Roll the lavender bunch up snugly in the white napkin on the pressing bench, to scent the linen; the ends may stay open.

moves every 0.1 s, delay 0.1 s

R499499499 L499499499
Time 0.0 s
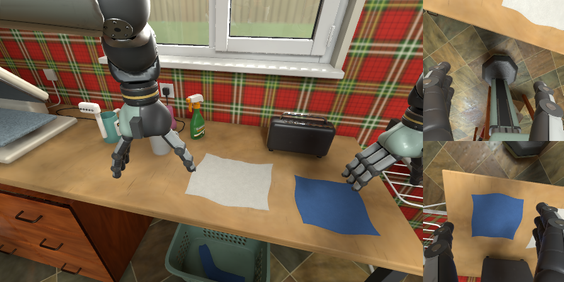C534 R601586339500600499400500503126t500425645i523574647m500574647r477574647e613498265 L469569335500600500600500497126t500576645i523426647m500426647r477426647e411488283 E501534

L495500499500497500500t500496500i500504500m500504500r500504500
L490501500500492500500t500493500i500507500m500507500r500507500
L482503502500486500500t500490500i500510500m500510500r500510500
L474504503500480500500t500489500i500510500m500510500r500510500
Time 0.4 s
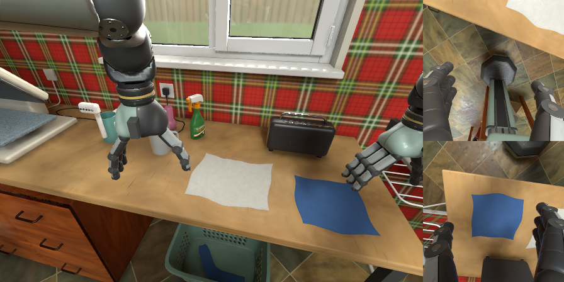C534 R601586339500600499400500503126t500425645i523574647m500574647r477574647e613498265 L466569336500600500600500505121t500570645i523432647m500432647r477432647e410489283 E501534

L470505504500476500500t500491500i500510500m500510500r500510500
L469505504500475500500t500493500i500510500m500510500r500510500
L468505504500474500500t500494500i500511500m500511500r500511500
L468504505500474500500t500494500i500504500m500504500r500504500e488502492
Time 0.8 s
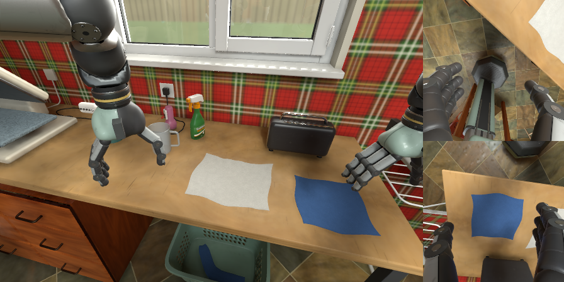C534 R601586339500600499400500503126t500425645i523574647m500574647r477574647e613498265 L453572338501600500592499540098t500560646i523445647m500445647r477445647e402493283 E501534

L469504505500474501500t500493500i500504500m500504500r500504500e491499490
L469504504501474501500i500499500m500499500r500499500e489503494
L470505504500474501500t500501500i500503500m500503500r500503500
L468505504500474500500t500502499i500501500m500501500r500501500
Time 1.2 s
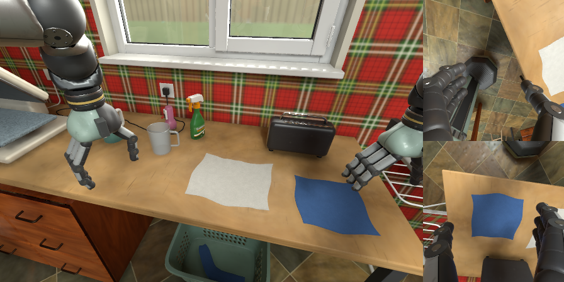C534 R601586339500600499400500503126t500425645i523574647m500574647r477574647e613498265 L440574341500600500569500572088t500554646i523449647m500449647r477449647e396494279 E501534

L469505504500475500500t500498499i500502500m500502500r500502500
L471504504500476501500t500498500i500500499m500500499r500500499
L475504503500479501500t500493500i500503500m500503500r500503500
L480503502500483500500t500498500i500501500m500501500r500501500
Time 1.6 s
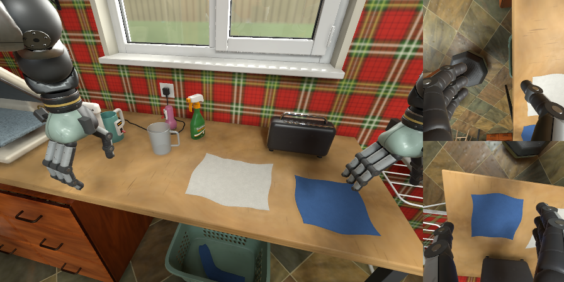C534 R601586339500600499400500503126t500425645i523574647m500574647r477574647e613498265 L427576343500600500537500593085t500554645i523450646m500450646r477450646e390498278 E501534

L485502502501487500500t500498500i500501500m500501500r500501500
L490501501501492501500t500495500i500503500m500503500r500503500
L495500500500496501500t500499500i500499500m500499500r500499500
Li500499500m500499500r500499500
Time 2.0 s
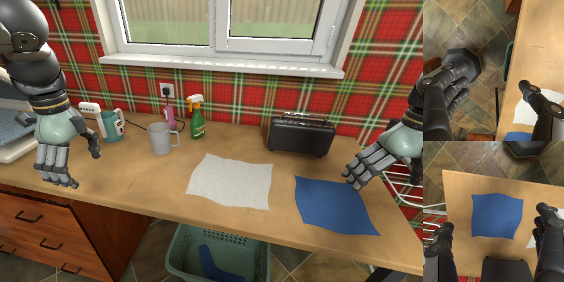C534 R601585339500600499400500503126t500425645i523574647m500574647r477574647e613498265 L421578344500600500521500598079t500550645i523453647m500453647r477453647e387501278 E501534

L500499499
L500499498500500500500
hold
B502500497
B506499489
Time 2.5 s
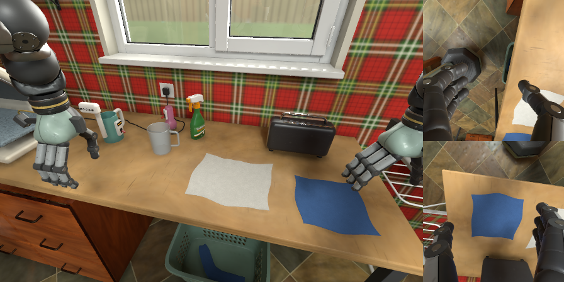C534 R601586339500600499400500503126t500425645i523574647m500574647r477574647e613498265 L421577344500600500520500598081t500550645i523451647m500451647r477451647e387501278 E501534

B511497479
B516495468
B522493458
B527492448
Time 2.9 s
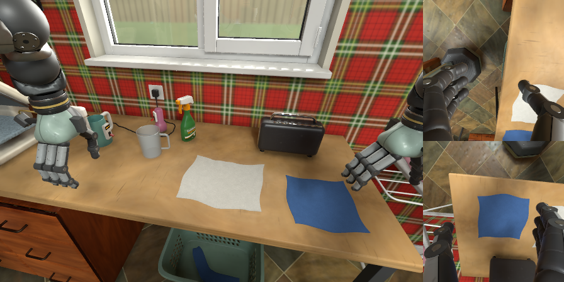C534 R601585340500600499400500503126t500425645i523574647m500574647r477574647e613498267 L421578345500600500520500598081t500550645i523451647m500451647r477451647e387501279 E501534

B531490440
L501499499 B534489434
B536488429
B538487424
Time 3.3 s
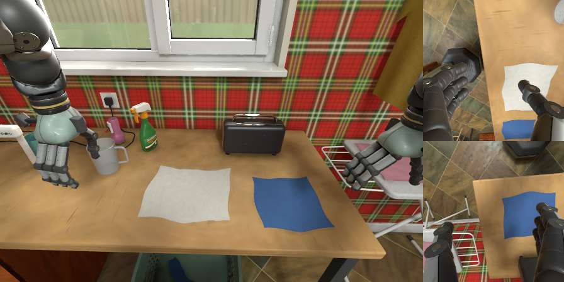C534 R601585339500600499400500503126t500425645i523574647m500574647r477574647e613498266 L421578344500600500520500598081t500550645i523451647m500451647r477451647e387501278 E501534

B540487422
B541487421
B540487422
B539487424
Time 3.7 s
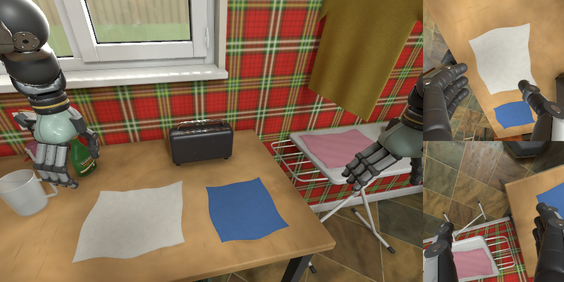C534 R601586339500600499400500503126t500425645i523574647m500574647r477574647e613498265 L421578344500600500520500598081t500550645i523451647m500451647r477451647e387501278 E501534

B536488429
B534488432
B531490439
B528491446
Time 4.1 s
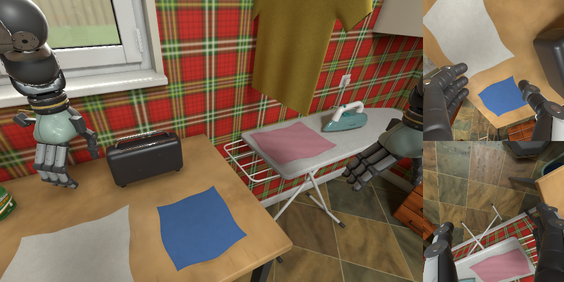C534 R601586339500600499400500503126t500425645i523574647m500574647r477574647e613498264 L421578344500600500520500598081t500550645i523451647m500451647r477451647e387500277 E501534

B523493456
B517495466
B512497475
B507498487
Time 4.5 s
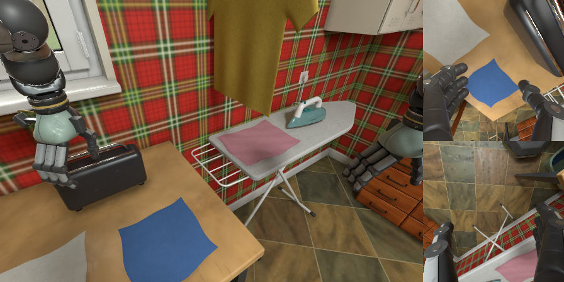C534 R601586339500600499400500503126t500425645i523574647m500574647r477574647e613498264 L421577344500600499520501598081t500550645i523451647m500451647r477451647e386500277 E501534

hold
hold
hold
hold
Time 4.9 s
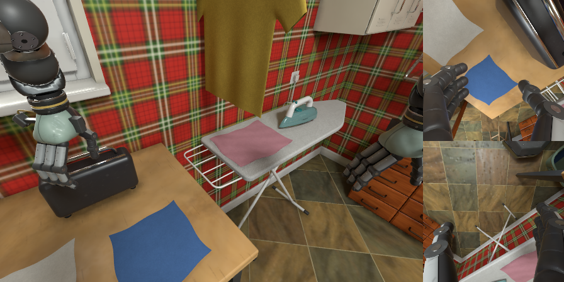C534 R601585339500600499400500503126t500425645i523574647m500574647r477574647e613498265 L421577344500600500520500598081t500550645i523451647m500451647r477451647e386501278 E501534

hold
hold
hold
hold
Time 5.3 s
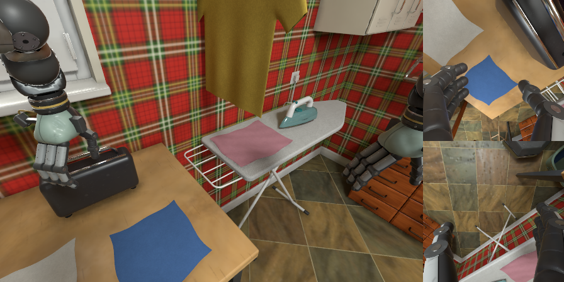C534 R601586339500600499400500503126t500425645i523574647m500574647r477574647e613498265 L421578344500600500520500598081t500550645i523451647m500451647r477451647e387501278 E501534

E501500
E515501
E543502
E578503
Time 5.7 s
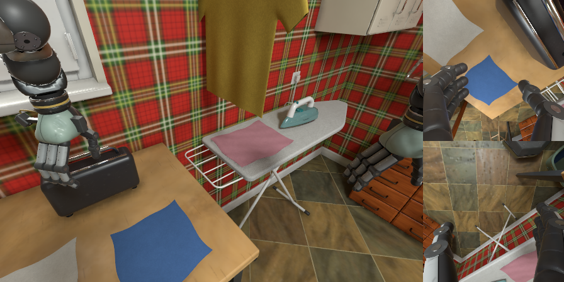C534 R602585338500600499400500505126t500425645i523574647m500574647r477574647e613498264 L422577345500600500522500598081t500550645i523451647m500451647r477451647e387501279 E502534

E607504
E624504
E625504
E609504
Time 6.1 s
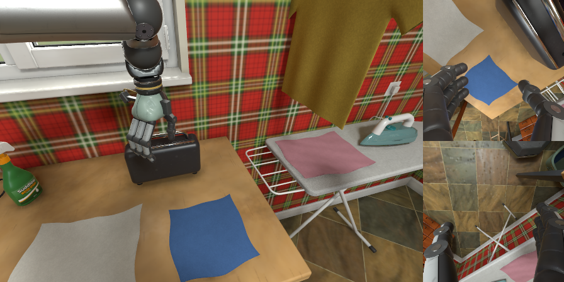C535 R636585289500600499410500543126t500425645i523574647m500574647r477574647e617498217 L473577366500600500558500582081t500550645i523451647m500451647r477451647e415500319 E525535

E578503
hold
hold
hold
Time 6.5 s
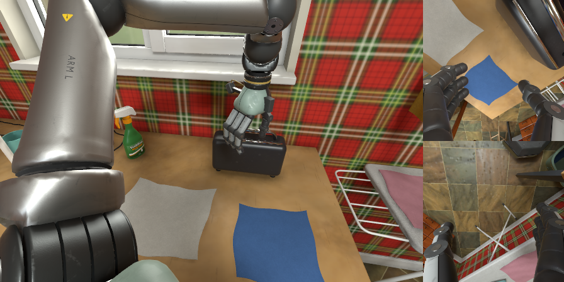C535 R648585232499600500433500574126t500425645i523574647m500574647r477574647e603498172 L526577365500600500585500553081t500550645i523451647m500451647r477451647e455500344 E547536

hold
hold
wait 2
L491501508502496498500t500497500i500503500m500503500r500503500
L482503519505491496500t500494500i500507500m500507500r500507500
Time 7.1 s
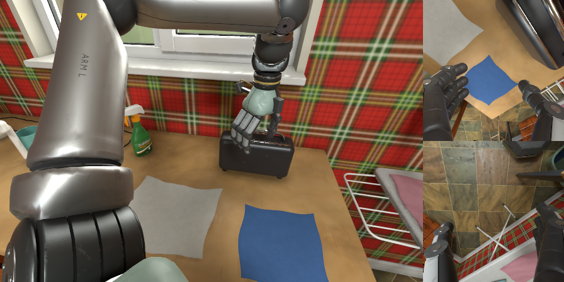C536 R648585229499600500435500576126t500425645i523574647m500574647r477574647e602498170 L529577364500600500586500552081t500550645i523451647m500451647r477451647e457500345 E549536

L470505531508486493500t500490500i500510500m500510500r500510500
L461507540510482492500t500490500i500511500m500511500r500511500
L458508545511479491500t500492500i500511500m500511500r500511500e453527504
L459509546512479491500t500493500i500511500m500511500r500511500e456529502
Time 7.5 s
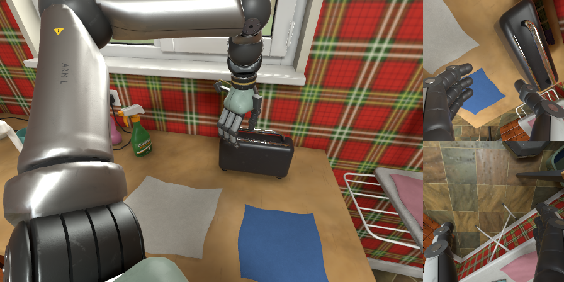C535 R647585229499600500435500576126t500425645i523574647m500574647r477574647e602498170 L518579377508599511573487567064t500542645i523461647m500461647r477461647e442508348 E549536

L460512546511479492500t500492500i500505500m500505500r500505500e462533503
L464516545509480493500t500495500i500505500m500505500r500505500
L468523546507482494500t500495500e480538507
L473530545504484496500t500498499i500501500m500501500r500501500e490538510
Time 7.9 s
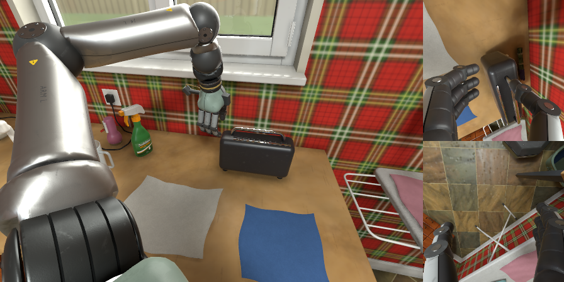C535 R648585229499600500435500576126t500425645i523574647m500574647r477574647e602498170 L501585398514595529546468582047t500534645i523470647m500470647r477470647e425522349 E549536

L479538543501486499500t500494498i500503499m500503499r500503499e502531512
L486544540498489500500t500497500i500501500m500501500r500501500e513520513
L492548536495492501500t500497500i500502500m500502500r500502500e523510514
L496547532493494502500t500500501i500500501m500500501r500500501e532503515
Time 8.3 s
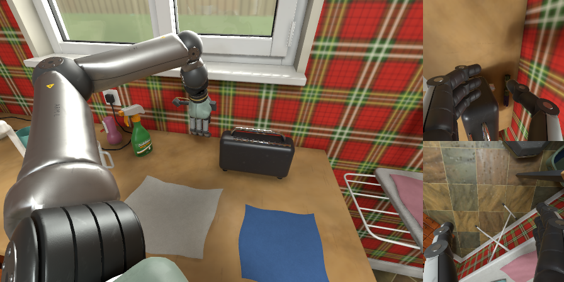C536 R648585229499600500435500576126t500425645i523574647m500574647r477574647e602498170 L492601417511594532527466590040t500530644i523472646m500472646r477472646e424536353 E549536

L498541527494496502500e532505514
L499533521496497502500i500499500m500499500r500499500e530506512
L499523514497498501500e524509510
L500514509498498500500e517509507
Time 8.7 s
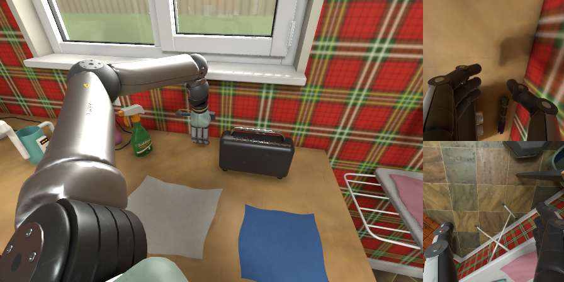C536 R648585229499600500435500576126t500425645i523574647m500574647r477574647e602498170 L490619430506597524522475594040t500530645i523472647m500472647r477472647e436538359 E549536

L500507503499499500500e510506504
hold
hold
hold
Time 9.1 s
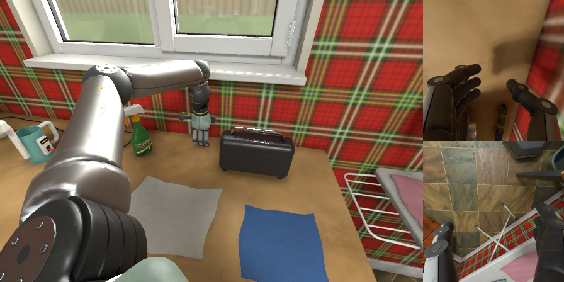C536 R648585229499600500435500576126t500425645i523574647m500574647r477574647e602498170 L490624432505598522520478595040t500530645i523472647m500472647r477472647e440540360 E549536

hold
hold
L499498498
hold
hold
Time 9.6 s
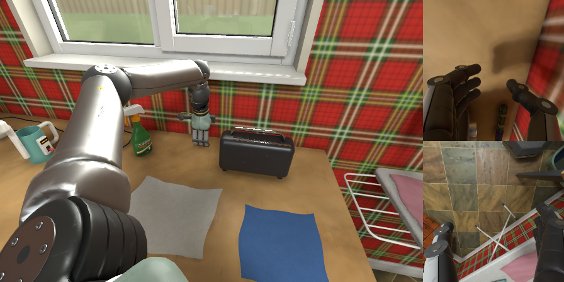C536 R648585229499600500435500576126t500425645i523574647m500574647r477574647e602498170 L490623432505597522520478595040t500530645i523472647m500472647r477472647e440540360 E549536

L500498498
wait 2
L506501506499500500500
L514503514
L521505519498500501500
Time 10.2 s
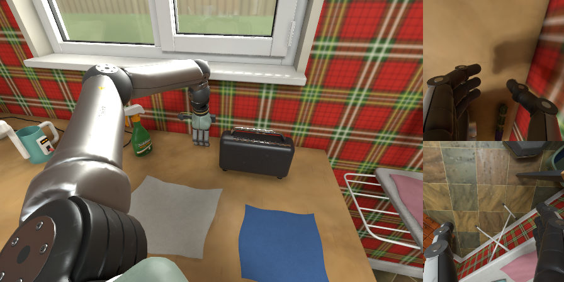C536 R648585229500600500435500576126t500425645i523574647m500574647r477574647e602498170 L491624433505598521520478595040t500530645i523472647m500472647r477472647e443540361 E549536

L524506519497500501500
L529505513
L531503506499500500500
L532500498
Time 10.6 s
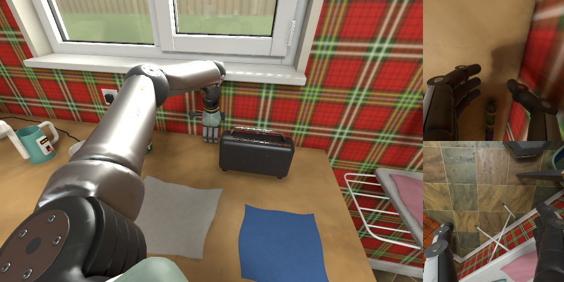C536 R648585229499600499435500576126t500425645i523574647m500574647r477574647e601498170 L502626441504598518521482596040t500530645i523472647m500472647r477472647e463542363 E549536

L532499493
L532499491
L533500491
L533501492
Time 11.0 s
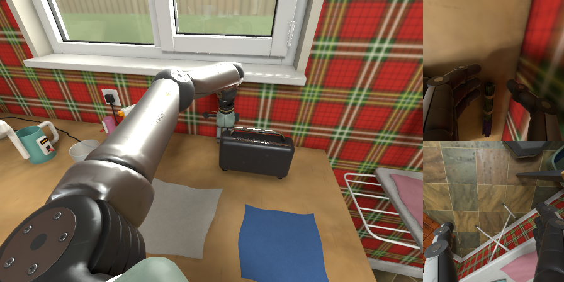C536 R647585229499600500435500576126t500425645i523574647m500574647r477574647e602498170 L516627440504598517521482596040t500530645i523472647m500472647r477472647e477544363 E549536

L533501492
L531502491
L528505492500500500500
L518511494
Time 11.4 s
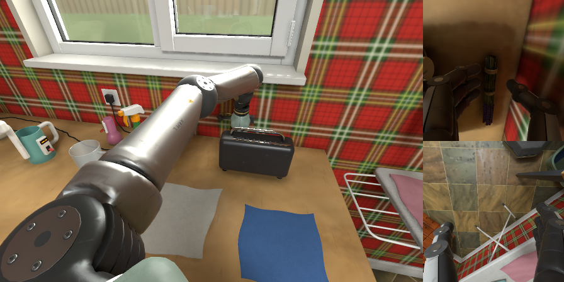C536 R647585229499600500435500576126t500425645i523574647m500574647r477574647e601498170 L530628437504598517521482596040t500530645i523472647m500472647r477472647e490546359 E549536

L509515496
L501515498500499500500
L499511498
L498505498
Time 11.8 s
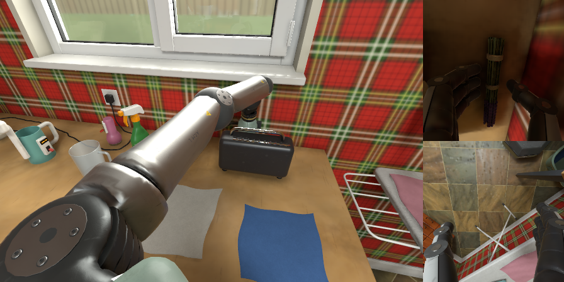C536 R647585229499600500435500576126t500425645i523574647m500574647r477574647e601498170 L536634436504599517520483596040t500530645i523472647m500472647r477472647e498553357 E549536

hold
hold
hold
Lt500498500i500500501m500501501r500501501
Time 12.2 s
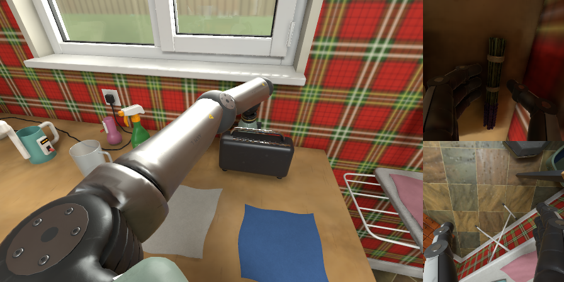C535 R647585229499600500435500576126t500425645i523574647m500574647r477574647e602498170 L536634436504599517520483596039t500530645i523473646m500473646r477473646e499553357 E549536

L498502498t500494500i500504501m500504501r500504501
hold
Lt500494500i500505500m500505500r500505500
Lt500494500i500505500m500506500r500506500
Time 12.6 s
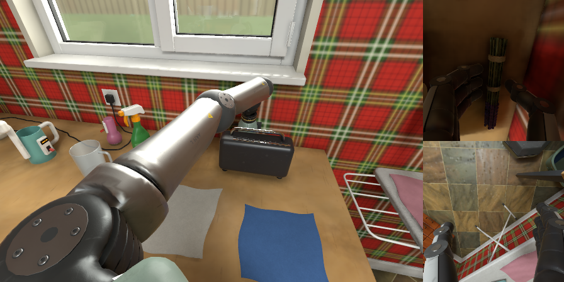C535 R647585229499600500435500576126t500425645i523574647m500574647r477574647e602498170 L536634435504599517520483596033t500526645i523476647m500476647r477476647e499553357 E549536

Lt500494500i500505500m500505500r500505500
Lt500499500i500505500m500505500r500502500
Lt500497499i500501500m500501500
Lt500493497i500502499m500503499r500503499
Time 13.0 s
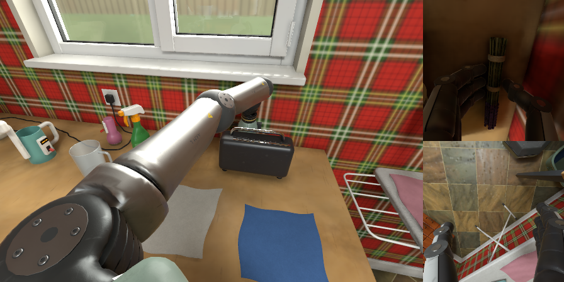C535 R647585229499600500435500576126t500425645i523574647m500574647r477574647e601498170 L536634435504599517520483596025t500523646i523480647m500480647r477479647e499553357 E549536

Lt500488495i500504498m500504498r500505498
Lt500488496i500505498m500506498r500506498
L498501499
hold
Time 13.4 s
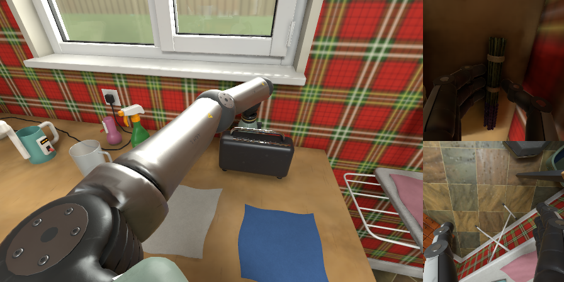C535 R647585229499600500435500576126t500425645i523574647m500574647r477574647e601498170 L536634435504599517520483596024t500521644i523480646m500480646r477480646e499553357 E549536

hold
Rt500501500i500499500m500499500r500499500 L496496499
Rt500505500i500495500m500495500r500495500 L493492500
Rt500508500i500492500m500492500r500492500 L485492501
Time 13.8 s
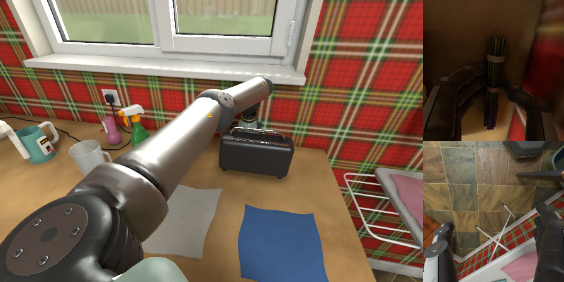C536 R647585229499600500435500576126t500425645i523573647m500573647r477573647e601498170 L536633436504599517520483596024t500521644i523480646m500480646r477480646e498553357 E549536

R498499499501500499500t500510500i500490500m500490500r500490500 L475495502
R497501499503499495500t500510500i500490500m500490500r500490500 L465497504
R496503500507498491500t500508499i500490499m500490499r500490499 L458498506
R495507500511498485500t500507499i500490499m500490499r500490499 L456498507
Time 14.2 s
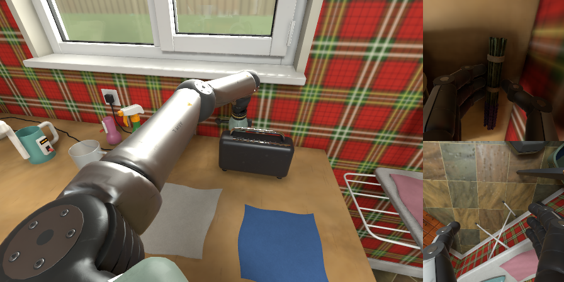C536 R647586229504600503434501575105t500437646i523560647m500560647r477560647e601498167 L524632438503598517520483596024t500521644i523480646m500480646r477480646e487549360 E549536

R495510501515497480500t500506500i500489500m500489500r500489500 L456498506
R495511501517496477500t500506500i500489500m500489500r500489500 L457498505
R495511502517496477500t500508500i500489500m500489500r500489500 L457498504
R495510502516497479500t500509500i500489500m500489500r500489500 L461498500501501500500
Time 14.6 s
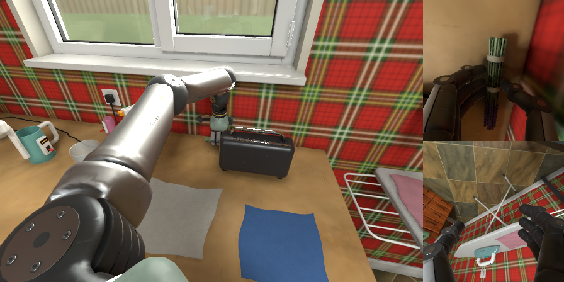C536 R646590231533591525431505572085t500444645i523547647m500547647r477547647e600510145 L506632442504598517520483596024t500521644i523480646m500480646r477480646e471547364 E549536

R496510502515497481500t500510500i500489500m500489500r500489500 L463499497502500499500
R496508501512497484500t500510499i500488500m500488500r500488500e505575473 L470498495502500499500
R496505502508497488500t500510499i500495500m500495500r500495500e508575487 L479497494
R497504503505497491500t500510500i500495500m500495500r500495500e510578500 L486498494501500500500
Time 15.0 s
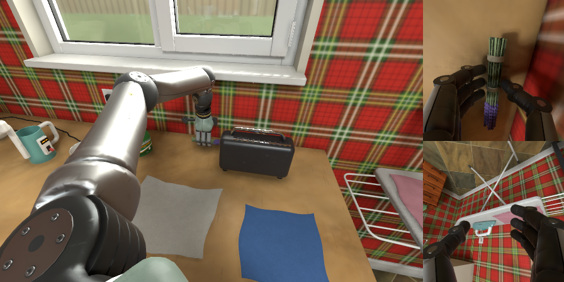C535 R645593233553573544429509570062t500454645i523534647m500534647r477534647e601539129 L492632441505598519520480596024t500521644i523480646m500480646r477480646e454545364 E549536

R498505503504497492500t500510500i500496500m500496500r500496500e506579507 L487499495501500500500
R497505502504497493500t500511500i500497500m500497500r500497500e498569507 L486499494501500500500
R497504500505498493500t500503500i500498500m500498500r500498500e489552503 L486498493
R493503505502494492500e489535499 L480497488502500499500
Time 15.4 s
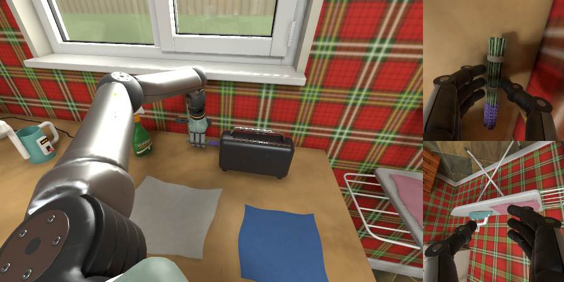C536 R643595235558563552427512567047t500465645i523530647m500530647r477530647e602573130 L485632438504598520520479596024t500521644i523480646m500480646r477480646e445545362 E549536

R489501514497485490500t500502500e494522503 L473496479504501499500
R488498519495483492500i500499500m500499500r500499500e502506504 L474496476504501499500
R491497514495488497500t500507499i500497499m500497499r500497499 L485497481
R495497508495492500500t500502500i500501500m500501500r500501500 L494498486501500500500
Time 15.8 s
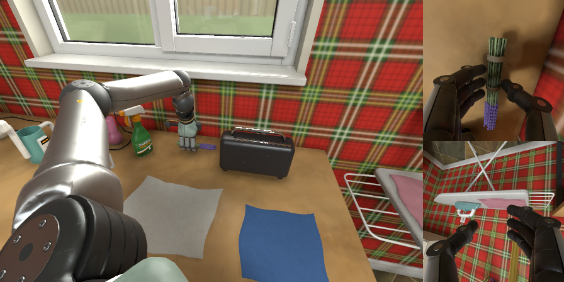C535 R640595242554559560418523552045t500467645i523529647m500529647r477529647e600583132 L476631431506597525521474594024t500521644i523480646m500480646r477480646e428548358 E549536

R497498507495494501500t500501500i500501500m500501500r500501500 L496499488502500500500
R497497505495495501500 L495498487
R496496503495495501500e509478504 L494497487501501499500
R495496504495494501500e511496512 L494497487502501499500
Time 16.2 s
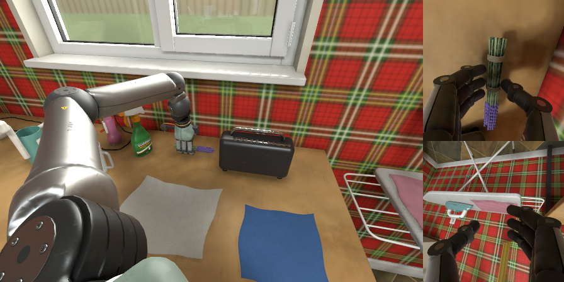C536 R638594245548564560413526542043t500469645i523529646m500529646r477529646e604569131 L474630426506596527521473594024t500521644i523480646m500480646r477480646e420550354 E549536

R496497506494493501500 L494497486
R496497507493493501500e518508526 L496497484502501500500
R495497508493492502500e517501525 L496498483502501500500
R495495508493492502500e514489518 L496497482502501499500
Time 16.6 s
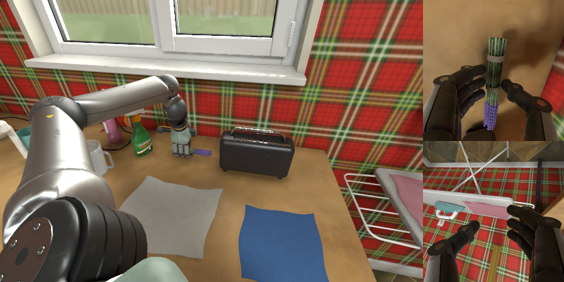C535 R636593248541570558409528530043t500469645i523529646m500529646r477529646e610569138 L472630420507595530522470593024t500521644i523480646m500480646r477480646e414554350 E549536

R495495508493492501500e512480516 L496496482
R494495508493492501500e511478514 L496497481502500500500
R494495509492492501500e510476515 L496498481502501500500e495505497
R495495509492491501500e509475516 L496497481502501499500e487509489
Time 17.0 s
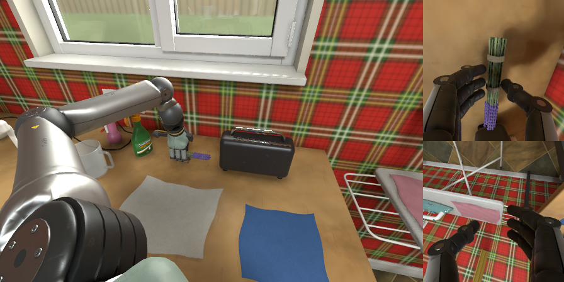C536 R634591252532577554405529515043t500469645i523529646m500529646r477529646e615562145 L471629412508594532523467592024t500521644i523480646m500480646r477480646e408558346 E549536

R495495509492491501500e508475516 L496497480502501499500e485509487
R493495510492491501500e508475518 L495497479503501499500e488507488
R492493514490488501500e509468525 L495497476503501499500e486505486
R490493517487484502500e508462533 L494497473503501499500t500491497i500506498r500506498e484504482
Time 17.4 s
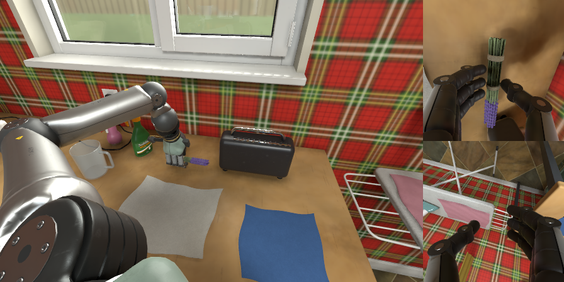C535 R631589257524584548404528498043t500469645i523529646m500529646r477529646e619550152 L469628404510593536523463590018t500518644i523482646m500482646r477482646e402562340 E549536

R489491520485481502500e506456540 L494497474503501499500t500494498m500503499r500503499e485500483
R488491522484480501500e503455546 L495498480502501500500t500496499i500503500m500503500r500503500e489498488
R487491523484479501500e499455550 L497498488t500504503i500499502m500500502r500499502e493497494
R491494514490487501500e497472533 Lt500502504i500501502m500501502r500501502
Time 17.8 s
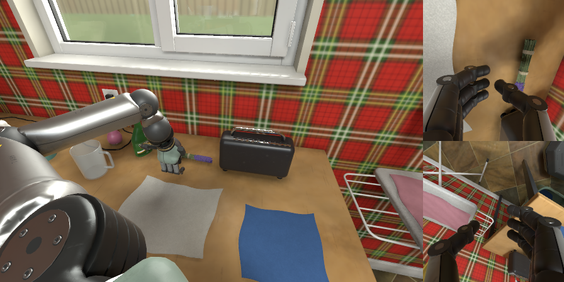C535 R626586266510594532409522464043t500469645i523529646m500529646r477529646e621533169 L467627394511591539524459588006t500510641i523486645m500487645r477486645e395563333 E549536

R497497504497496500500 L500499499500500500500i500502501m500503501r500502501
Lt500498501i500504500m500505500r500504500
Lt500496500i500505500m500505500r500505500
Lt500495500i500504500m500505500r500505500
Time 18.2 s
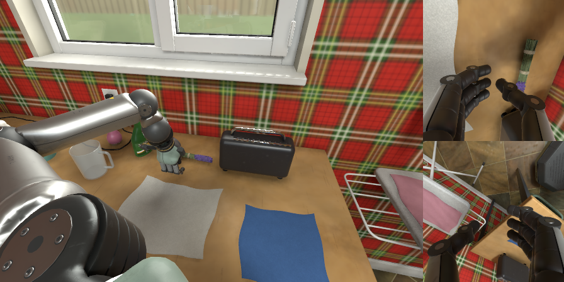C536 R624585269507596527412519456043t500469645i523529646m500529646r477529646e621525177 L467626394511591539524459588005t500512645i523488646m500489647r477488646e395562332 E549536

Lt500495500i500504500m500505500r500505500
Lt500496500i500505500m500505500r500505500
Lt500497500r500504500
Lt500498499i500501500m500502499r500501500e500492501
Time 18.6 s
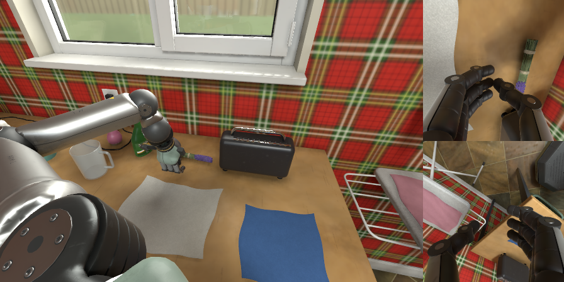C536 R624585269507596527412519456043t500469645i523529646m500529646r477529646e621525176 L467627394511591539524459588000t500508645i523493647m500493647r477494647e395562332 E549536

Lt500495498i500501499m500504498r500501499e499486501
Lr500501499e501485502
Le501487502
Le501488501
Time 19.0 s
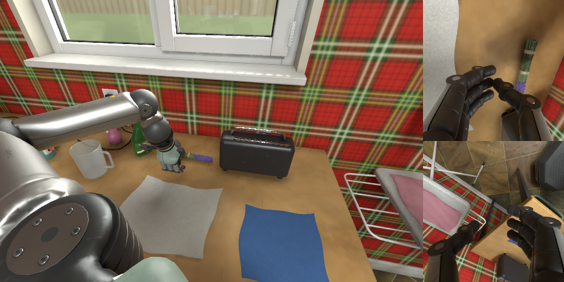C536 R624585269507596527412519456043t500469645i523529646m500529646r477529646e621525177 L467626394511591539525459588000t500507645i523495646m500493647r477496646e395558332 E549536

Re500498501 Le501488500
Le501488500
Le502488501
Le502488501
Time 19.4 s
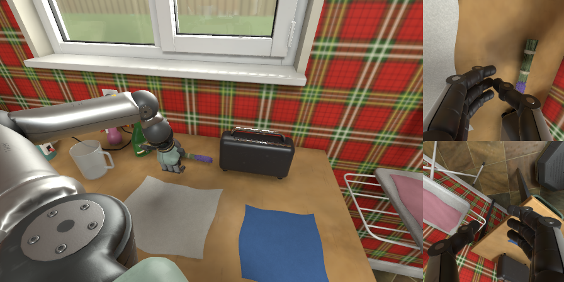C536 R624586269507596527412519456043t500469645i523529646m500529646r477529646e621525176 L467627394511591539524459588000t500507645i523495646m500493647r477496646e395553332 E549536

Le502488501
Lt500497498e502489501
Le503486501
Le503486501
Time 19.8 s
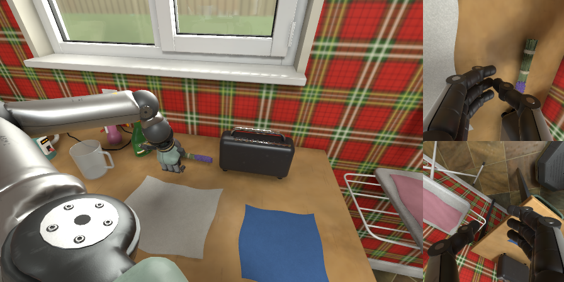C536 R624585269507596527412519456043t500469645i523529646m500529646r477529646e621525176 L467627394511591539524459588000t500507645i523495646m500493647r477496646e395547332 E549536

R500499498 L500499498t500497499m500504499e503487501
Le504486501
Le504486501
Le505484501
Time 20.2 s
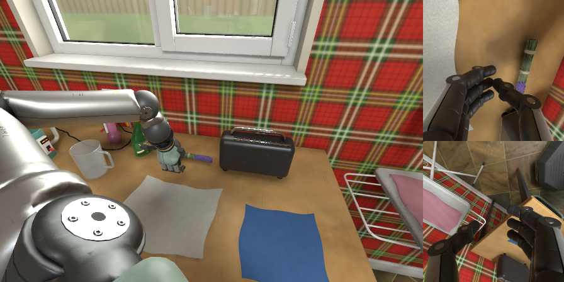C536 R624585269507596527412519456043t500469645i523529646m500529646r477529646e621525176 L467626394511591539524459588000t500507645i523495646m500493648r477496646e396540332 E549536

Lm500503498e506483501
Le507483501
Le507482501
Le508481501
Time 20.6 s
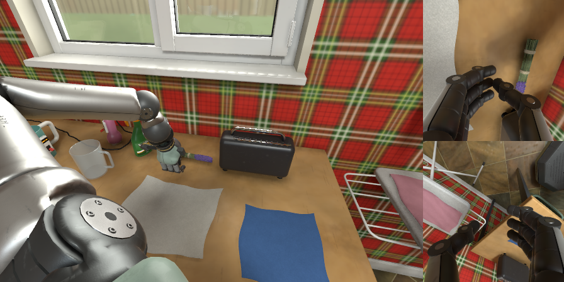C536 R624585269507596527412519456043t500469645i523529646m500529646r477529646e621525176 L467626394511591539524459588000t500507645i523495646m500493647r477496646e398533332 E549536

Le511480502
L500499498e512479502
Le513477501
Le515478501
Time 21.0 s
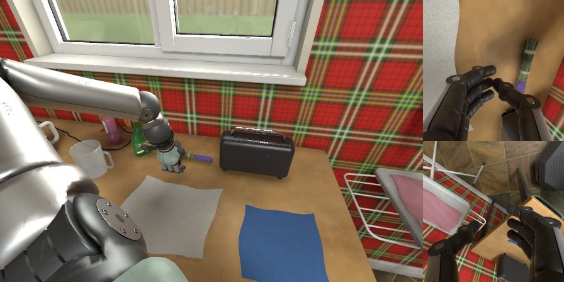C536 R624585269508596527412519456043t500469645i523529646m500529646r477529646e621525176 L467627394511591539524459588000t500507645i523495646m500492647r477496646e402524332 E549536

Le516477501
R499498500499498500500 L500497502499500500500t500501499i500497501m500500499r500497501e514485504
R498498503497496500500 L502495507497500501500t500513501i500486502m500489501r500486502e509497507
R495497508495493500500e497487519 L503493514494500502500t500520500i500480501m500483500r500478501e509504511
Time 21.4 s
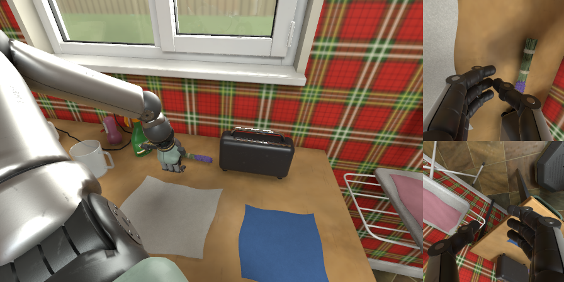C535 R624585269507596526413519455043t500469645i523529646m500529646r477529646e620525177 L467626395510592538524460588000t500508645i523493646m500492647r477494646e409515333 E549536

R493495512493489500500e493480526 L504490521491500502500t500524500i500477500m500478500r500482500
R492494514492487500500e491477531 L507490525490500502500t500519499m500483499r500484499
R492495513491487501500e489477533 L510492525489499503500t500512500
R492495513491487501500e486477534 L512496524489498503500
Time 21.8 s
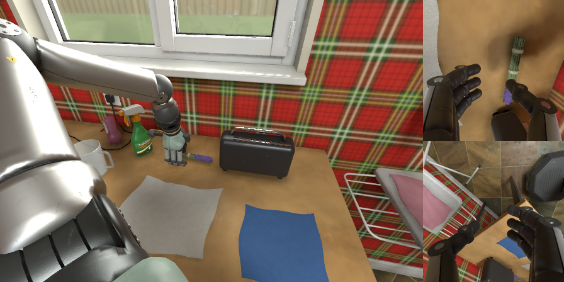C536 R622583274503599516422512439043t500469645i523529646m500529646r477529646e618517187 L470623404507596526526473593043t500531645i523470647m500470647r477472647e414517339 E549536

R493495512492487500500e484477534 L513499522489498503500t500502500m500499500r500497500
R494495510493489500500e483479530 L513502519490498503500
R494496508494491500500e483481526 L513504516490498502500
R495498505496493500500e485486520 L511510512492499502500
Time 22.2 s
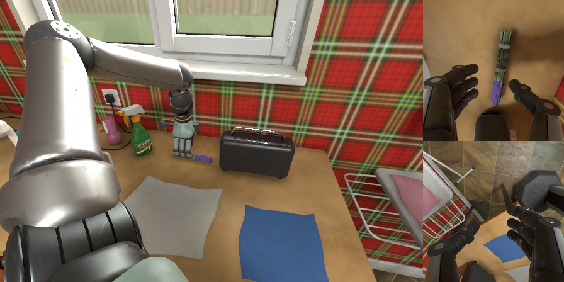C536 R619582279500600504434503425043t500469645i523529646m500529646r477529646e611507200 L475623413502600509523490597049t500534645i523468647m500468647r477468646e430519349 E549536

R497497503497495500500e488490515 L509514510495500501500
R498498501 L505517505497500500500
R499498499500499500500 L501517501
L500516499
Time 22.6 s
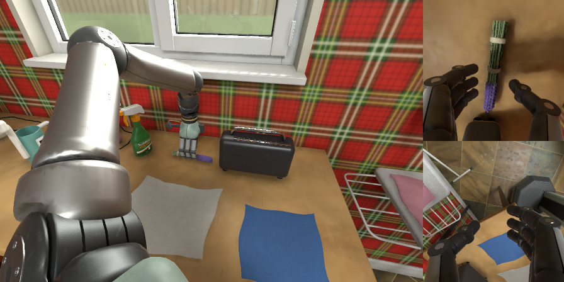C536 R617581281500600500438500421043t500469645i523529646m500529646r477529646e606502206 L478630417501600501523499597048t500534645i523468647m500468647r477468646e443522355 E549536

L499513498
L499510498
R500500499 L500507499
L500504499
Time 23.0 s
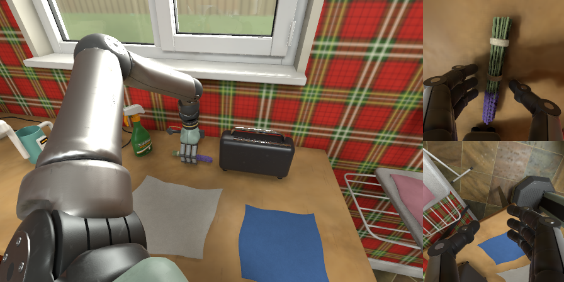C536 R617581281500600500439500421043t500469645i523529646m500529646r477529646e606502206 L478635417501600501523498597048t500534645i523468646m500468646r477468646e444525357 E549536

hold
hold
L500503499t500498500i500501501m500502501r500501501
L500502499t500495500i500504500m500504500r500504500
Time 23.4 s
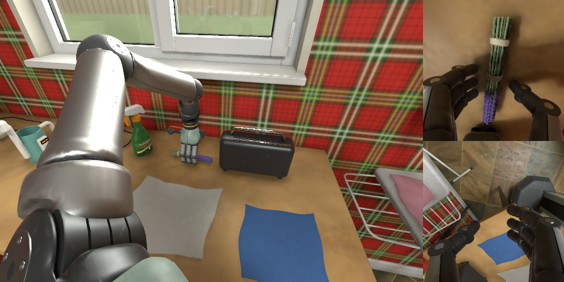C535 R618581281500600500439500421043t500469645i523529646m500529646r477529646e606503207 L478636418501600501523499597048t500534645i523468646m500468646r477468646e445526358 E549536

L500501499m500505500
Lt500495500i500505500m500505500r500505500
Lt500495500m500505500r500505500
Lt500495500i500504500
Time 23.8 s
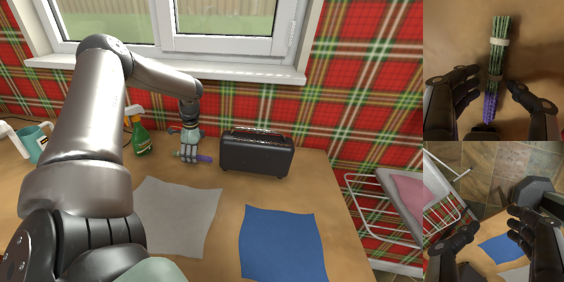C536 R618581281500600500439500421043t500469645i523529646m500529646r477529646e606503207 L478635417501600501523499597041t500529645i523471646m500471646r477472646e445526358 E549536

Lt500495500i500504500m500505500r500504500
Lt500495500i500504500r500504500
Lt500495500i500504500m500504500r500504500
Lt500495500i500504500m500504500r500504500
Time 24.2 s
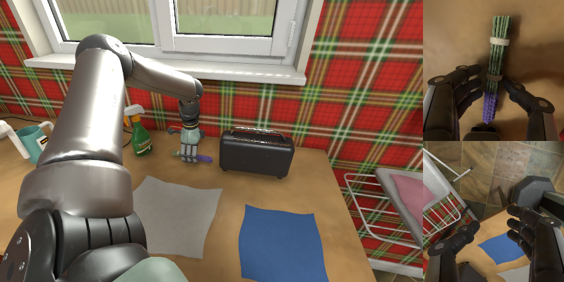C536 R617581281500600500439500421043t500469645i523529646m500529646r477529646e606502207 L478635417501600501523499597032t500524645i523474646m500475646r477476646e445526357 E549536

Lt500495500i500504500m500504500r500504500
Lt500495500i500504500m500504500r500501500
Lt500500499i500504500m500504500r500499500
Li500504500m500499500
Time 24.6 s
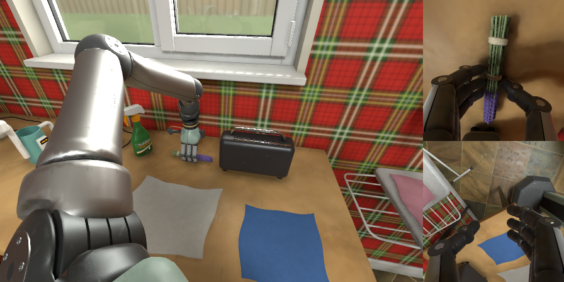C536 R617581281500600500439500421043t500469645i523529646m500529646r477529646e606502207 L479635418501600502523498597025t500521645i523478646m500478646r477478646e444526357 E549536

L499500498i500504500m500499500
L499491498i500504500
L497480497501500500500t500501500i500499500
L492477490506500499500t500496499i500500499m500502500r500502500e473494490
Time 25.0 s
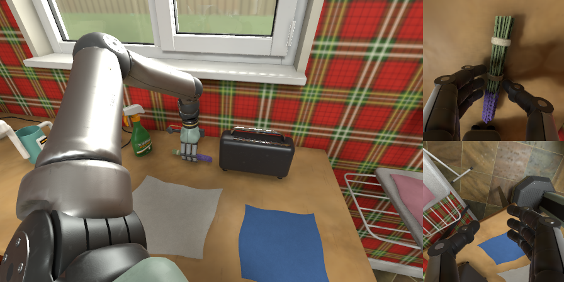C536 R617581281500600500439500421043t500469645i523529646m500529646r477529646e606502206 L478633417501600502523498597027t500523645i523481647m500478646r477477646e444525356 E549536

L488481482510500498500t500492498i500502499m500504499r500504499e452500484
R498499497 L485487478512501497500t500489497i500505499m500505499r500506499e450503481
L486493478512501497500m500505499e459500480
L488497479511501498500i500506499m500506499r500506499e468495479
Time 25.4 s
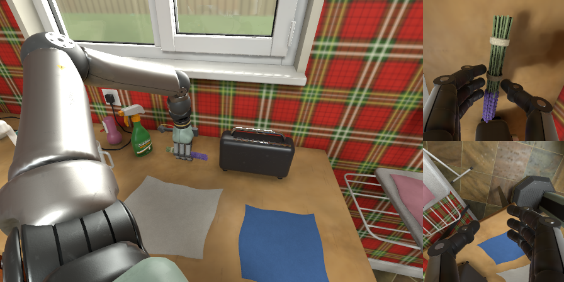C536 R617581281500600500439500421043t500469645i523529646m500529646r477529646e607502206 L473627410504599516523483596024t500520644i523480646m500479646r477478646e426524350 E549536

L487497478513501498500t500491497e475485475
L484497473515501497500e475477468
L480497468516501495500e475476464
L478498467517501495500
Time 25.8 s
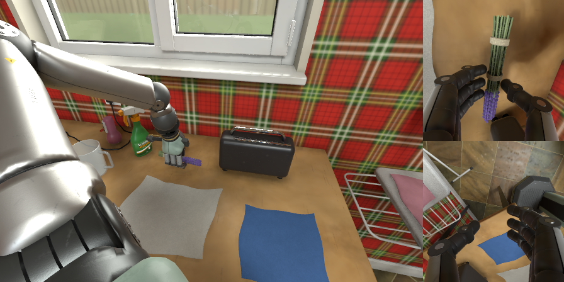C536 R618581281500600500439500421043t500469645i523529646m500529646r477529646e606503206 L467626401509593536523463590023t500521644i523481646m500480647r477478647e412517338 E549536

L478498467518501495500
L481499470516501495500
L485499474514501496500
L489499481510501497500
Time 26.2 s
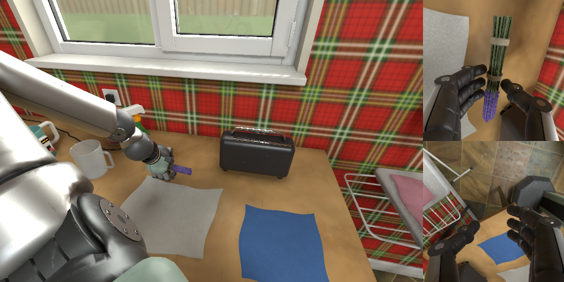C536 R618581281500600500439500421043t500469645i523529646m500529646r477529646e607503207 L459625389516580558521440577023t500521644i523481647m500480647r477478647e404510323 E549536

L492499488506500499500
L496499494503500500500
hold
hold
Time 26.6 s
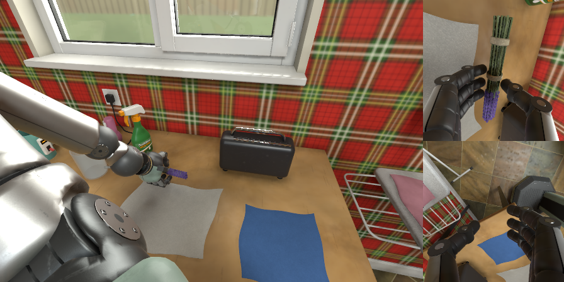C536 R618581281500600500439500421043t500469645i523529646m500529646r477529646e607503207 L456625385518574564520433572023t500521644i523481647m500480647r477478647e400509317 E549536

hold
L502499498 B499501501
L506499499 B498502502
L510499500500501499500 B496504504
L514499500 B493505505
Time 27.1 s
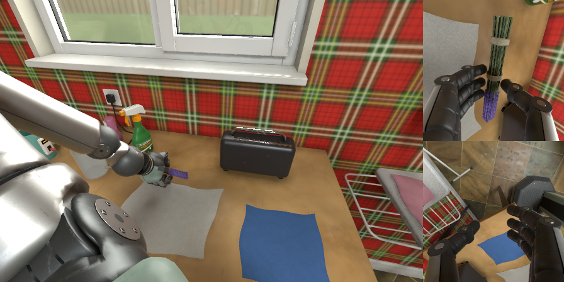C536 R618581281500600500439500421043t500469645i523529646m500529646r477529646e606503207 L457625385518575564520433572023t500521644i523481647m500480647r477478647e400510318 E549536

L517499500500502500500 B491507507
L521499500 B491508508
L523499500501502500500 B490509509
L526499501501502500500 B489509510
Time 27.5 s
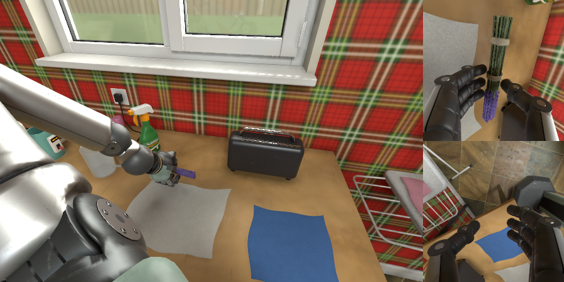C535 R617581281500600500439500421043t500469645i523529646m500529646r477529646e607503207 L465625385519575564521433571023t500521644i523481647m500480647r477478647e402513323 E549536

L526499500500502500500 B488509511
L525499500500502500500 B488509510
L525498500500502500500 B489510510
L524498499500502500500 B490509509
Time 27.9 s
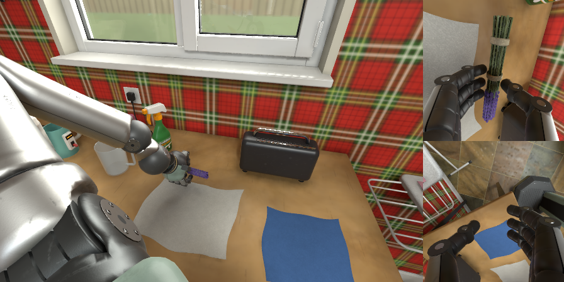C536 R618581281500600500439500421043t500469645i523529646m500529646r477529646e607503207 L476625386521574563524433571023t500521644i523481647m500480647r477478647e404519330 E549536

L521499500500502500500 B491508508
L518499499 B492507507
L514498498501501500500 B494505506
L509499498 B496503504
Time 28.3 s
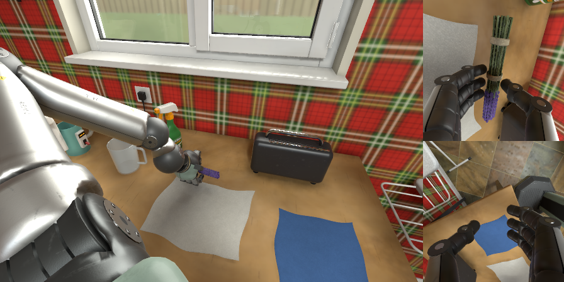C536 R618581281500600500439500421043t500469645i523529646m500529646r477529646e607503207 L486625386523575562525433570023t500521644i523481647m500480647r477478647e406526337 E549536

L506499499 B497502502
L503499499
hold
hold
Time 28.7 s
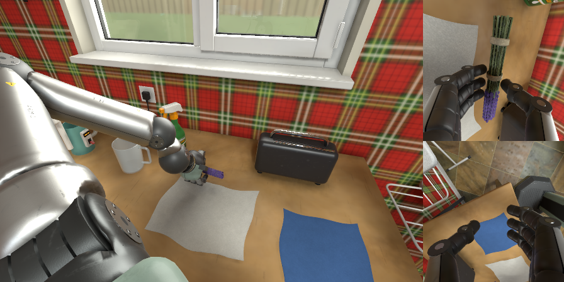C536 R618581281500600500439500421043t500469645i523529646m500529646r477529646e607503207 L489625386523574563526433570023t500521644i523481647m500480647r477478647e407530339 E549536

Le498505500
Le494513500
Le492519500
Le493519500
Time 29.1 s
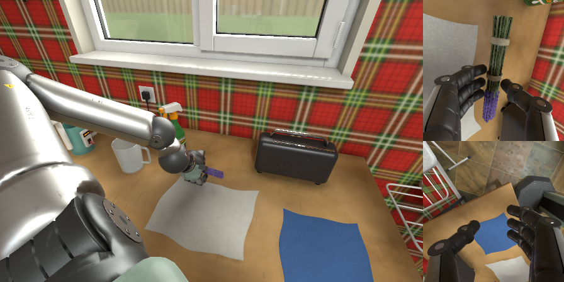C536 R617581281500600500439500421043t500469645i523529646m500529646r477529646e606503207 L489625386523574563526433570023t500521644i523481647m500480647r477478647e405532339 E549536

Le494519500
Le495517500
Le495517500
Le496515500
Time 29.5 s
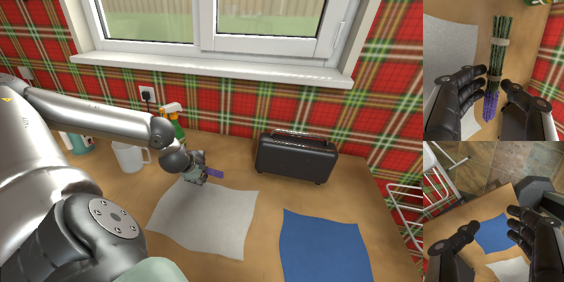C536 R618581281500600500439500421043t500469645i523529646m500529646r477529646e607502207 L489625386524574563526433570023t500521644i523481647m500480647r477478647e402539338 E549536

Le498513501
L499499499e497513499
Le497513499
Le498513500
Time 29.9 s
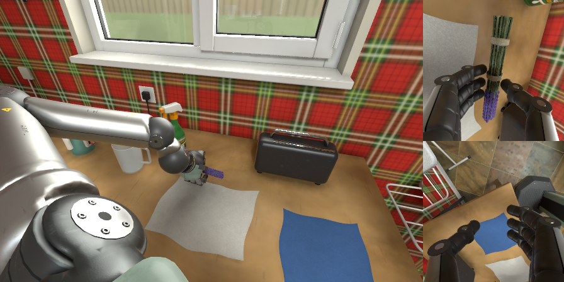C536 R618581281500600500439500421043t500469645i523529646m500529646r477529646e607503207 L489625386524574563526433570023t500521644i523481647m500480647r477478647e400544337 E549536

hold
Le500509502
Le499512500
Le499511499
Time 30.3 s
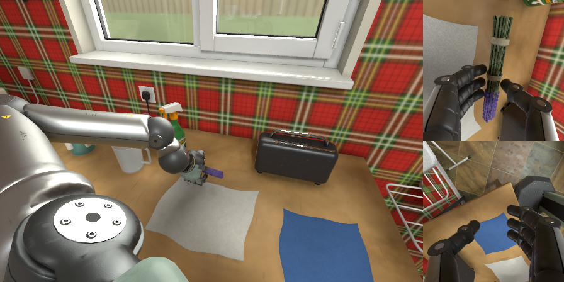C536 R618581281500600500439500421043t500469645i523529646m500529646r477529646e607503207 L489625386523574563526433570023t500521644i523481647m500480647r477478647e399548337 E549536

Lt500492498i500506498e499510501
hold
Le500510500
hold
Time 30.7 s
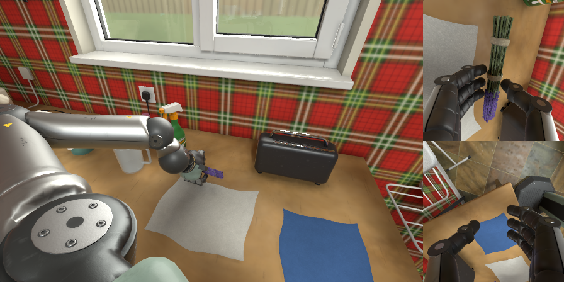C536 R618581281500600500439500421043t500469645i523529646m500529646r477529646e607503207 L489625386523574563526433570023t500521645i523481646m500480647r477479647e399552337 E549536

Le500511500
hold
Le501510500
Le501511500
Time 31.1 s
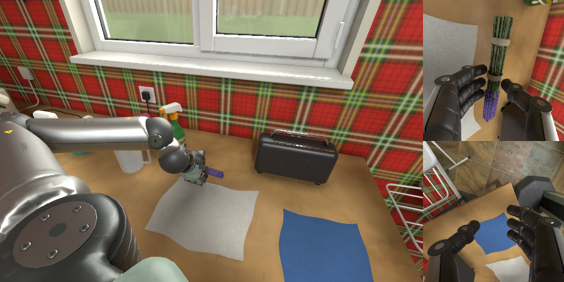C536 R618581281500600500439500421043t500469645i523529646m500529646r477529646e607503207 L489625386524574563526433570023t500521645i523481646m500480647r477479647e398556336 E549536

Le501511500
Le501510500
Le501510500
L507498495499500501500
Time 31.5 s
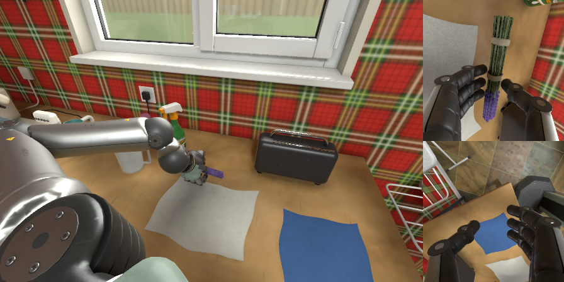C536 R618581281500600500439500421043t500469645i523529646m500529646r477529646e607503207 L489625386523574563526433570023t500521645i523481646m500480647r477479647e398561335 E549536

L517497489497501502500
L530497481494503503500
L540496476492504504500
L545495473492504505500
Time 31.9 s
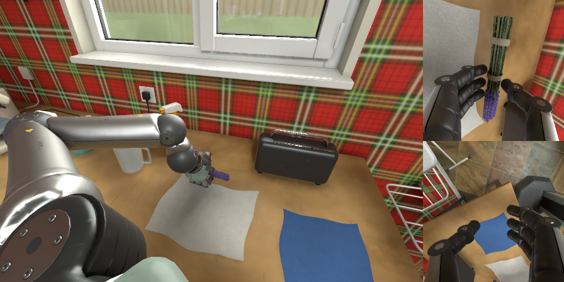C536 R618581281500600500439500421043t500469645i523529646m500529646r477529646e607503207 L496625382523578558529437572023t500521645i523481646m500480647r477479647e407558345 E549536

L546494471491503505500e569466535
L545495470491503505500e568459525
L545494471491504505500e567454514
L545495472491504505500e565459506
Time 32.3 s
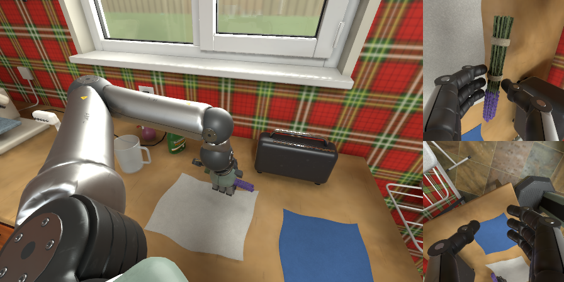C536 R617581281500600500439500421043t500469645i523529646m500529646r477529646e606503206 L516623369520586547537449578023t500521645i523481646m500480647r477479647e435543359 E549536

L545494472491504505500e561465500
L546495471490505505500e559472495
L545495472490505505500e554481493
L545495472491504505500e552489492
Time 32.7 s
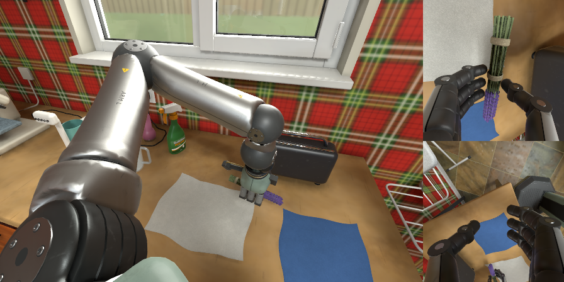C536 R617581281500600500439500421043t500469645i523529646m500529646r477529646e606503207 L535621357515593533546464581023t500521645i523481646m500480647r477479647e462527360 E549536

L545495472491504505500e550494490
L545496471490504505500e549497488
L545496471490504504500e548491482
L545495472491504504500e547490478
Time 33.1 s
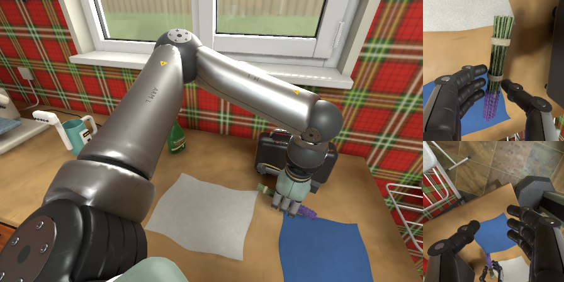C536 R617581281500600500439500421043t500469645i523529646m500529646r477529646e606502207 L555620345509598519553479582023t500521645i523481646m500480647r477479647e485523355 E549536

L545495473492504504500e547497477
L540496475492504504500e541503479
L534497479493503503500
L525497484495502502500
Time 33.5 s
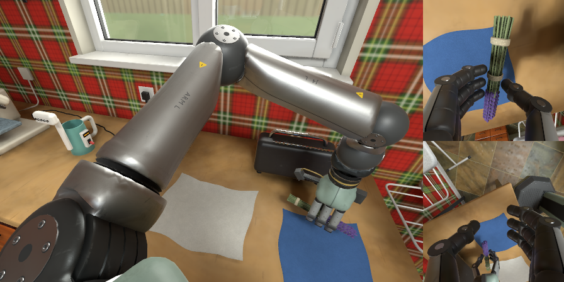C536 R617581281500600500439500421043t500469645i523529646m500529646r477529646e606502207 L574618334503600506559494580023t500521645i523481646m500480646r477479647e504521346 E549536

L516498490497502501500
L507499494498501501500
L501499498499500500500
hold
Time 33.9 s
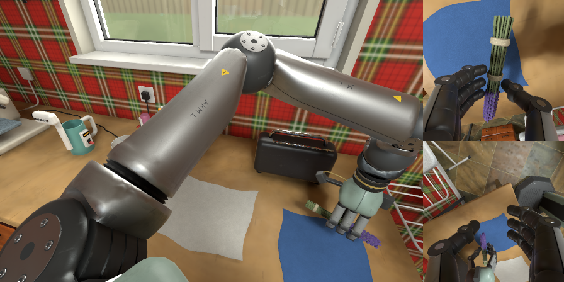C536 R617581281500600500439500421043t500469645i523529646m500529646r477529646e606502207 L582618328500600500561500579023t500521645i523481646m500480646r477479647e512522340 E549536

hold
hold
hold
hold
L498499500
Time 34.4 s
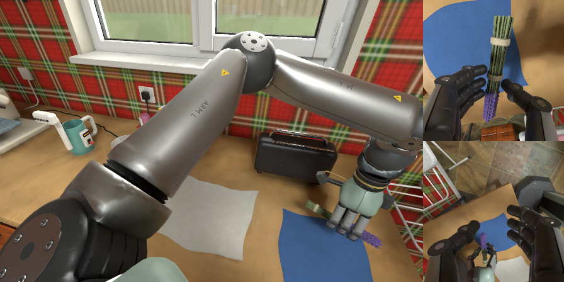C536 R617581281500600500439500421043t500469645i523529646m500529646r477529646e606502206 L583617328500600500561500579023t500521645i523481646m500480646r477479647e512522341 E549536

Lt500490496
hold
hold
B499501501
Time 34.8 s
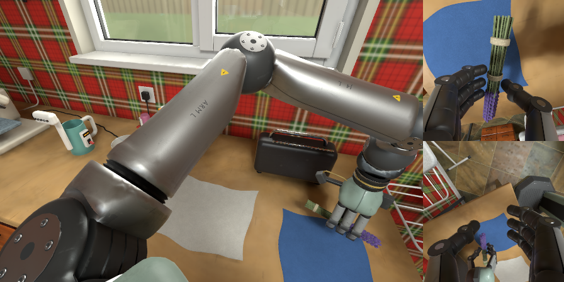C536 R617581281500600500439500421043t500469645i523529646m500529646r477529646e606502206 L582617329500600500561500579023t500521645i523481646m500480647r477479647e512522341 E549536

B493506506
B484513514
B474521523
B465529530
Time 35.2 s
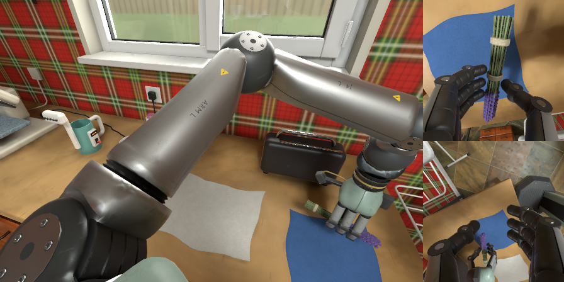C535 R616582281500600500439500421043t500469645i523529646m500529646r477529646e605502206 L581618328499600500561500579023t500521644i523481646m500480647r477479647e512522341 E549536

L494498501 B458534536
B453537540
B451539543
B452538542
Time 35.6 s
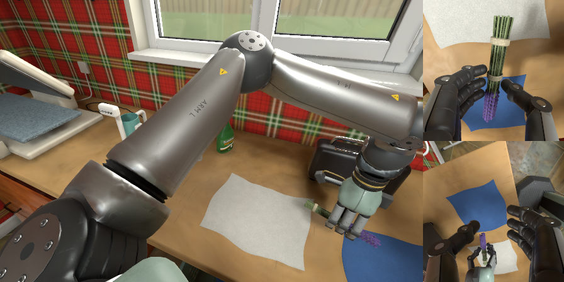C536 R617581281500600500439500421043t500469645i523529646m500529646r477529646e609502204 L582617328500600500561500579023t500521644i523481646m500480647r477479647e517522340 E549536

B453537541
B458533537
B465528531
B473522524
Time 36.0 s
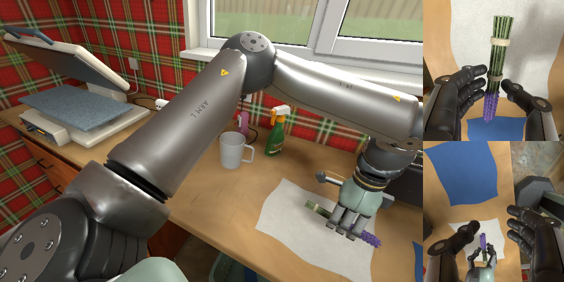C536 R617581281501600500439500421043t500469645i523529646m500529646r477529646e609502205 L583617329501600500561500579023t500521644i523481646m500480647r477479647e517522340 E549536

B482515516
B493506507
hold
hold
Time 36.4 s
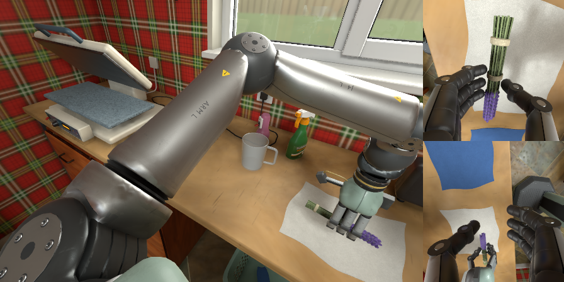C536 R618581281501600500439501421043t500469645i523529646m500529646r477529646e608503207 L584617329501600500561500579023t500521644i523481646m500480647r477479647e514523340 E549536

hold
hold
hold
hold
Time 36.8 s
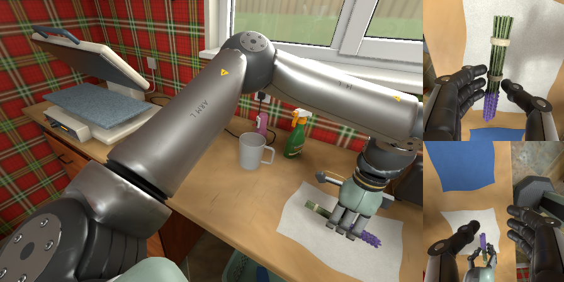C536 R617581281500600500439500421043t500469645i523529646m500529646r477529646e606502206 L582618329500600500561500579023t500521644i523481646m500480647r477479647e512522341 E549536

hold
hold
hold
E499500
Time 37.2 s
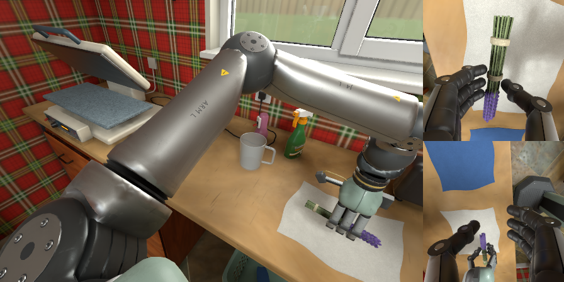C536 R617581281500600500439500421043t500469645i523529646m500529646r477529646e606502207 L582618329500600500561500579023t500521644i523481646m500480647r477479647e512522341 E549536

E484503
E456509
E422517
E395523
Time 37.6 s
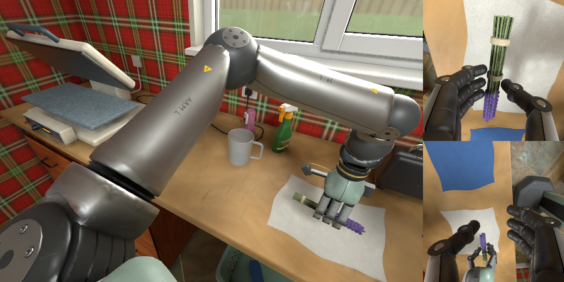C537 R611581293500600500447500415043t500469645i523529646m500529646r477529646e608502218 L572617337500600500553500585023t500521644i523481646m500480647r477479647e501522342 E543537

E382526
E387525
E409520
E444513
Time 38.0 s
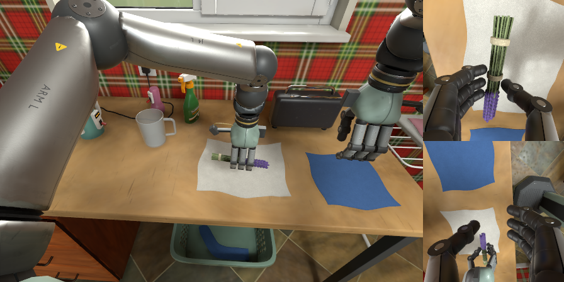C543 R569579340500600500493500400043t500469645i523529646m500529646r477529646e601500272 L514615360500600500507500600023t500521644i523481646m500480647r477479647e448520331 E515543

hold
hold
hold
hold
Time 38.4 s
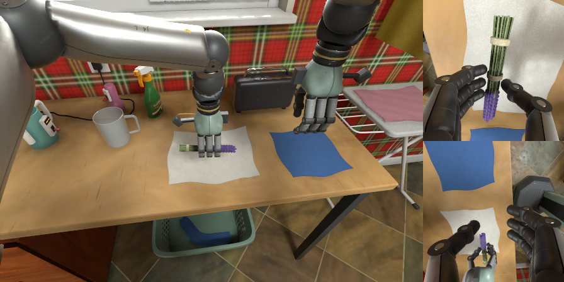C545 R554578349500600500507500400043t500469645i523529646m500529646r477529646e595499286 L496615362500600500493500600023t500521644i523481646m500480647r477479647e435519324 E507545

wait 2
R500508498e499502502 L501503499500499500500
R500519498e502506504 L504508500
R500532499e505514509 L506514501500498500500
R501541499e508520512 L507518501500497500500
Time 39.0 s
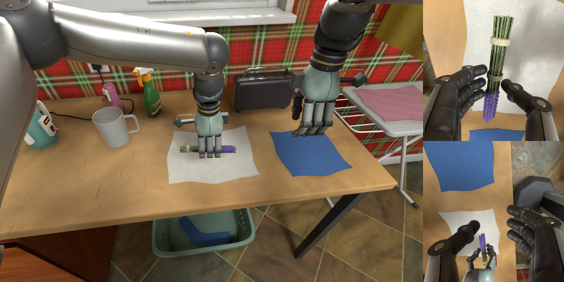C545 R554582349500600500507500400043t500469645i523529646m500529646r477529646e595500287 L497616362500600500492500600023t500521644i523481646m500480647r477479647e436521325 E507545

R501544498e508522512 L505520500
R501542498 L503518500501499500500t500491497m500505498r500505498
R500537497 L501516499
R500532497 L500513499
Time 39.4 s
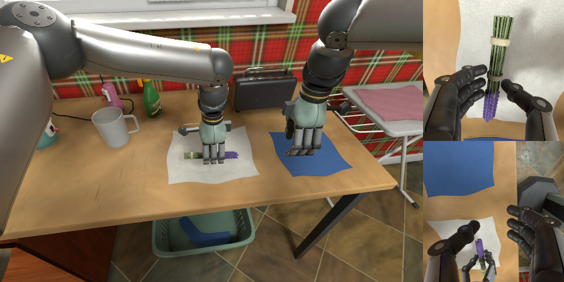C545 R554601349500600500507500400043t500469645i523529646m500529646r477529646e599509291 L499625362500600500489500599023t500521644i523481646m500480646r477479647e439526326 E507545

R500526498500500500500 L499511499
R500521499 L499510499
R500515499 L499508498
R500510499 L499505498
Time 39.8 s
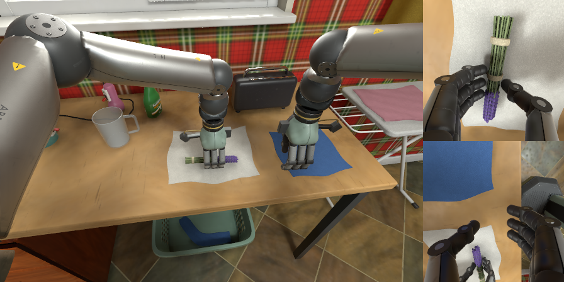C545 R554613348500600500507500400043t500469645i523529646m500529646r477529646e600515294 L499630363500600500489499599023t500521644i523481646m500480646r477479646e440529327 E507545

R499504498
R499500498
L500499499
hold
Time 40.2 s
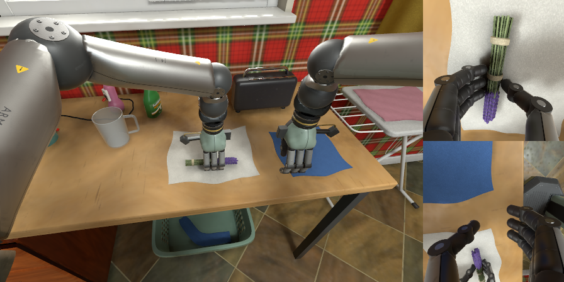C545 R554616348500600500507500400043t500469645i523529646m500529646r477529646e601517295 L499632362500600500489500599023t500521644i523481646m500480646r477479646e439530328 E507545

hold
hold
L499499499
R499498498
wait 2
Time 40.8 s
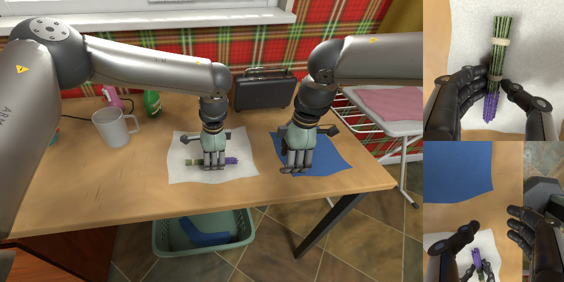C545 R554616348500600500507500400043t500469645i523529646m500529646r477529646e601517295 L499632362500600500489500599023t500521644i523481646m500480646r477479646e440530328 E507545

hold
Lt500495498i500503499m500503499r500502499
L499498499t500501500i500501500m500501500r500501500
L499497499i500499500m500499500r500499500
R498500499 L500496499
R490502499 L500488499t500500499i500498500m500498500r500499500
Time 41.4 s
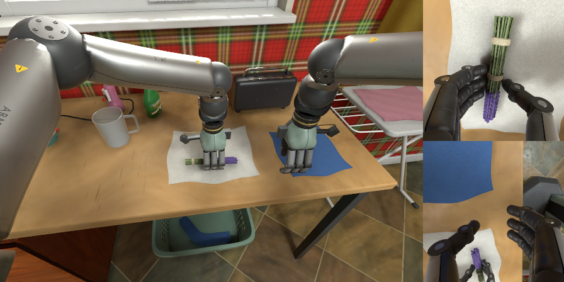C545 R554616348500600500507500400043t500469645i523529646m500529646r477529646e601517295 L499631363500600501489499599026t500523645i523480646m500479646r477478646e439530327 E507545

R481504499 L498480498t500501500r500498500
R470506499e478502514 L492478495t500505500i500495500m500495500r500495500
R461508499 L484480491t500508500i500492500m500493500r500493500
R459508500 L471487484499501500500
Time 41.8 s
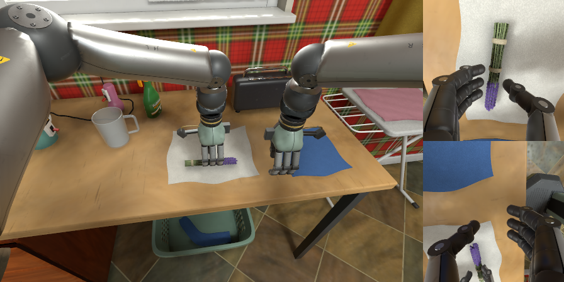C545 R544618348500600500507500400043t500469645i523529646m500529646r477529646e595518298 L497624361500600501489499599032t500525644i523477646m500476646r477475646e437526326 E507545

R462507502 L461494479499502500500i500495500r500497500
R469506504 L459499477500502500500t500502500m500498500e460495491
R476506506 L463501479500502500500e464496490
R485513506 L471508483
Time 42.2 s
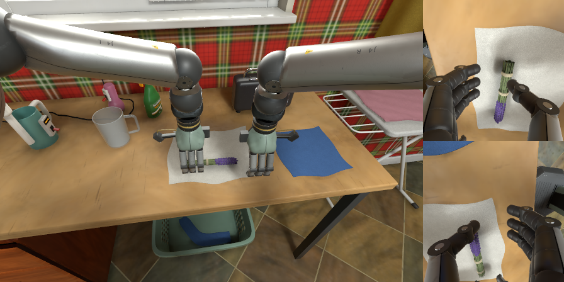C545 R530622350500600500507500400043t500469645i523529646m500529646r477529646e585520304 L482622353500600501491499600042t500531644i523471647m500471646r477471646e422522323 E507545

R493520504 L481515488500501500500
R498523501 L490521493
R500520500 L497522497
R501515499 L500517498
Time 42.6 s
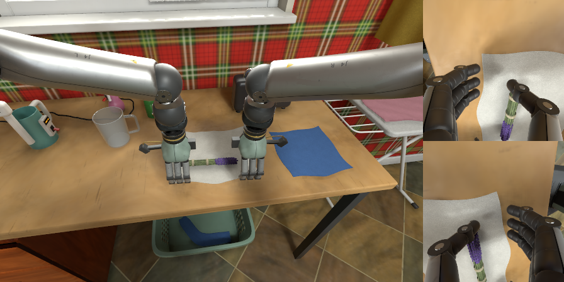C545 R526630352500600500507500400043t500469645i523529646m500529646r477529646e580525308 L474629349500600500493500600042t500531644i523471647m500471646r477471646e412525321 E507545

R501509499 L501511498
R500504498
L500502499
Lt500500501r500500501
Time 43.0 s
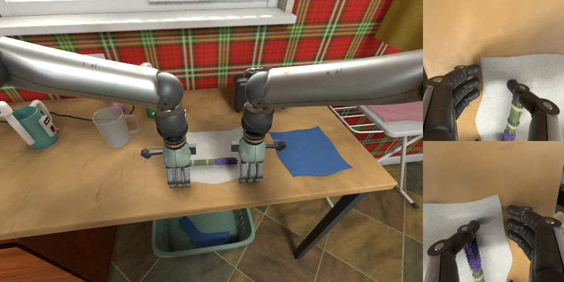C545 R526633352500600500507500400042t500469645i523529646m500529646r477529646e579528310 L474633349500600500493500600042t500531644i523471646m500471646r477471646e413528323 E507545

Ri500501501
Rt500501501i500499501m500499501r500499501 Lt500499501i500501501m500501501r500501501
R500503499t500505500i500496500m500496500r500496500 L500503500t500496500i500504500m500504500r500505500
R500503500i500496500r500496500 Lt500495500i500505500m500505500
Rt500505500i500495500m500495500r500495500 Lt500495500i500505500m500505500r500505500
Rt500505500i500496500m500496500r500495500 L500503500t500495500i500505500m500505500r500505500
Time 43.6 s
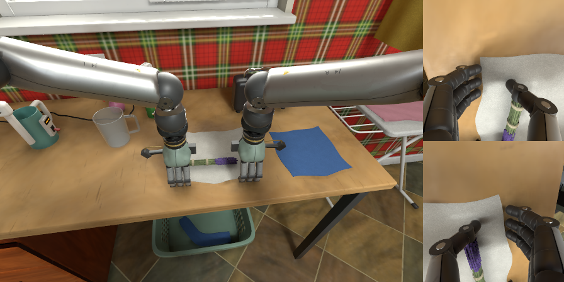C545 R526633353500600500507500400037t500471645i523527646m500526646r477526646e579528310 L474633350500600501493499600037t500528645i523474647m500474647r477474647e413528323 E507545

Rt500505500i500496500m500496500r500495500 L500503500t500495500i500505500m500505500r500505500
R501503500t500505500i500496500m500496500r500495500 Lt500495500i500505500m500505500r500505500
Rt500505500i500496500m500496500r500495500 L500503500t500495500i500505500m500505500r500505500
Rt500505500i500496500m500496500r500495500 L499503500t500495500i500505500m500505500r500505500
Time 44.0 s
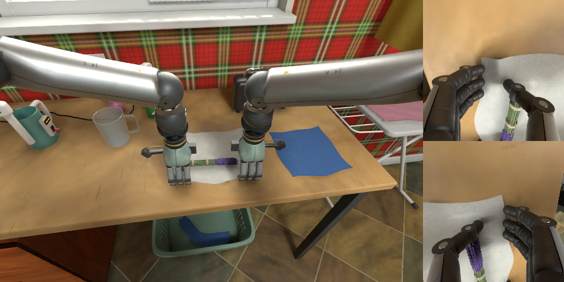C545 R526633353500600501507501400029t500475645i523523646m500522646r477521646e579528310 L474633350500600501493499600027t500524645i523478647m500479647r477478647e413528323 E507545

R501503499t500505500i500496500m500496500r500495500 L499503500t500495500i500505500m500505500r500505500
R500503500i500496500m500496500r500495500 L499503500t500495500i500505500m500505500r500505500
Rt500504500i500496500m500496500r500495500 Lt500495500i500505500m500505500r500505500
Rt500504500i500496500m500496500r500495500 L500503500t500496500i500505500m500505500r500505500
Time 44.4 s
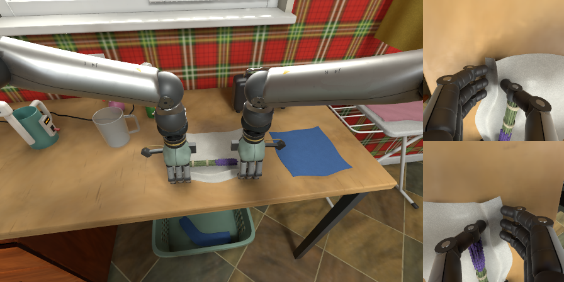C545 R526633353500600501507501400020t500480645i523519646m500517646r477515646e579528310 L474633350500600501493499600017t500519645i523484647m500485647r477484647e413528323 E507545

R501503499t500504500i500496500m500496500r500495500 Lt500496500i500505500m500505500r500505500
R501503500t500504500i500496500m500496500r500495500 Lt500496500i500505500m500505500r500505500
Rt500504500i500496500m500496500r500495500 L499503500t500496500i500505500m500505500r500505500
Ri500496500m500496500r500495500 Lt500496500i500505500m500505500r500505500
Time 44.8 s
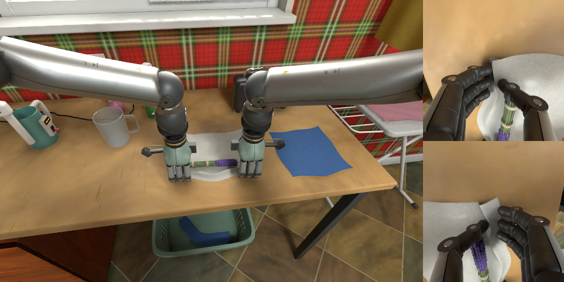C545 R526633354500600501507501400012t500484644i523515646m500513646r477510646e579528310 L474633351500600501493499600007t500515644i523489647m500490647r477489647e413528323 E507545

Rt500503500i500496500m500496500r500495500 Lt500496501i500505500m500505500r500505500
Rt500503500i500496500m500496500r500495500 Lt500496501i500505500m500505500r500505500
Ri500496500m500496500r500495500 Lt500496500i500505500m500505500r500505500
Rt500503501i500496500m500496500r500495500 Lt500501500i500505500m500507499r500505500
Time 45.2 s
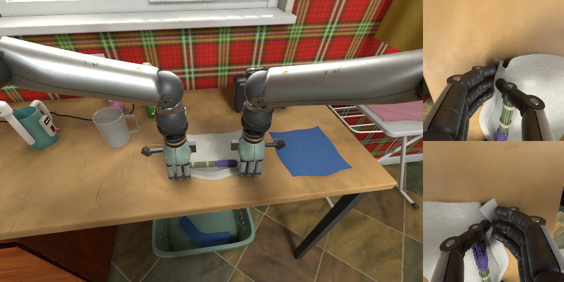C545 R526633354500600500507500400004t500487644i523511646m500509646r477505647e579528310 L474632351500600501493499600001t500512645i523495647m500493647r477495647e413528323 E507545

Rt500503501i500496500m500496500r500496500 Lt500497499i500501500m500503499r500501500
Rt500504501i500496501m500495500 Lt500491496i500503498m500506497r500503498
Rt500499501i500496501 Lt500486494i500504497m500508496r500505497
Rt500499500i500495500m500493499 Lt500485494i500505497m500509496r500505497
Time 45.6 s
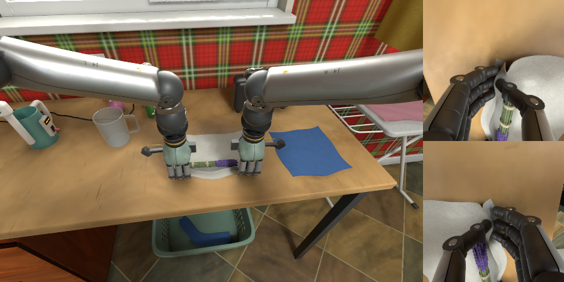C545 R526633354500600501507501400001t500488645i523506647m500507647r477502647e579528310 L474632351500600501493499600001t500512645i523499646m500493647r477498646e413528323 E507545

Ri500494499
Rt500507497i500498498m500496498r500496498
Rt500512495i500497498m500494497r500494497
Rt500515493i500497497m500492496r500493496
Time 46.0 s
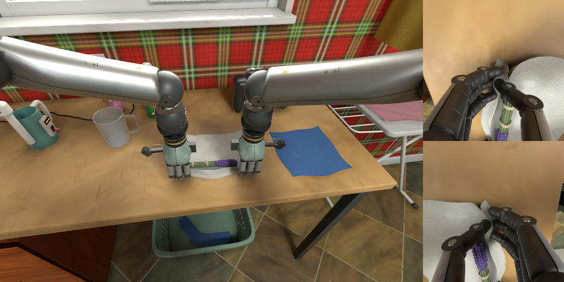C545 R526633354500600500507500400001t500488645i523501646m500506647r477501647e579528310 L474633351500600501493499600000t500510645i523502644m500492647r477501644e413528323 E507545

R501499501t500514494 L499499500
R502491504i500498499 L498491503
R502482509 L497482509
R501477514r500495498 L497477514m500511496
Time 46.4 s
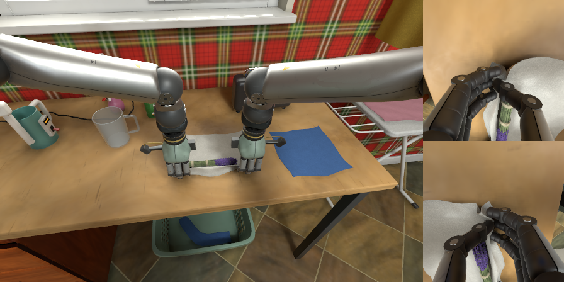C545 R526631355500600500507500400000t500492644i523499644m500508648r477499645e578527309 L474630352500600500493500600000t500508644i523503643m500492648r477501644e413527322 E507545

R500480519 L497480519
R500485524 L498486523e513493502
R500492527 L498492527e516496504
R499497528 L498497529
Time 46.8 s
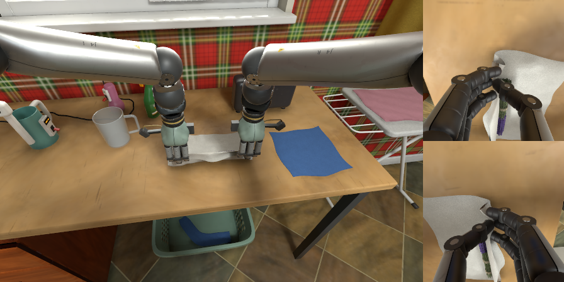C545 R526623364500600500507500400000t500492644i523498644m500508648r477499646e573525310 L473623362500600500493500600000t500507644i523503643m500491648r477501644e415524322 E507545

R499502528 L498502528
R499505527 L498506526
R500508521 L498508521
R501508514 L498508514
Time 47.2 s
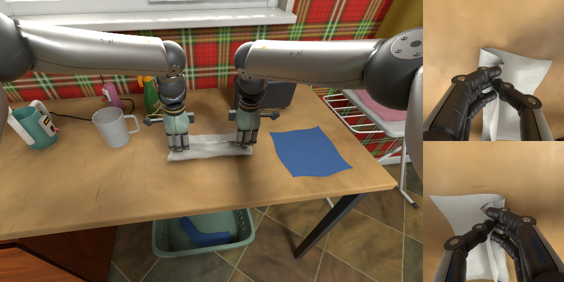C545 R525625376500600499507499400000t500492644i523498644m500508648r477499646e562529312 L472624374500600500493500600000t500507644i523503643m500491648r477501644e421525324 E507545

R501505507 L499506507
R501502501 L500502502500500501500
hold
L500501498
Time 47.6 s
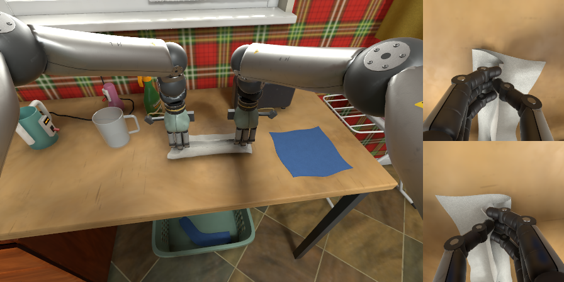C545 R525627380500600500507500400000t500492643i523498644m500508648r477499646e557532313 L472626377500600500493500600000t500507644i523503643m500492648r477500644e424527325 E507545

hold
hold
hold
R502500500t500507497i500503501m500493497r500498499 L500500499t500492496i500499501m500510496r500501500
R502499501t500493500i500517503m500507499r500514501 L500499500500500500500t500499498i500492502m500503497r500494501
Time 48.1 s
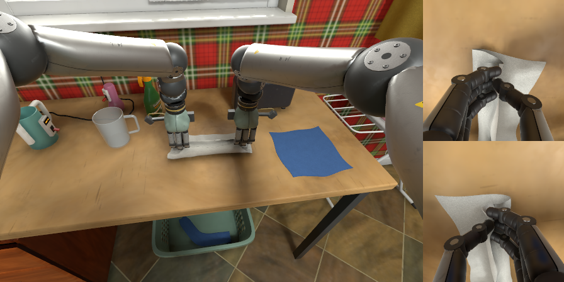C545 R525627380500600500507500400000t500492643i523498644m500508648r477499646e557532313 L472626377500600500493500600000t500507644i523503643m500492648r477500644e424527325 E507545

R501499501t500475502i500532504m500522500r500528502 L500499501t500509501i500484503m500494499r500485502
R501498501t500469502i500534502m500528499r500530501 L500499502t500512501i500481502m500491499r500484501
R500498501t500474501i500524500r500526500 L501497502t500512501m500491499r500487501
R500497501i500514499m500514499r500526499 L501496502501500500500t500507501m500494500r500491501
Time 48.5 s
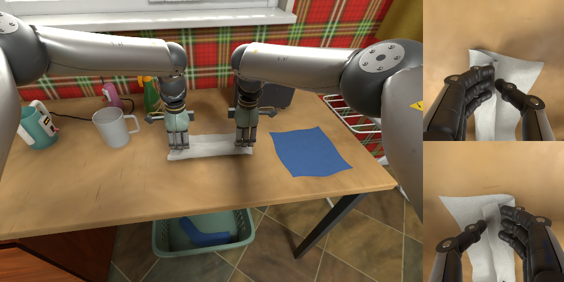C545 R525626381500600500507500400032t500475645i523525648m500525648r477519647e556533313 L471626378500600500493500600008t500513644i523489646m500487647r477489646e425527325 E507545

R500491499r500522498 L500493501505500500500t500503500r500496500
R501483498m500503500r500513499 L500488498510500501500r500499500
R504475497r500500501 L500482496516500501500
R509472497r500494501 L502479496521500501500
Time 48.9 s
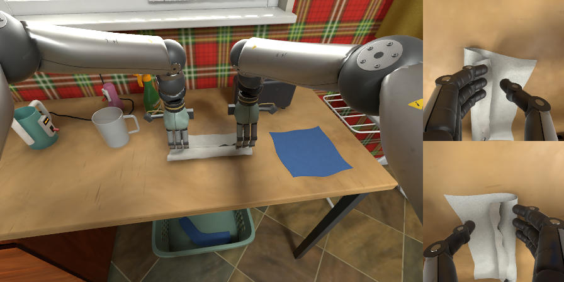C545 R525622382500600500507500400060t500461645i523538647m500539647r477545645e555531312 L471623379499600507493493600020t500519645i523482646m500482646r477482646e422525323 E507545

R521475498 L507481496523500502500e490485491
R532481498r500496500 L514486495524500502500
R540485499 L523494494524500502500
R543487499 L528499494523500502500
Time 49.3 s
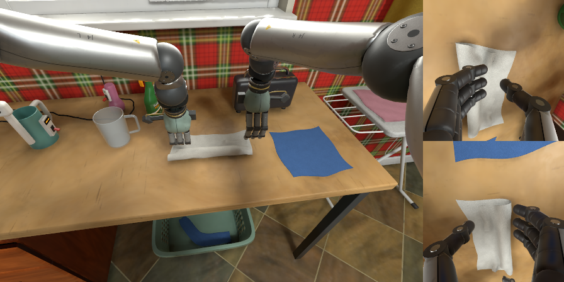C545 R534612382500600500507500400061t500460645i523539647m500539647r477540647e561524311 L474616378497592539493460592020t500519645i523482646m500482647r477482646e417518320 E507545

R542486499 L529501494523500502500
R541486498 L529502493524500502500
R540486498e514492494 L529502492523500502500
R537488498 L528502493522500501500e563510505
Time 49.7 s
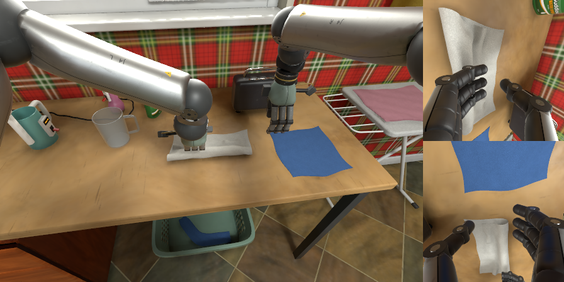C545 R551606382500600500507500400061t500460645i523539647m500539647r477539646e570520308 L486616376495573569495431572020t500520645i523482646m500482647r477482646e431519323 E507545

R531489498 L524502494519501501500e565508499
R524492498 L519501495516501501500e562506493
R517494498 L513500497512500501500e548507492
R510496498 L508500497508499501500e532507494
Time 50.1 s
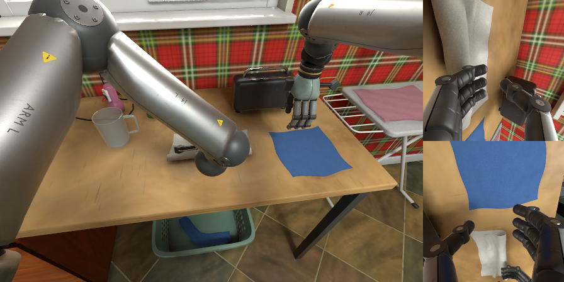C545 R565602382500600500507500400061t500460645i523539647m500539647r477539646e575516306 L496616375494550586497414550020t500519645i523482646m500482647r477482646e458521323 E507545

R504497499 L502500498504499500500e516504497
L499500499
hold
hold
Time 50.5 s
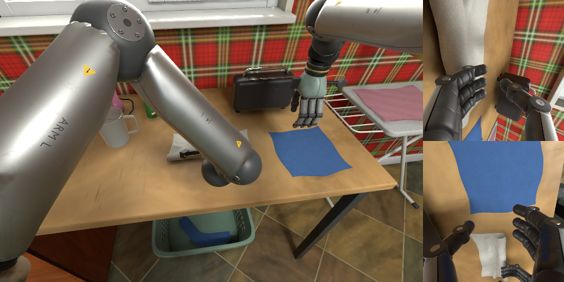C545 R568601382500600500507500400061t500460645i523539647m500539647r477539646e576516305 L499616375494543590497410543020t500519645i523482646m500482647r477482646e467523321 E507545

hold
hold
hold
R499499497
hold
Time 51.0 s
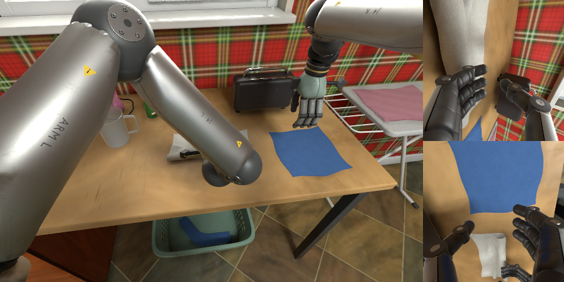C545 R568601382500600500507500400061t500460645i523539647m500539647r477539646e576516305 L499616374494544590497410544020t500519645i523482646m500482647r477482646e467523321 E507545

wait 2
Lt500497501i500501501m500501501r500500501
Lt500484502i500506502m500503504r500506502
Lt500464497i500506506m500501508r500501508
Lt500448487i500507508m500508507r500507508
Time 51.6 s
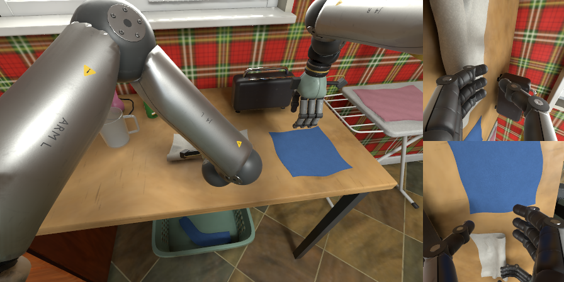C545 R568601382500600500507500400061t500460645i523539647m500539647r477539646e576516305 L499616374494544590497410544016t500516646i523483648m500482648r477483647e467523321 E507545

Lt500456485i500506506m500509504r500507505
Lt500470485
Lt500476484m500516498
Lt500482486m500517499
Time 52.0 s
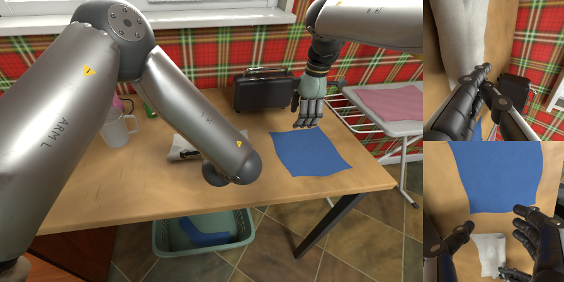C545 R568601382500600500507500400061t500460645i523539647m500539647r477539646e576516305 L499616374494544590497410544000t500481644i523488656m500471658r477488655e467523321 E507545

Lm500517499
Lt500503500m500519499
Lt500506502
Lt500506502m500517499
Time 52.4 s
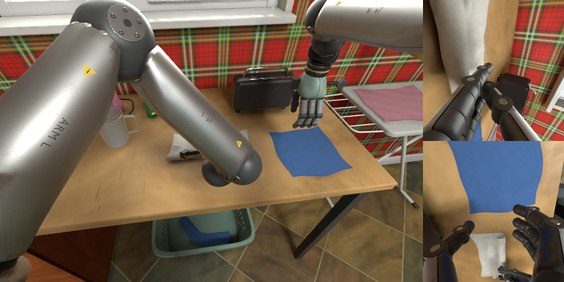C545 R568601382500600500507500400061t500460645i523539647m500539647r477539646e576516305 L499616374494544590497410544000t500481644i523491656m500469658r477490655e467523321 E507545

Lt500506502
Lt500505502m500511498
Lt500505502
Lt500505502
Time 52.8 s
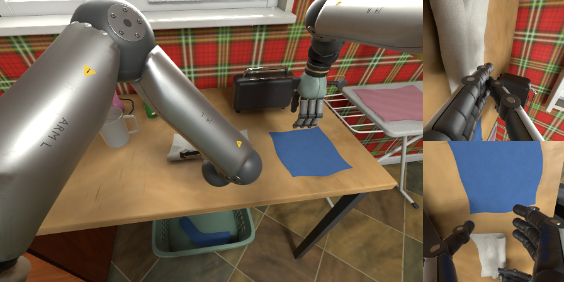C545 R568601382500600500507500400061t500460645i523539647m500539647r477539646e576516305 L499616374494544590497410544000t500494649i523491656m500481657r477490655e467523321 E507545

Lt500505501
Lt500505501
Lt500505501
Lt500505501
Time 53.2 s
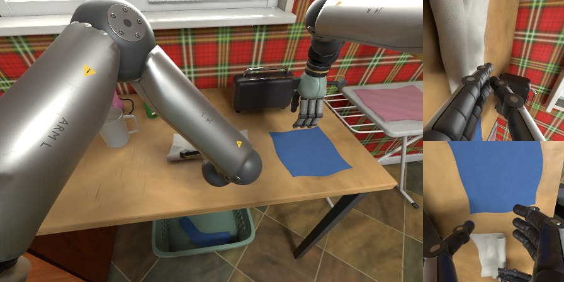C545 R568601382500600500507500400061t500460645i523539647m500539647r477539646e576516305 L499616374494544590497410544000t500502652i523491656m500488656r477490655e467523321 E507545

Lt500505501
Lt500503500
L499504499t500503500e504502499
L499513499t500503500e509507499
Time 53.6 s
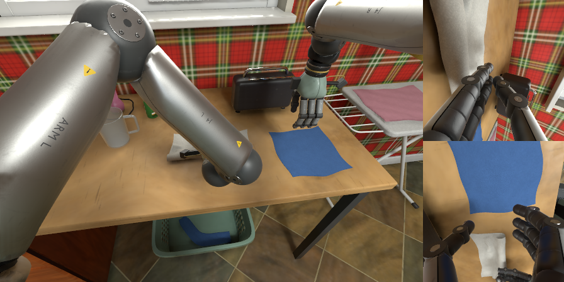C545 R568601382500600500507500400061t500460645i523539647m500539647r477539646e576516305 L499616374494544590497410544000t500508653i523491656m500492656r477490655e467523321 E507545

L500517499t500503500e509512501
L500517498t500503500
L498512507t500503500
L497508520t500503500
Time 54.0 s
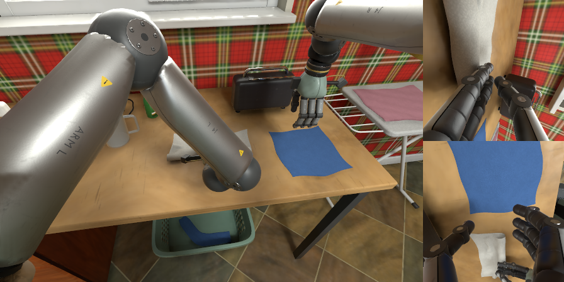C545 R568601382500600500507500400061t500460645i523539647m500539647r477539646e576516305 L499623375493544590497410543000t500511653i523491656m500493655r477490655e471527321 E507545

L497505530t500503500e480506509
L497506533t500504500e472511512
L497506533e466518514
L496507533t500503499e467521513
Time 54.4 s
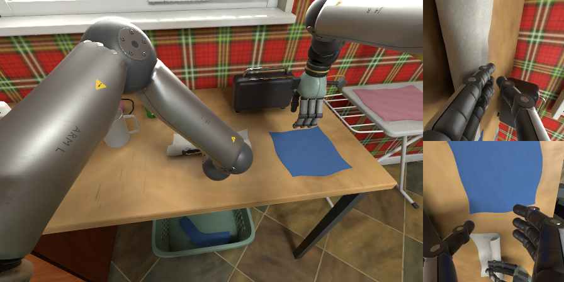C545 R568601382500600500507500400061t500460645i523539647m500539647r477539646e576516305 L498625387493543590497410543003t500514653i523494655m500494655r477497654e464530324 E507545

L496508532e472519509
L497510533t500502499e478521507
L497509533t500501499e480523506
L496510534t500499498r500496501e484524505
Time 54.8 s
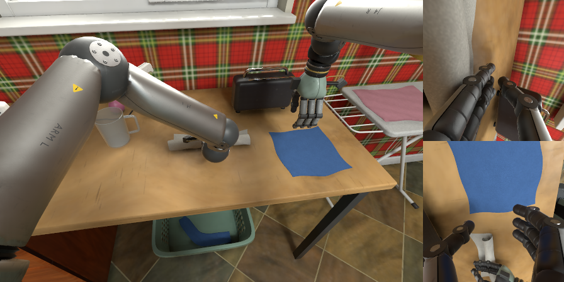C545 R568601382500600500507500400061t500460645i523539647m500539647r477539646e576516306 L497626401494544589496410544006t500517652i523493655m500494655r477498653e451537329 E507545

L497503525t500498498e486518503
L499490510t500496498e488505500
R500499498 L500479493t500495497
L502475478t500495497
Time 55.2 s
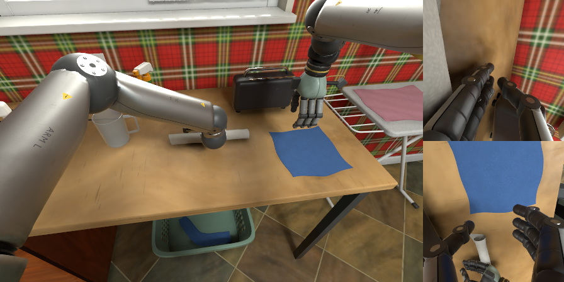C545 R568601382500600500507500400061t500460645i523539647m500539647r477539646e576516305 L496626411494545589497411545004t500515650i523491655m500494655r477495654e444543329 E507545

L503479468t500495497
L502487465t500495497
L502493469t500495497
L502496477500500500500t500495497e507497499
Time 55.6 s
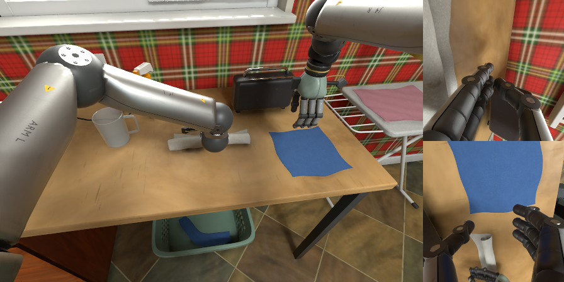C545 R568601382500600500507500400061t500460645i523539647m500539647r477539646e576516305 L497618400494544590497410544000t500509647i523491656m500494655r477494654e441540330 E507545

L501497485t500496496e510494499
Lt500496496
Lt500496497
hold
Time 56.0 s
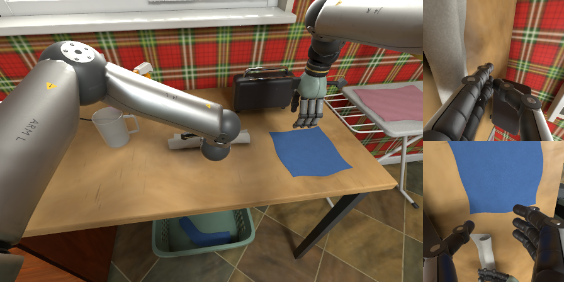C545 R568601382500600500507500400061t500460645i523539647m500539647r477539646e576516305 L497617393494544590497410544000t500506644i523491656m500493655r477494654e443538329 E507545

hold
L500502493
L500505487
L501509486
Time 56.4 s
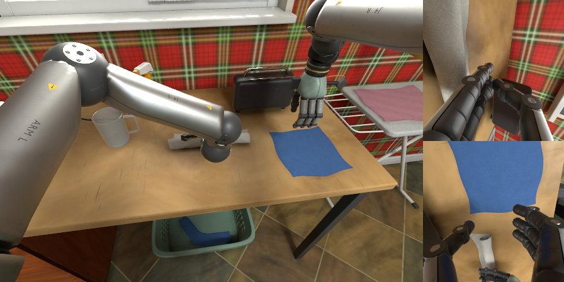C545 R568601382500600500507500400061t500460645i523539647m500539647r477539646e576516305 L497618392494544590497410544000t500506643i523491656m500492655r477494654e444539329 E507545

L500512489
L500512493
L499510499
L498508513
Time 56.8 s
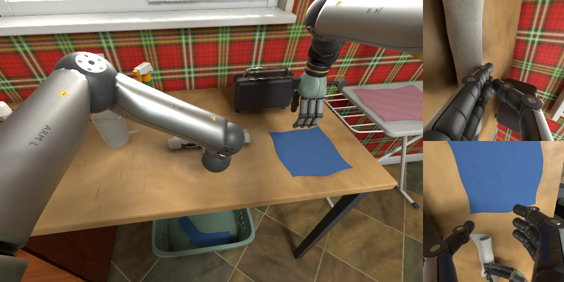C545 R568601382500600500507500400061t500460645i523539647m500539647r477539646e576516305 L498623388494544590497410544000t500506643i523491656m500492655r477494654e446543330 E507545

L497505527
L497505532e498495500
L497506534e500497500
L497506534e495505501
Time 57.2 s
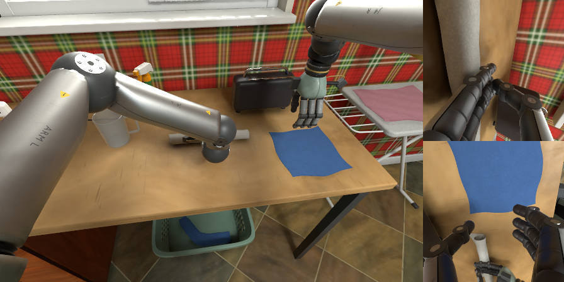C545 R568601382500600500507500400061t500460645i523539647m500539647r477539646e576516305 L497625401493543590497410543000t500506643i523495655m500492655r477498653e445543330 E507545

L497507533e493511501
L496508535e496515502
L496510535e499517501
L496512536e504518501
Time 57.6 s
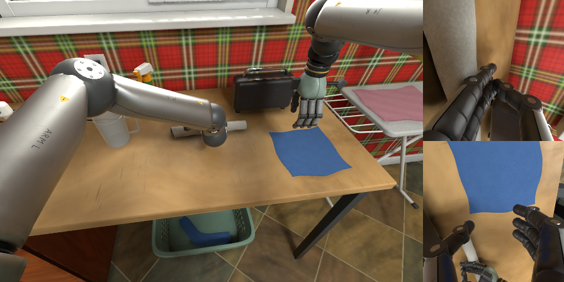C545 R568601382500600500507500400061t500460645i523539647m500539647r477539646e576516306 L496626416494544590497410544000t500506643i523496654m500492655r477500653e443545331 E507545

L496511533e504519502
L496501520e500509501
L497490505e495498500
L499479487e491488500
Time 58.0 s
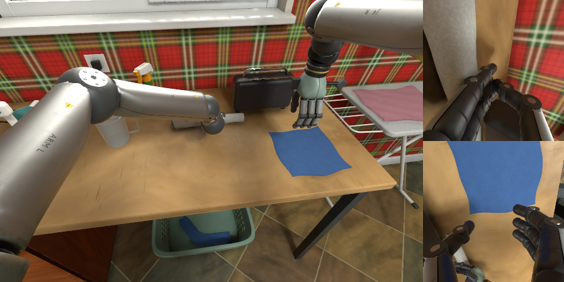C545 R568601382500600500507500400061t500460645i523539647m500539647r477539646e576516306 L495625426494545589497411545000t500506643i523495655m500492655r477499653e443549331 E507545

L501472472
L502474463
L502481463
L502488472
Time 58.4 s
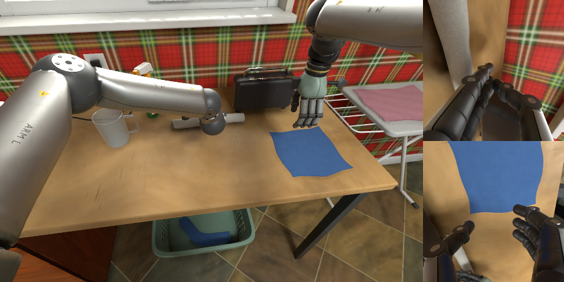C545 R568601382500600500507500400061t500460645i523539647m500539647r477539646e577516305 L496616414494544590497410544000t500506643i523491656m500492655r477495654e437543330 E507545

L502493482
L501496491
L500498496
hold
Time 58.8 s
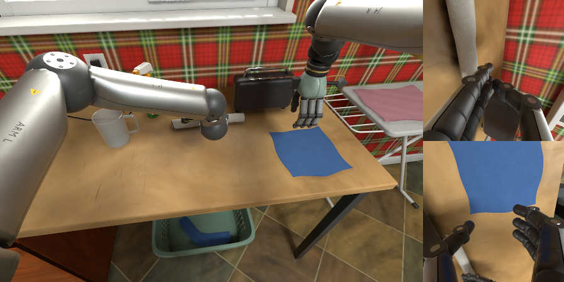C545 R568601382500600500507500400061t500460645i523539647m500539647r477539646e576516305 L496614408494544590497410544000t500506643i523491656m500492655r477494654e435543330 E507545

hold
L499504505500497500500
L499510513500494500500
L500516518500492500500
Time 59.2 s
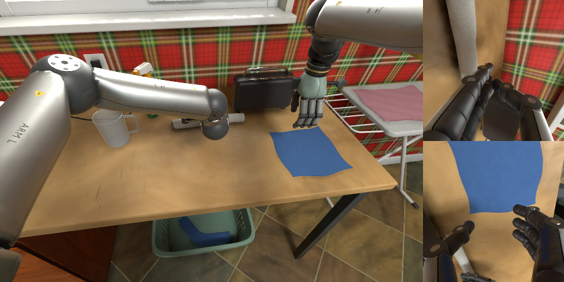C545 R568601382500600500507500400061t500460645i523539647m500539647r477539646e577516305 L496615410491544589496410544000t500506643i523491656m500492655r477494654e437544330 E507545

L499519517500492500500
L499517510
L499513503
L497508506
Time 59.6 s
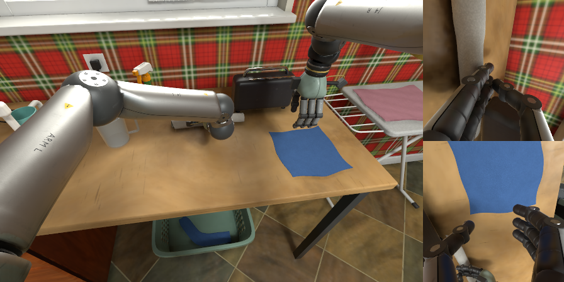C545 R568601382500600500507500400061t500460645i523539647m500539647r477539646e576516305 L496623416484544588492410543000t500506643i523491656m500492655r477494654e444551330 E507545

L496504514
L496503519
L495504520
L495506520
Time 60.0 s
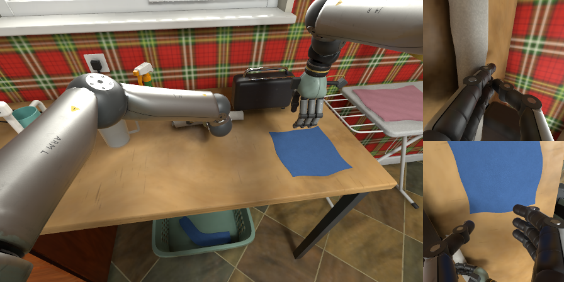C545 R568601382500600500507500400061t500460645i523539647m500539647r477539646e576516305 L494624423484543589492410543000t500506643i523495655m500493655r477496654e446552331 E507545

L496505518
L496505514
L496503511500500500500
L498493505
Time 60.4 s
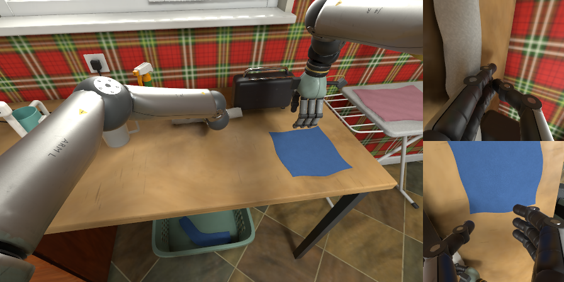C545 R568601382500600500507500400061t500460645i523539647m500539647r477539646e576516305 L493625431484544589492410543000t500506643i523496654m500492655r477498653e448553330 E507545

L499481499e500489500
L500472490e496482500
L502471483
L503478482
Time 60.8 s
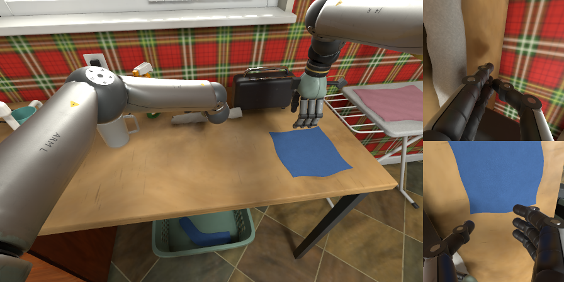C545 R568601382500600500507500400061t500460645i523539647m500539647r477539646e576516305 L493617429484544588492410543000t500506643i523491656m500492655r477495654e447549330 E507545

L502486486
L500494493
hold
hold
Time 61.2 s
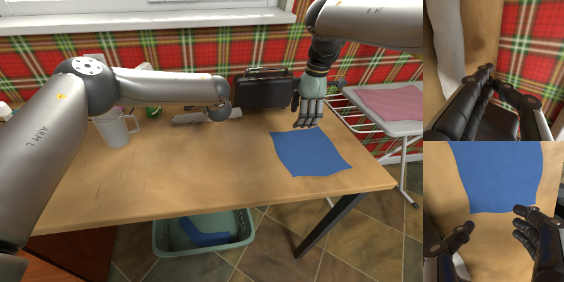C545 R568601382500600500507500400061t500460645i523539647m500539647r477539646e576516305 L494612425484544588492410543000t500506643i523491656m500492655r477494654e444545330 E507545

hold
L498493494497501499500
L495487490493502499500
L490479486489502499500
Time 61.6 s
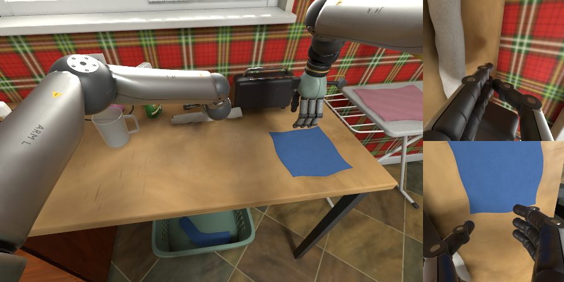C545 R568601382500600500507500400061t500460645i523539647m500539647r477539646e576516305 L493611423485547587492412546000t500506643i523491656m500492656r477494654e443544330 E507545

L487474482486503498500
L486470480485503498500
L487470480485503498500
L488471481484503498500
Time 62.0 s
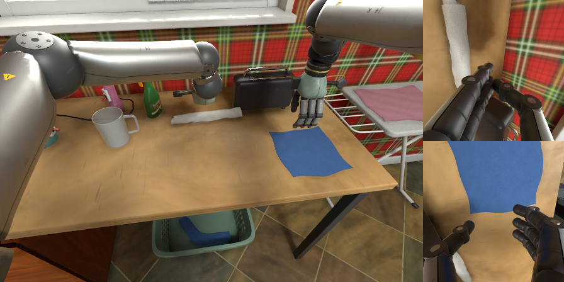C545 R568601382500600500507500400061t500460645i523539647m500539647r477539646e577516305 L489600416490563577492423563000t500506643i523491656m500492656r477494654e433535328 E507545

L488473482484503499500
L489477484487503499500
L491481487490502499500e496483494
L494487490492501499500e501483494
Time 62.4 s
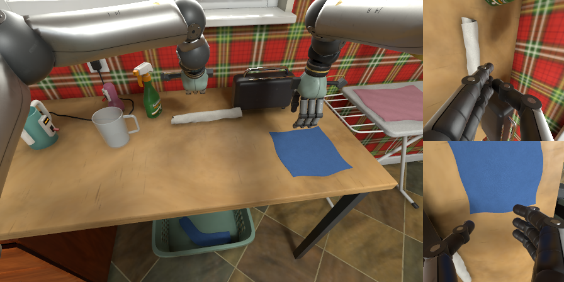C545 R568601382500600500507500400061t500460645i523539647m500539647r477539646e576516305 L484590409495578563494437578000t500506643i523491656m500492656r477494654e426527325 E507545

L497490493495501499500e502488496
L498495496
L499498498499500500500
hold
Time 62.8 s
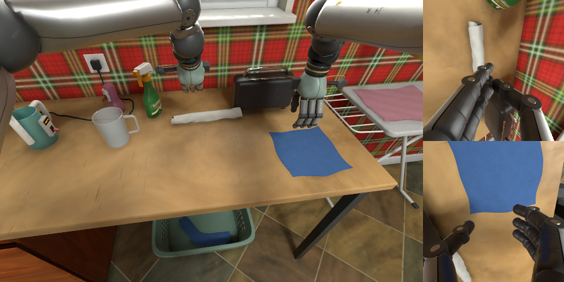C545 R568601382500600500507500400061t500460645i523539647m500539647r477539646e576516305 L483587407496582558495442581000t500506643i523491656m500492656r477494654e425521323 E507545

L500499499
Li500499500m500492501r500499500
Lt500507503i500490501m500487501r500489502
Lt500528508i500470501m500467501r500470502
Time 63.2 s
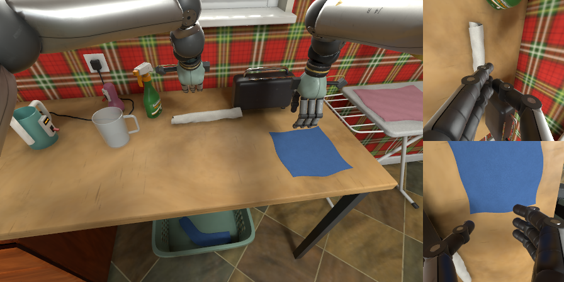C545 R568601382500600500507500400061t500460645i523539647m500539647r477539646e576516305 L483587407496582557495443582000t500506643i523491656m500491656r477494654e426521323 E507545

Lt500551507i500449496m500447496r500449498
Lt500558501i500452493m500445491r500450494
Lt500545496i500462490m500463491r500459490
Lt500527494m500479492
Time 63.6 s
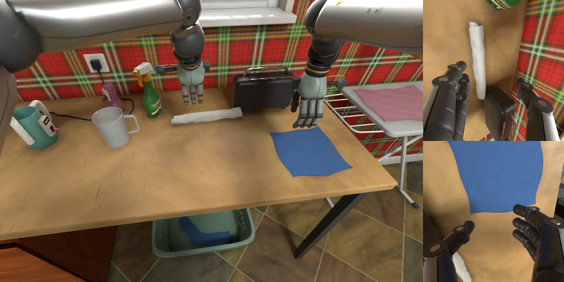C545 R568601382500600500507500400061t500460645i523539647m500539647r477539646e576516305 L483587407496582557495442582078t500546652i523447654m500450656r477450655e426521323 E507545

Lt500516494m500491495
Lm500490495
Lt500505498i500498499m500492496
Lt500502499
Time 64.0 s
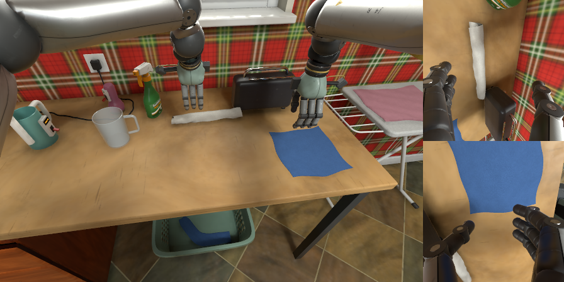C545 R568601382500600500507500400061t500460645i523539647m500539647r477539646e576516305 L483587407496582557495443582126t500574645i523427647m500429649r477427647e426521323 E507545

hold
hold
hold
hold
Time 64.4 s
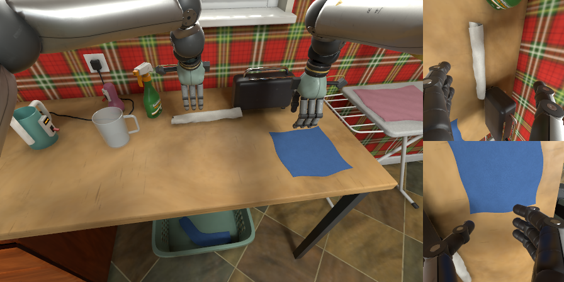C545 R568601382500600500507500400061t500460645i523539647m500539647r477539646e576516305 L483587407496582557495443582126t500575645i523426647m500426647r477426647e426521323 E507545

hold
hold
hold
hold
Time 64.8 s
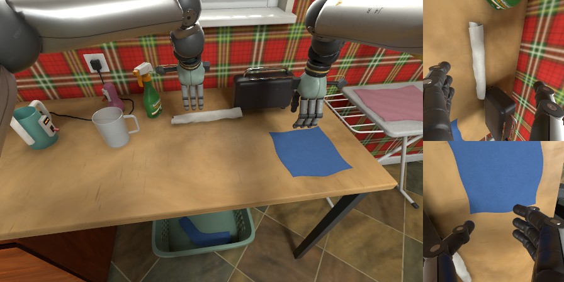C545 R568601382500600500507500400061t500460645i523539647m500539647r477539646e576516305 L483587407496582557495443582126t500575645i523426647m500426647r477426647e426521323 E507545

done
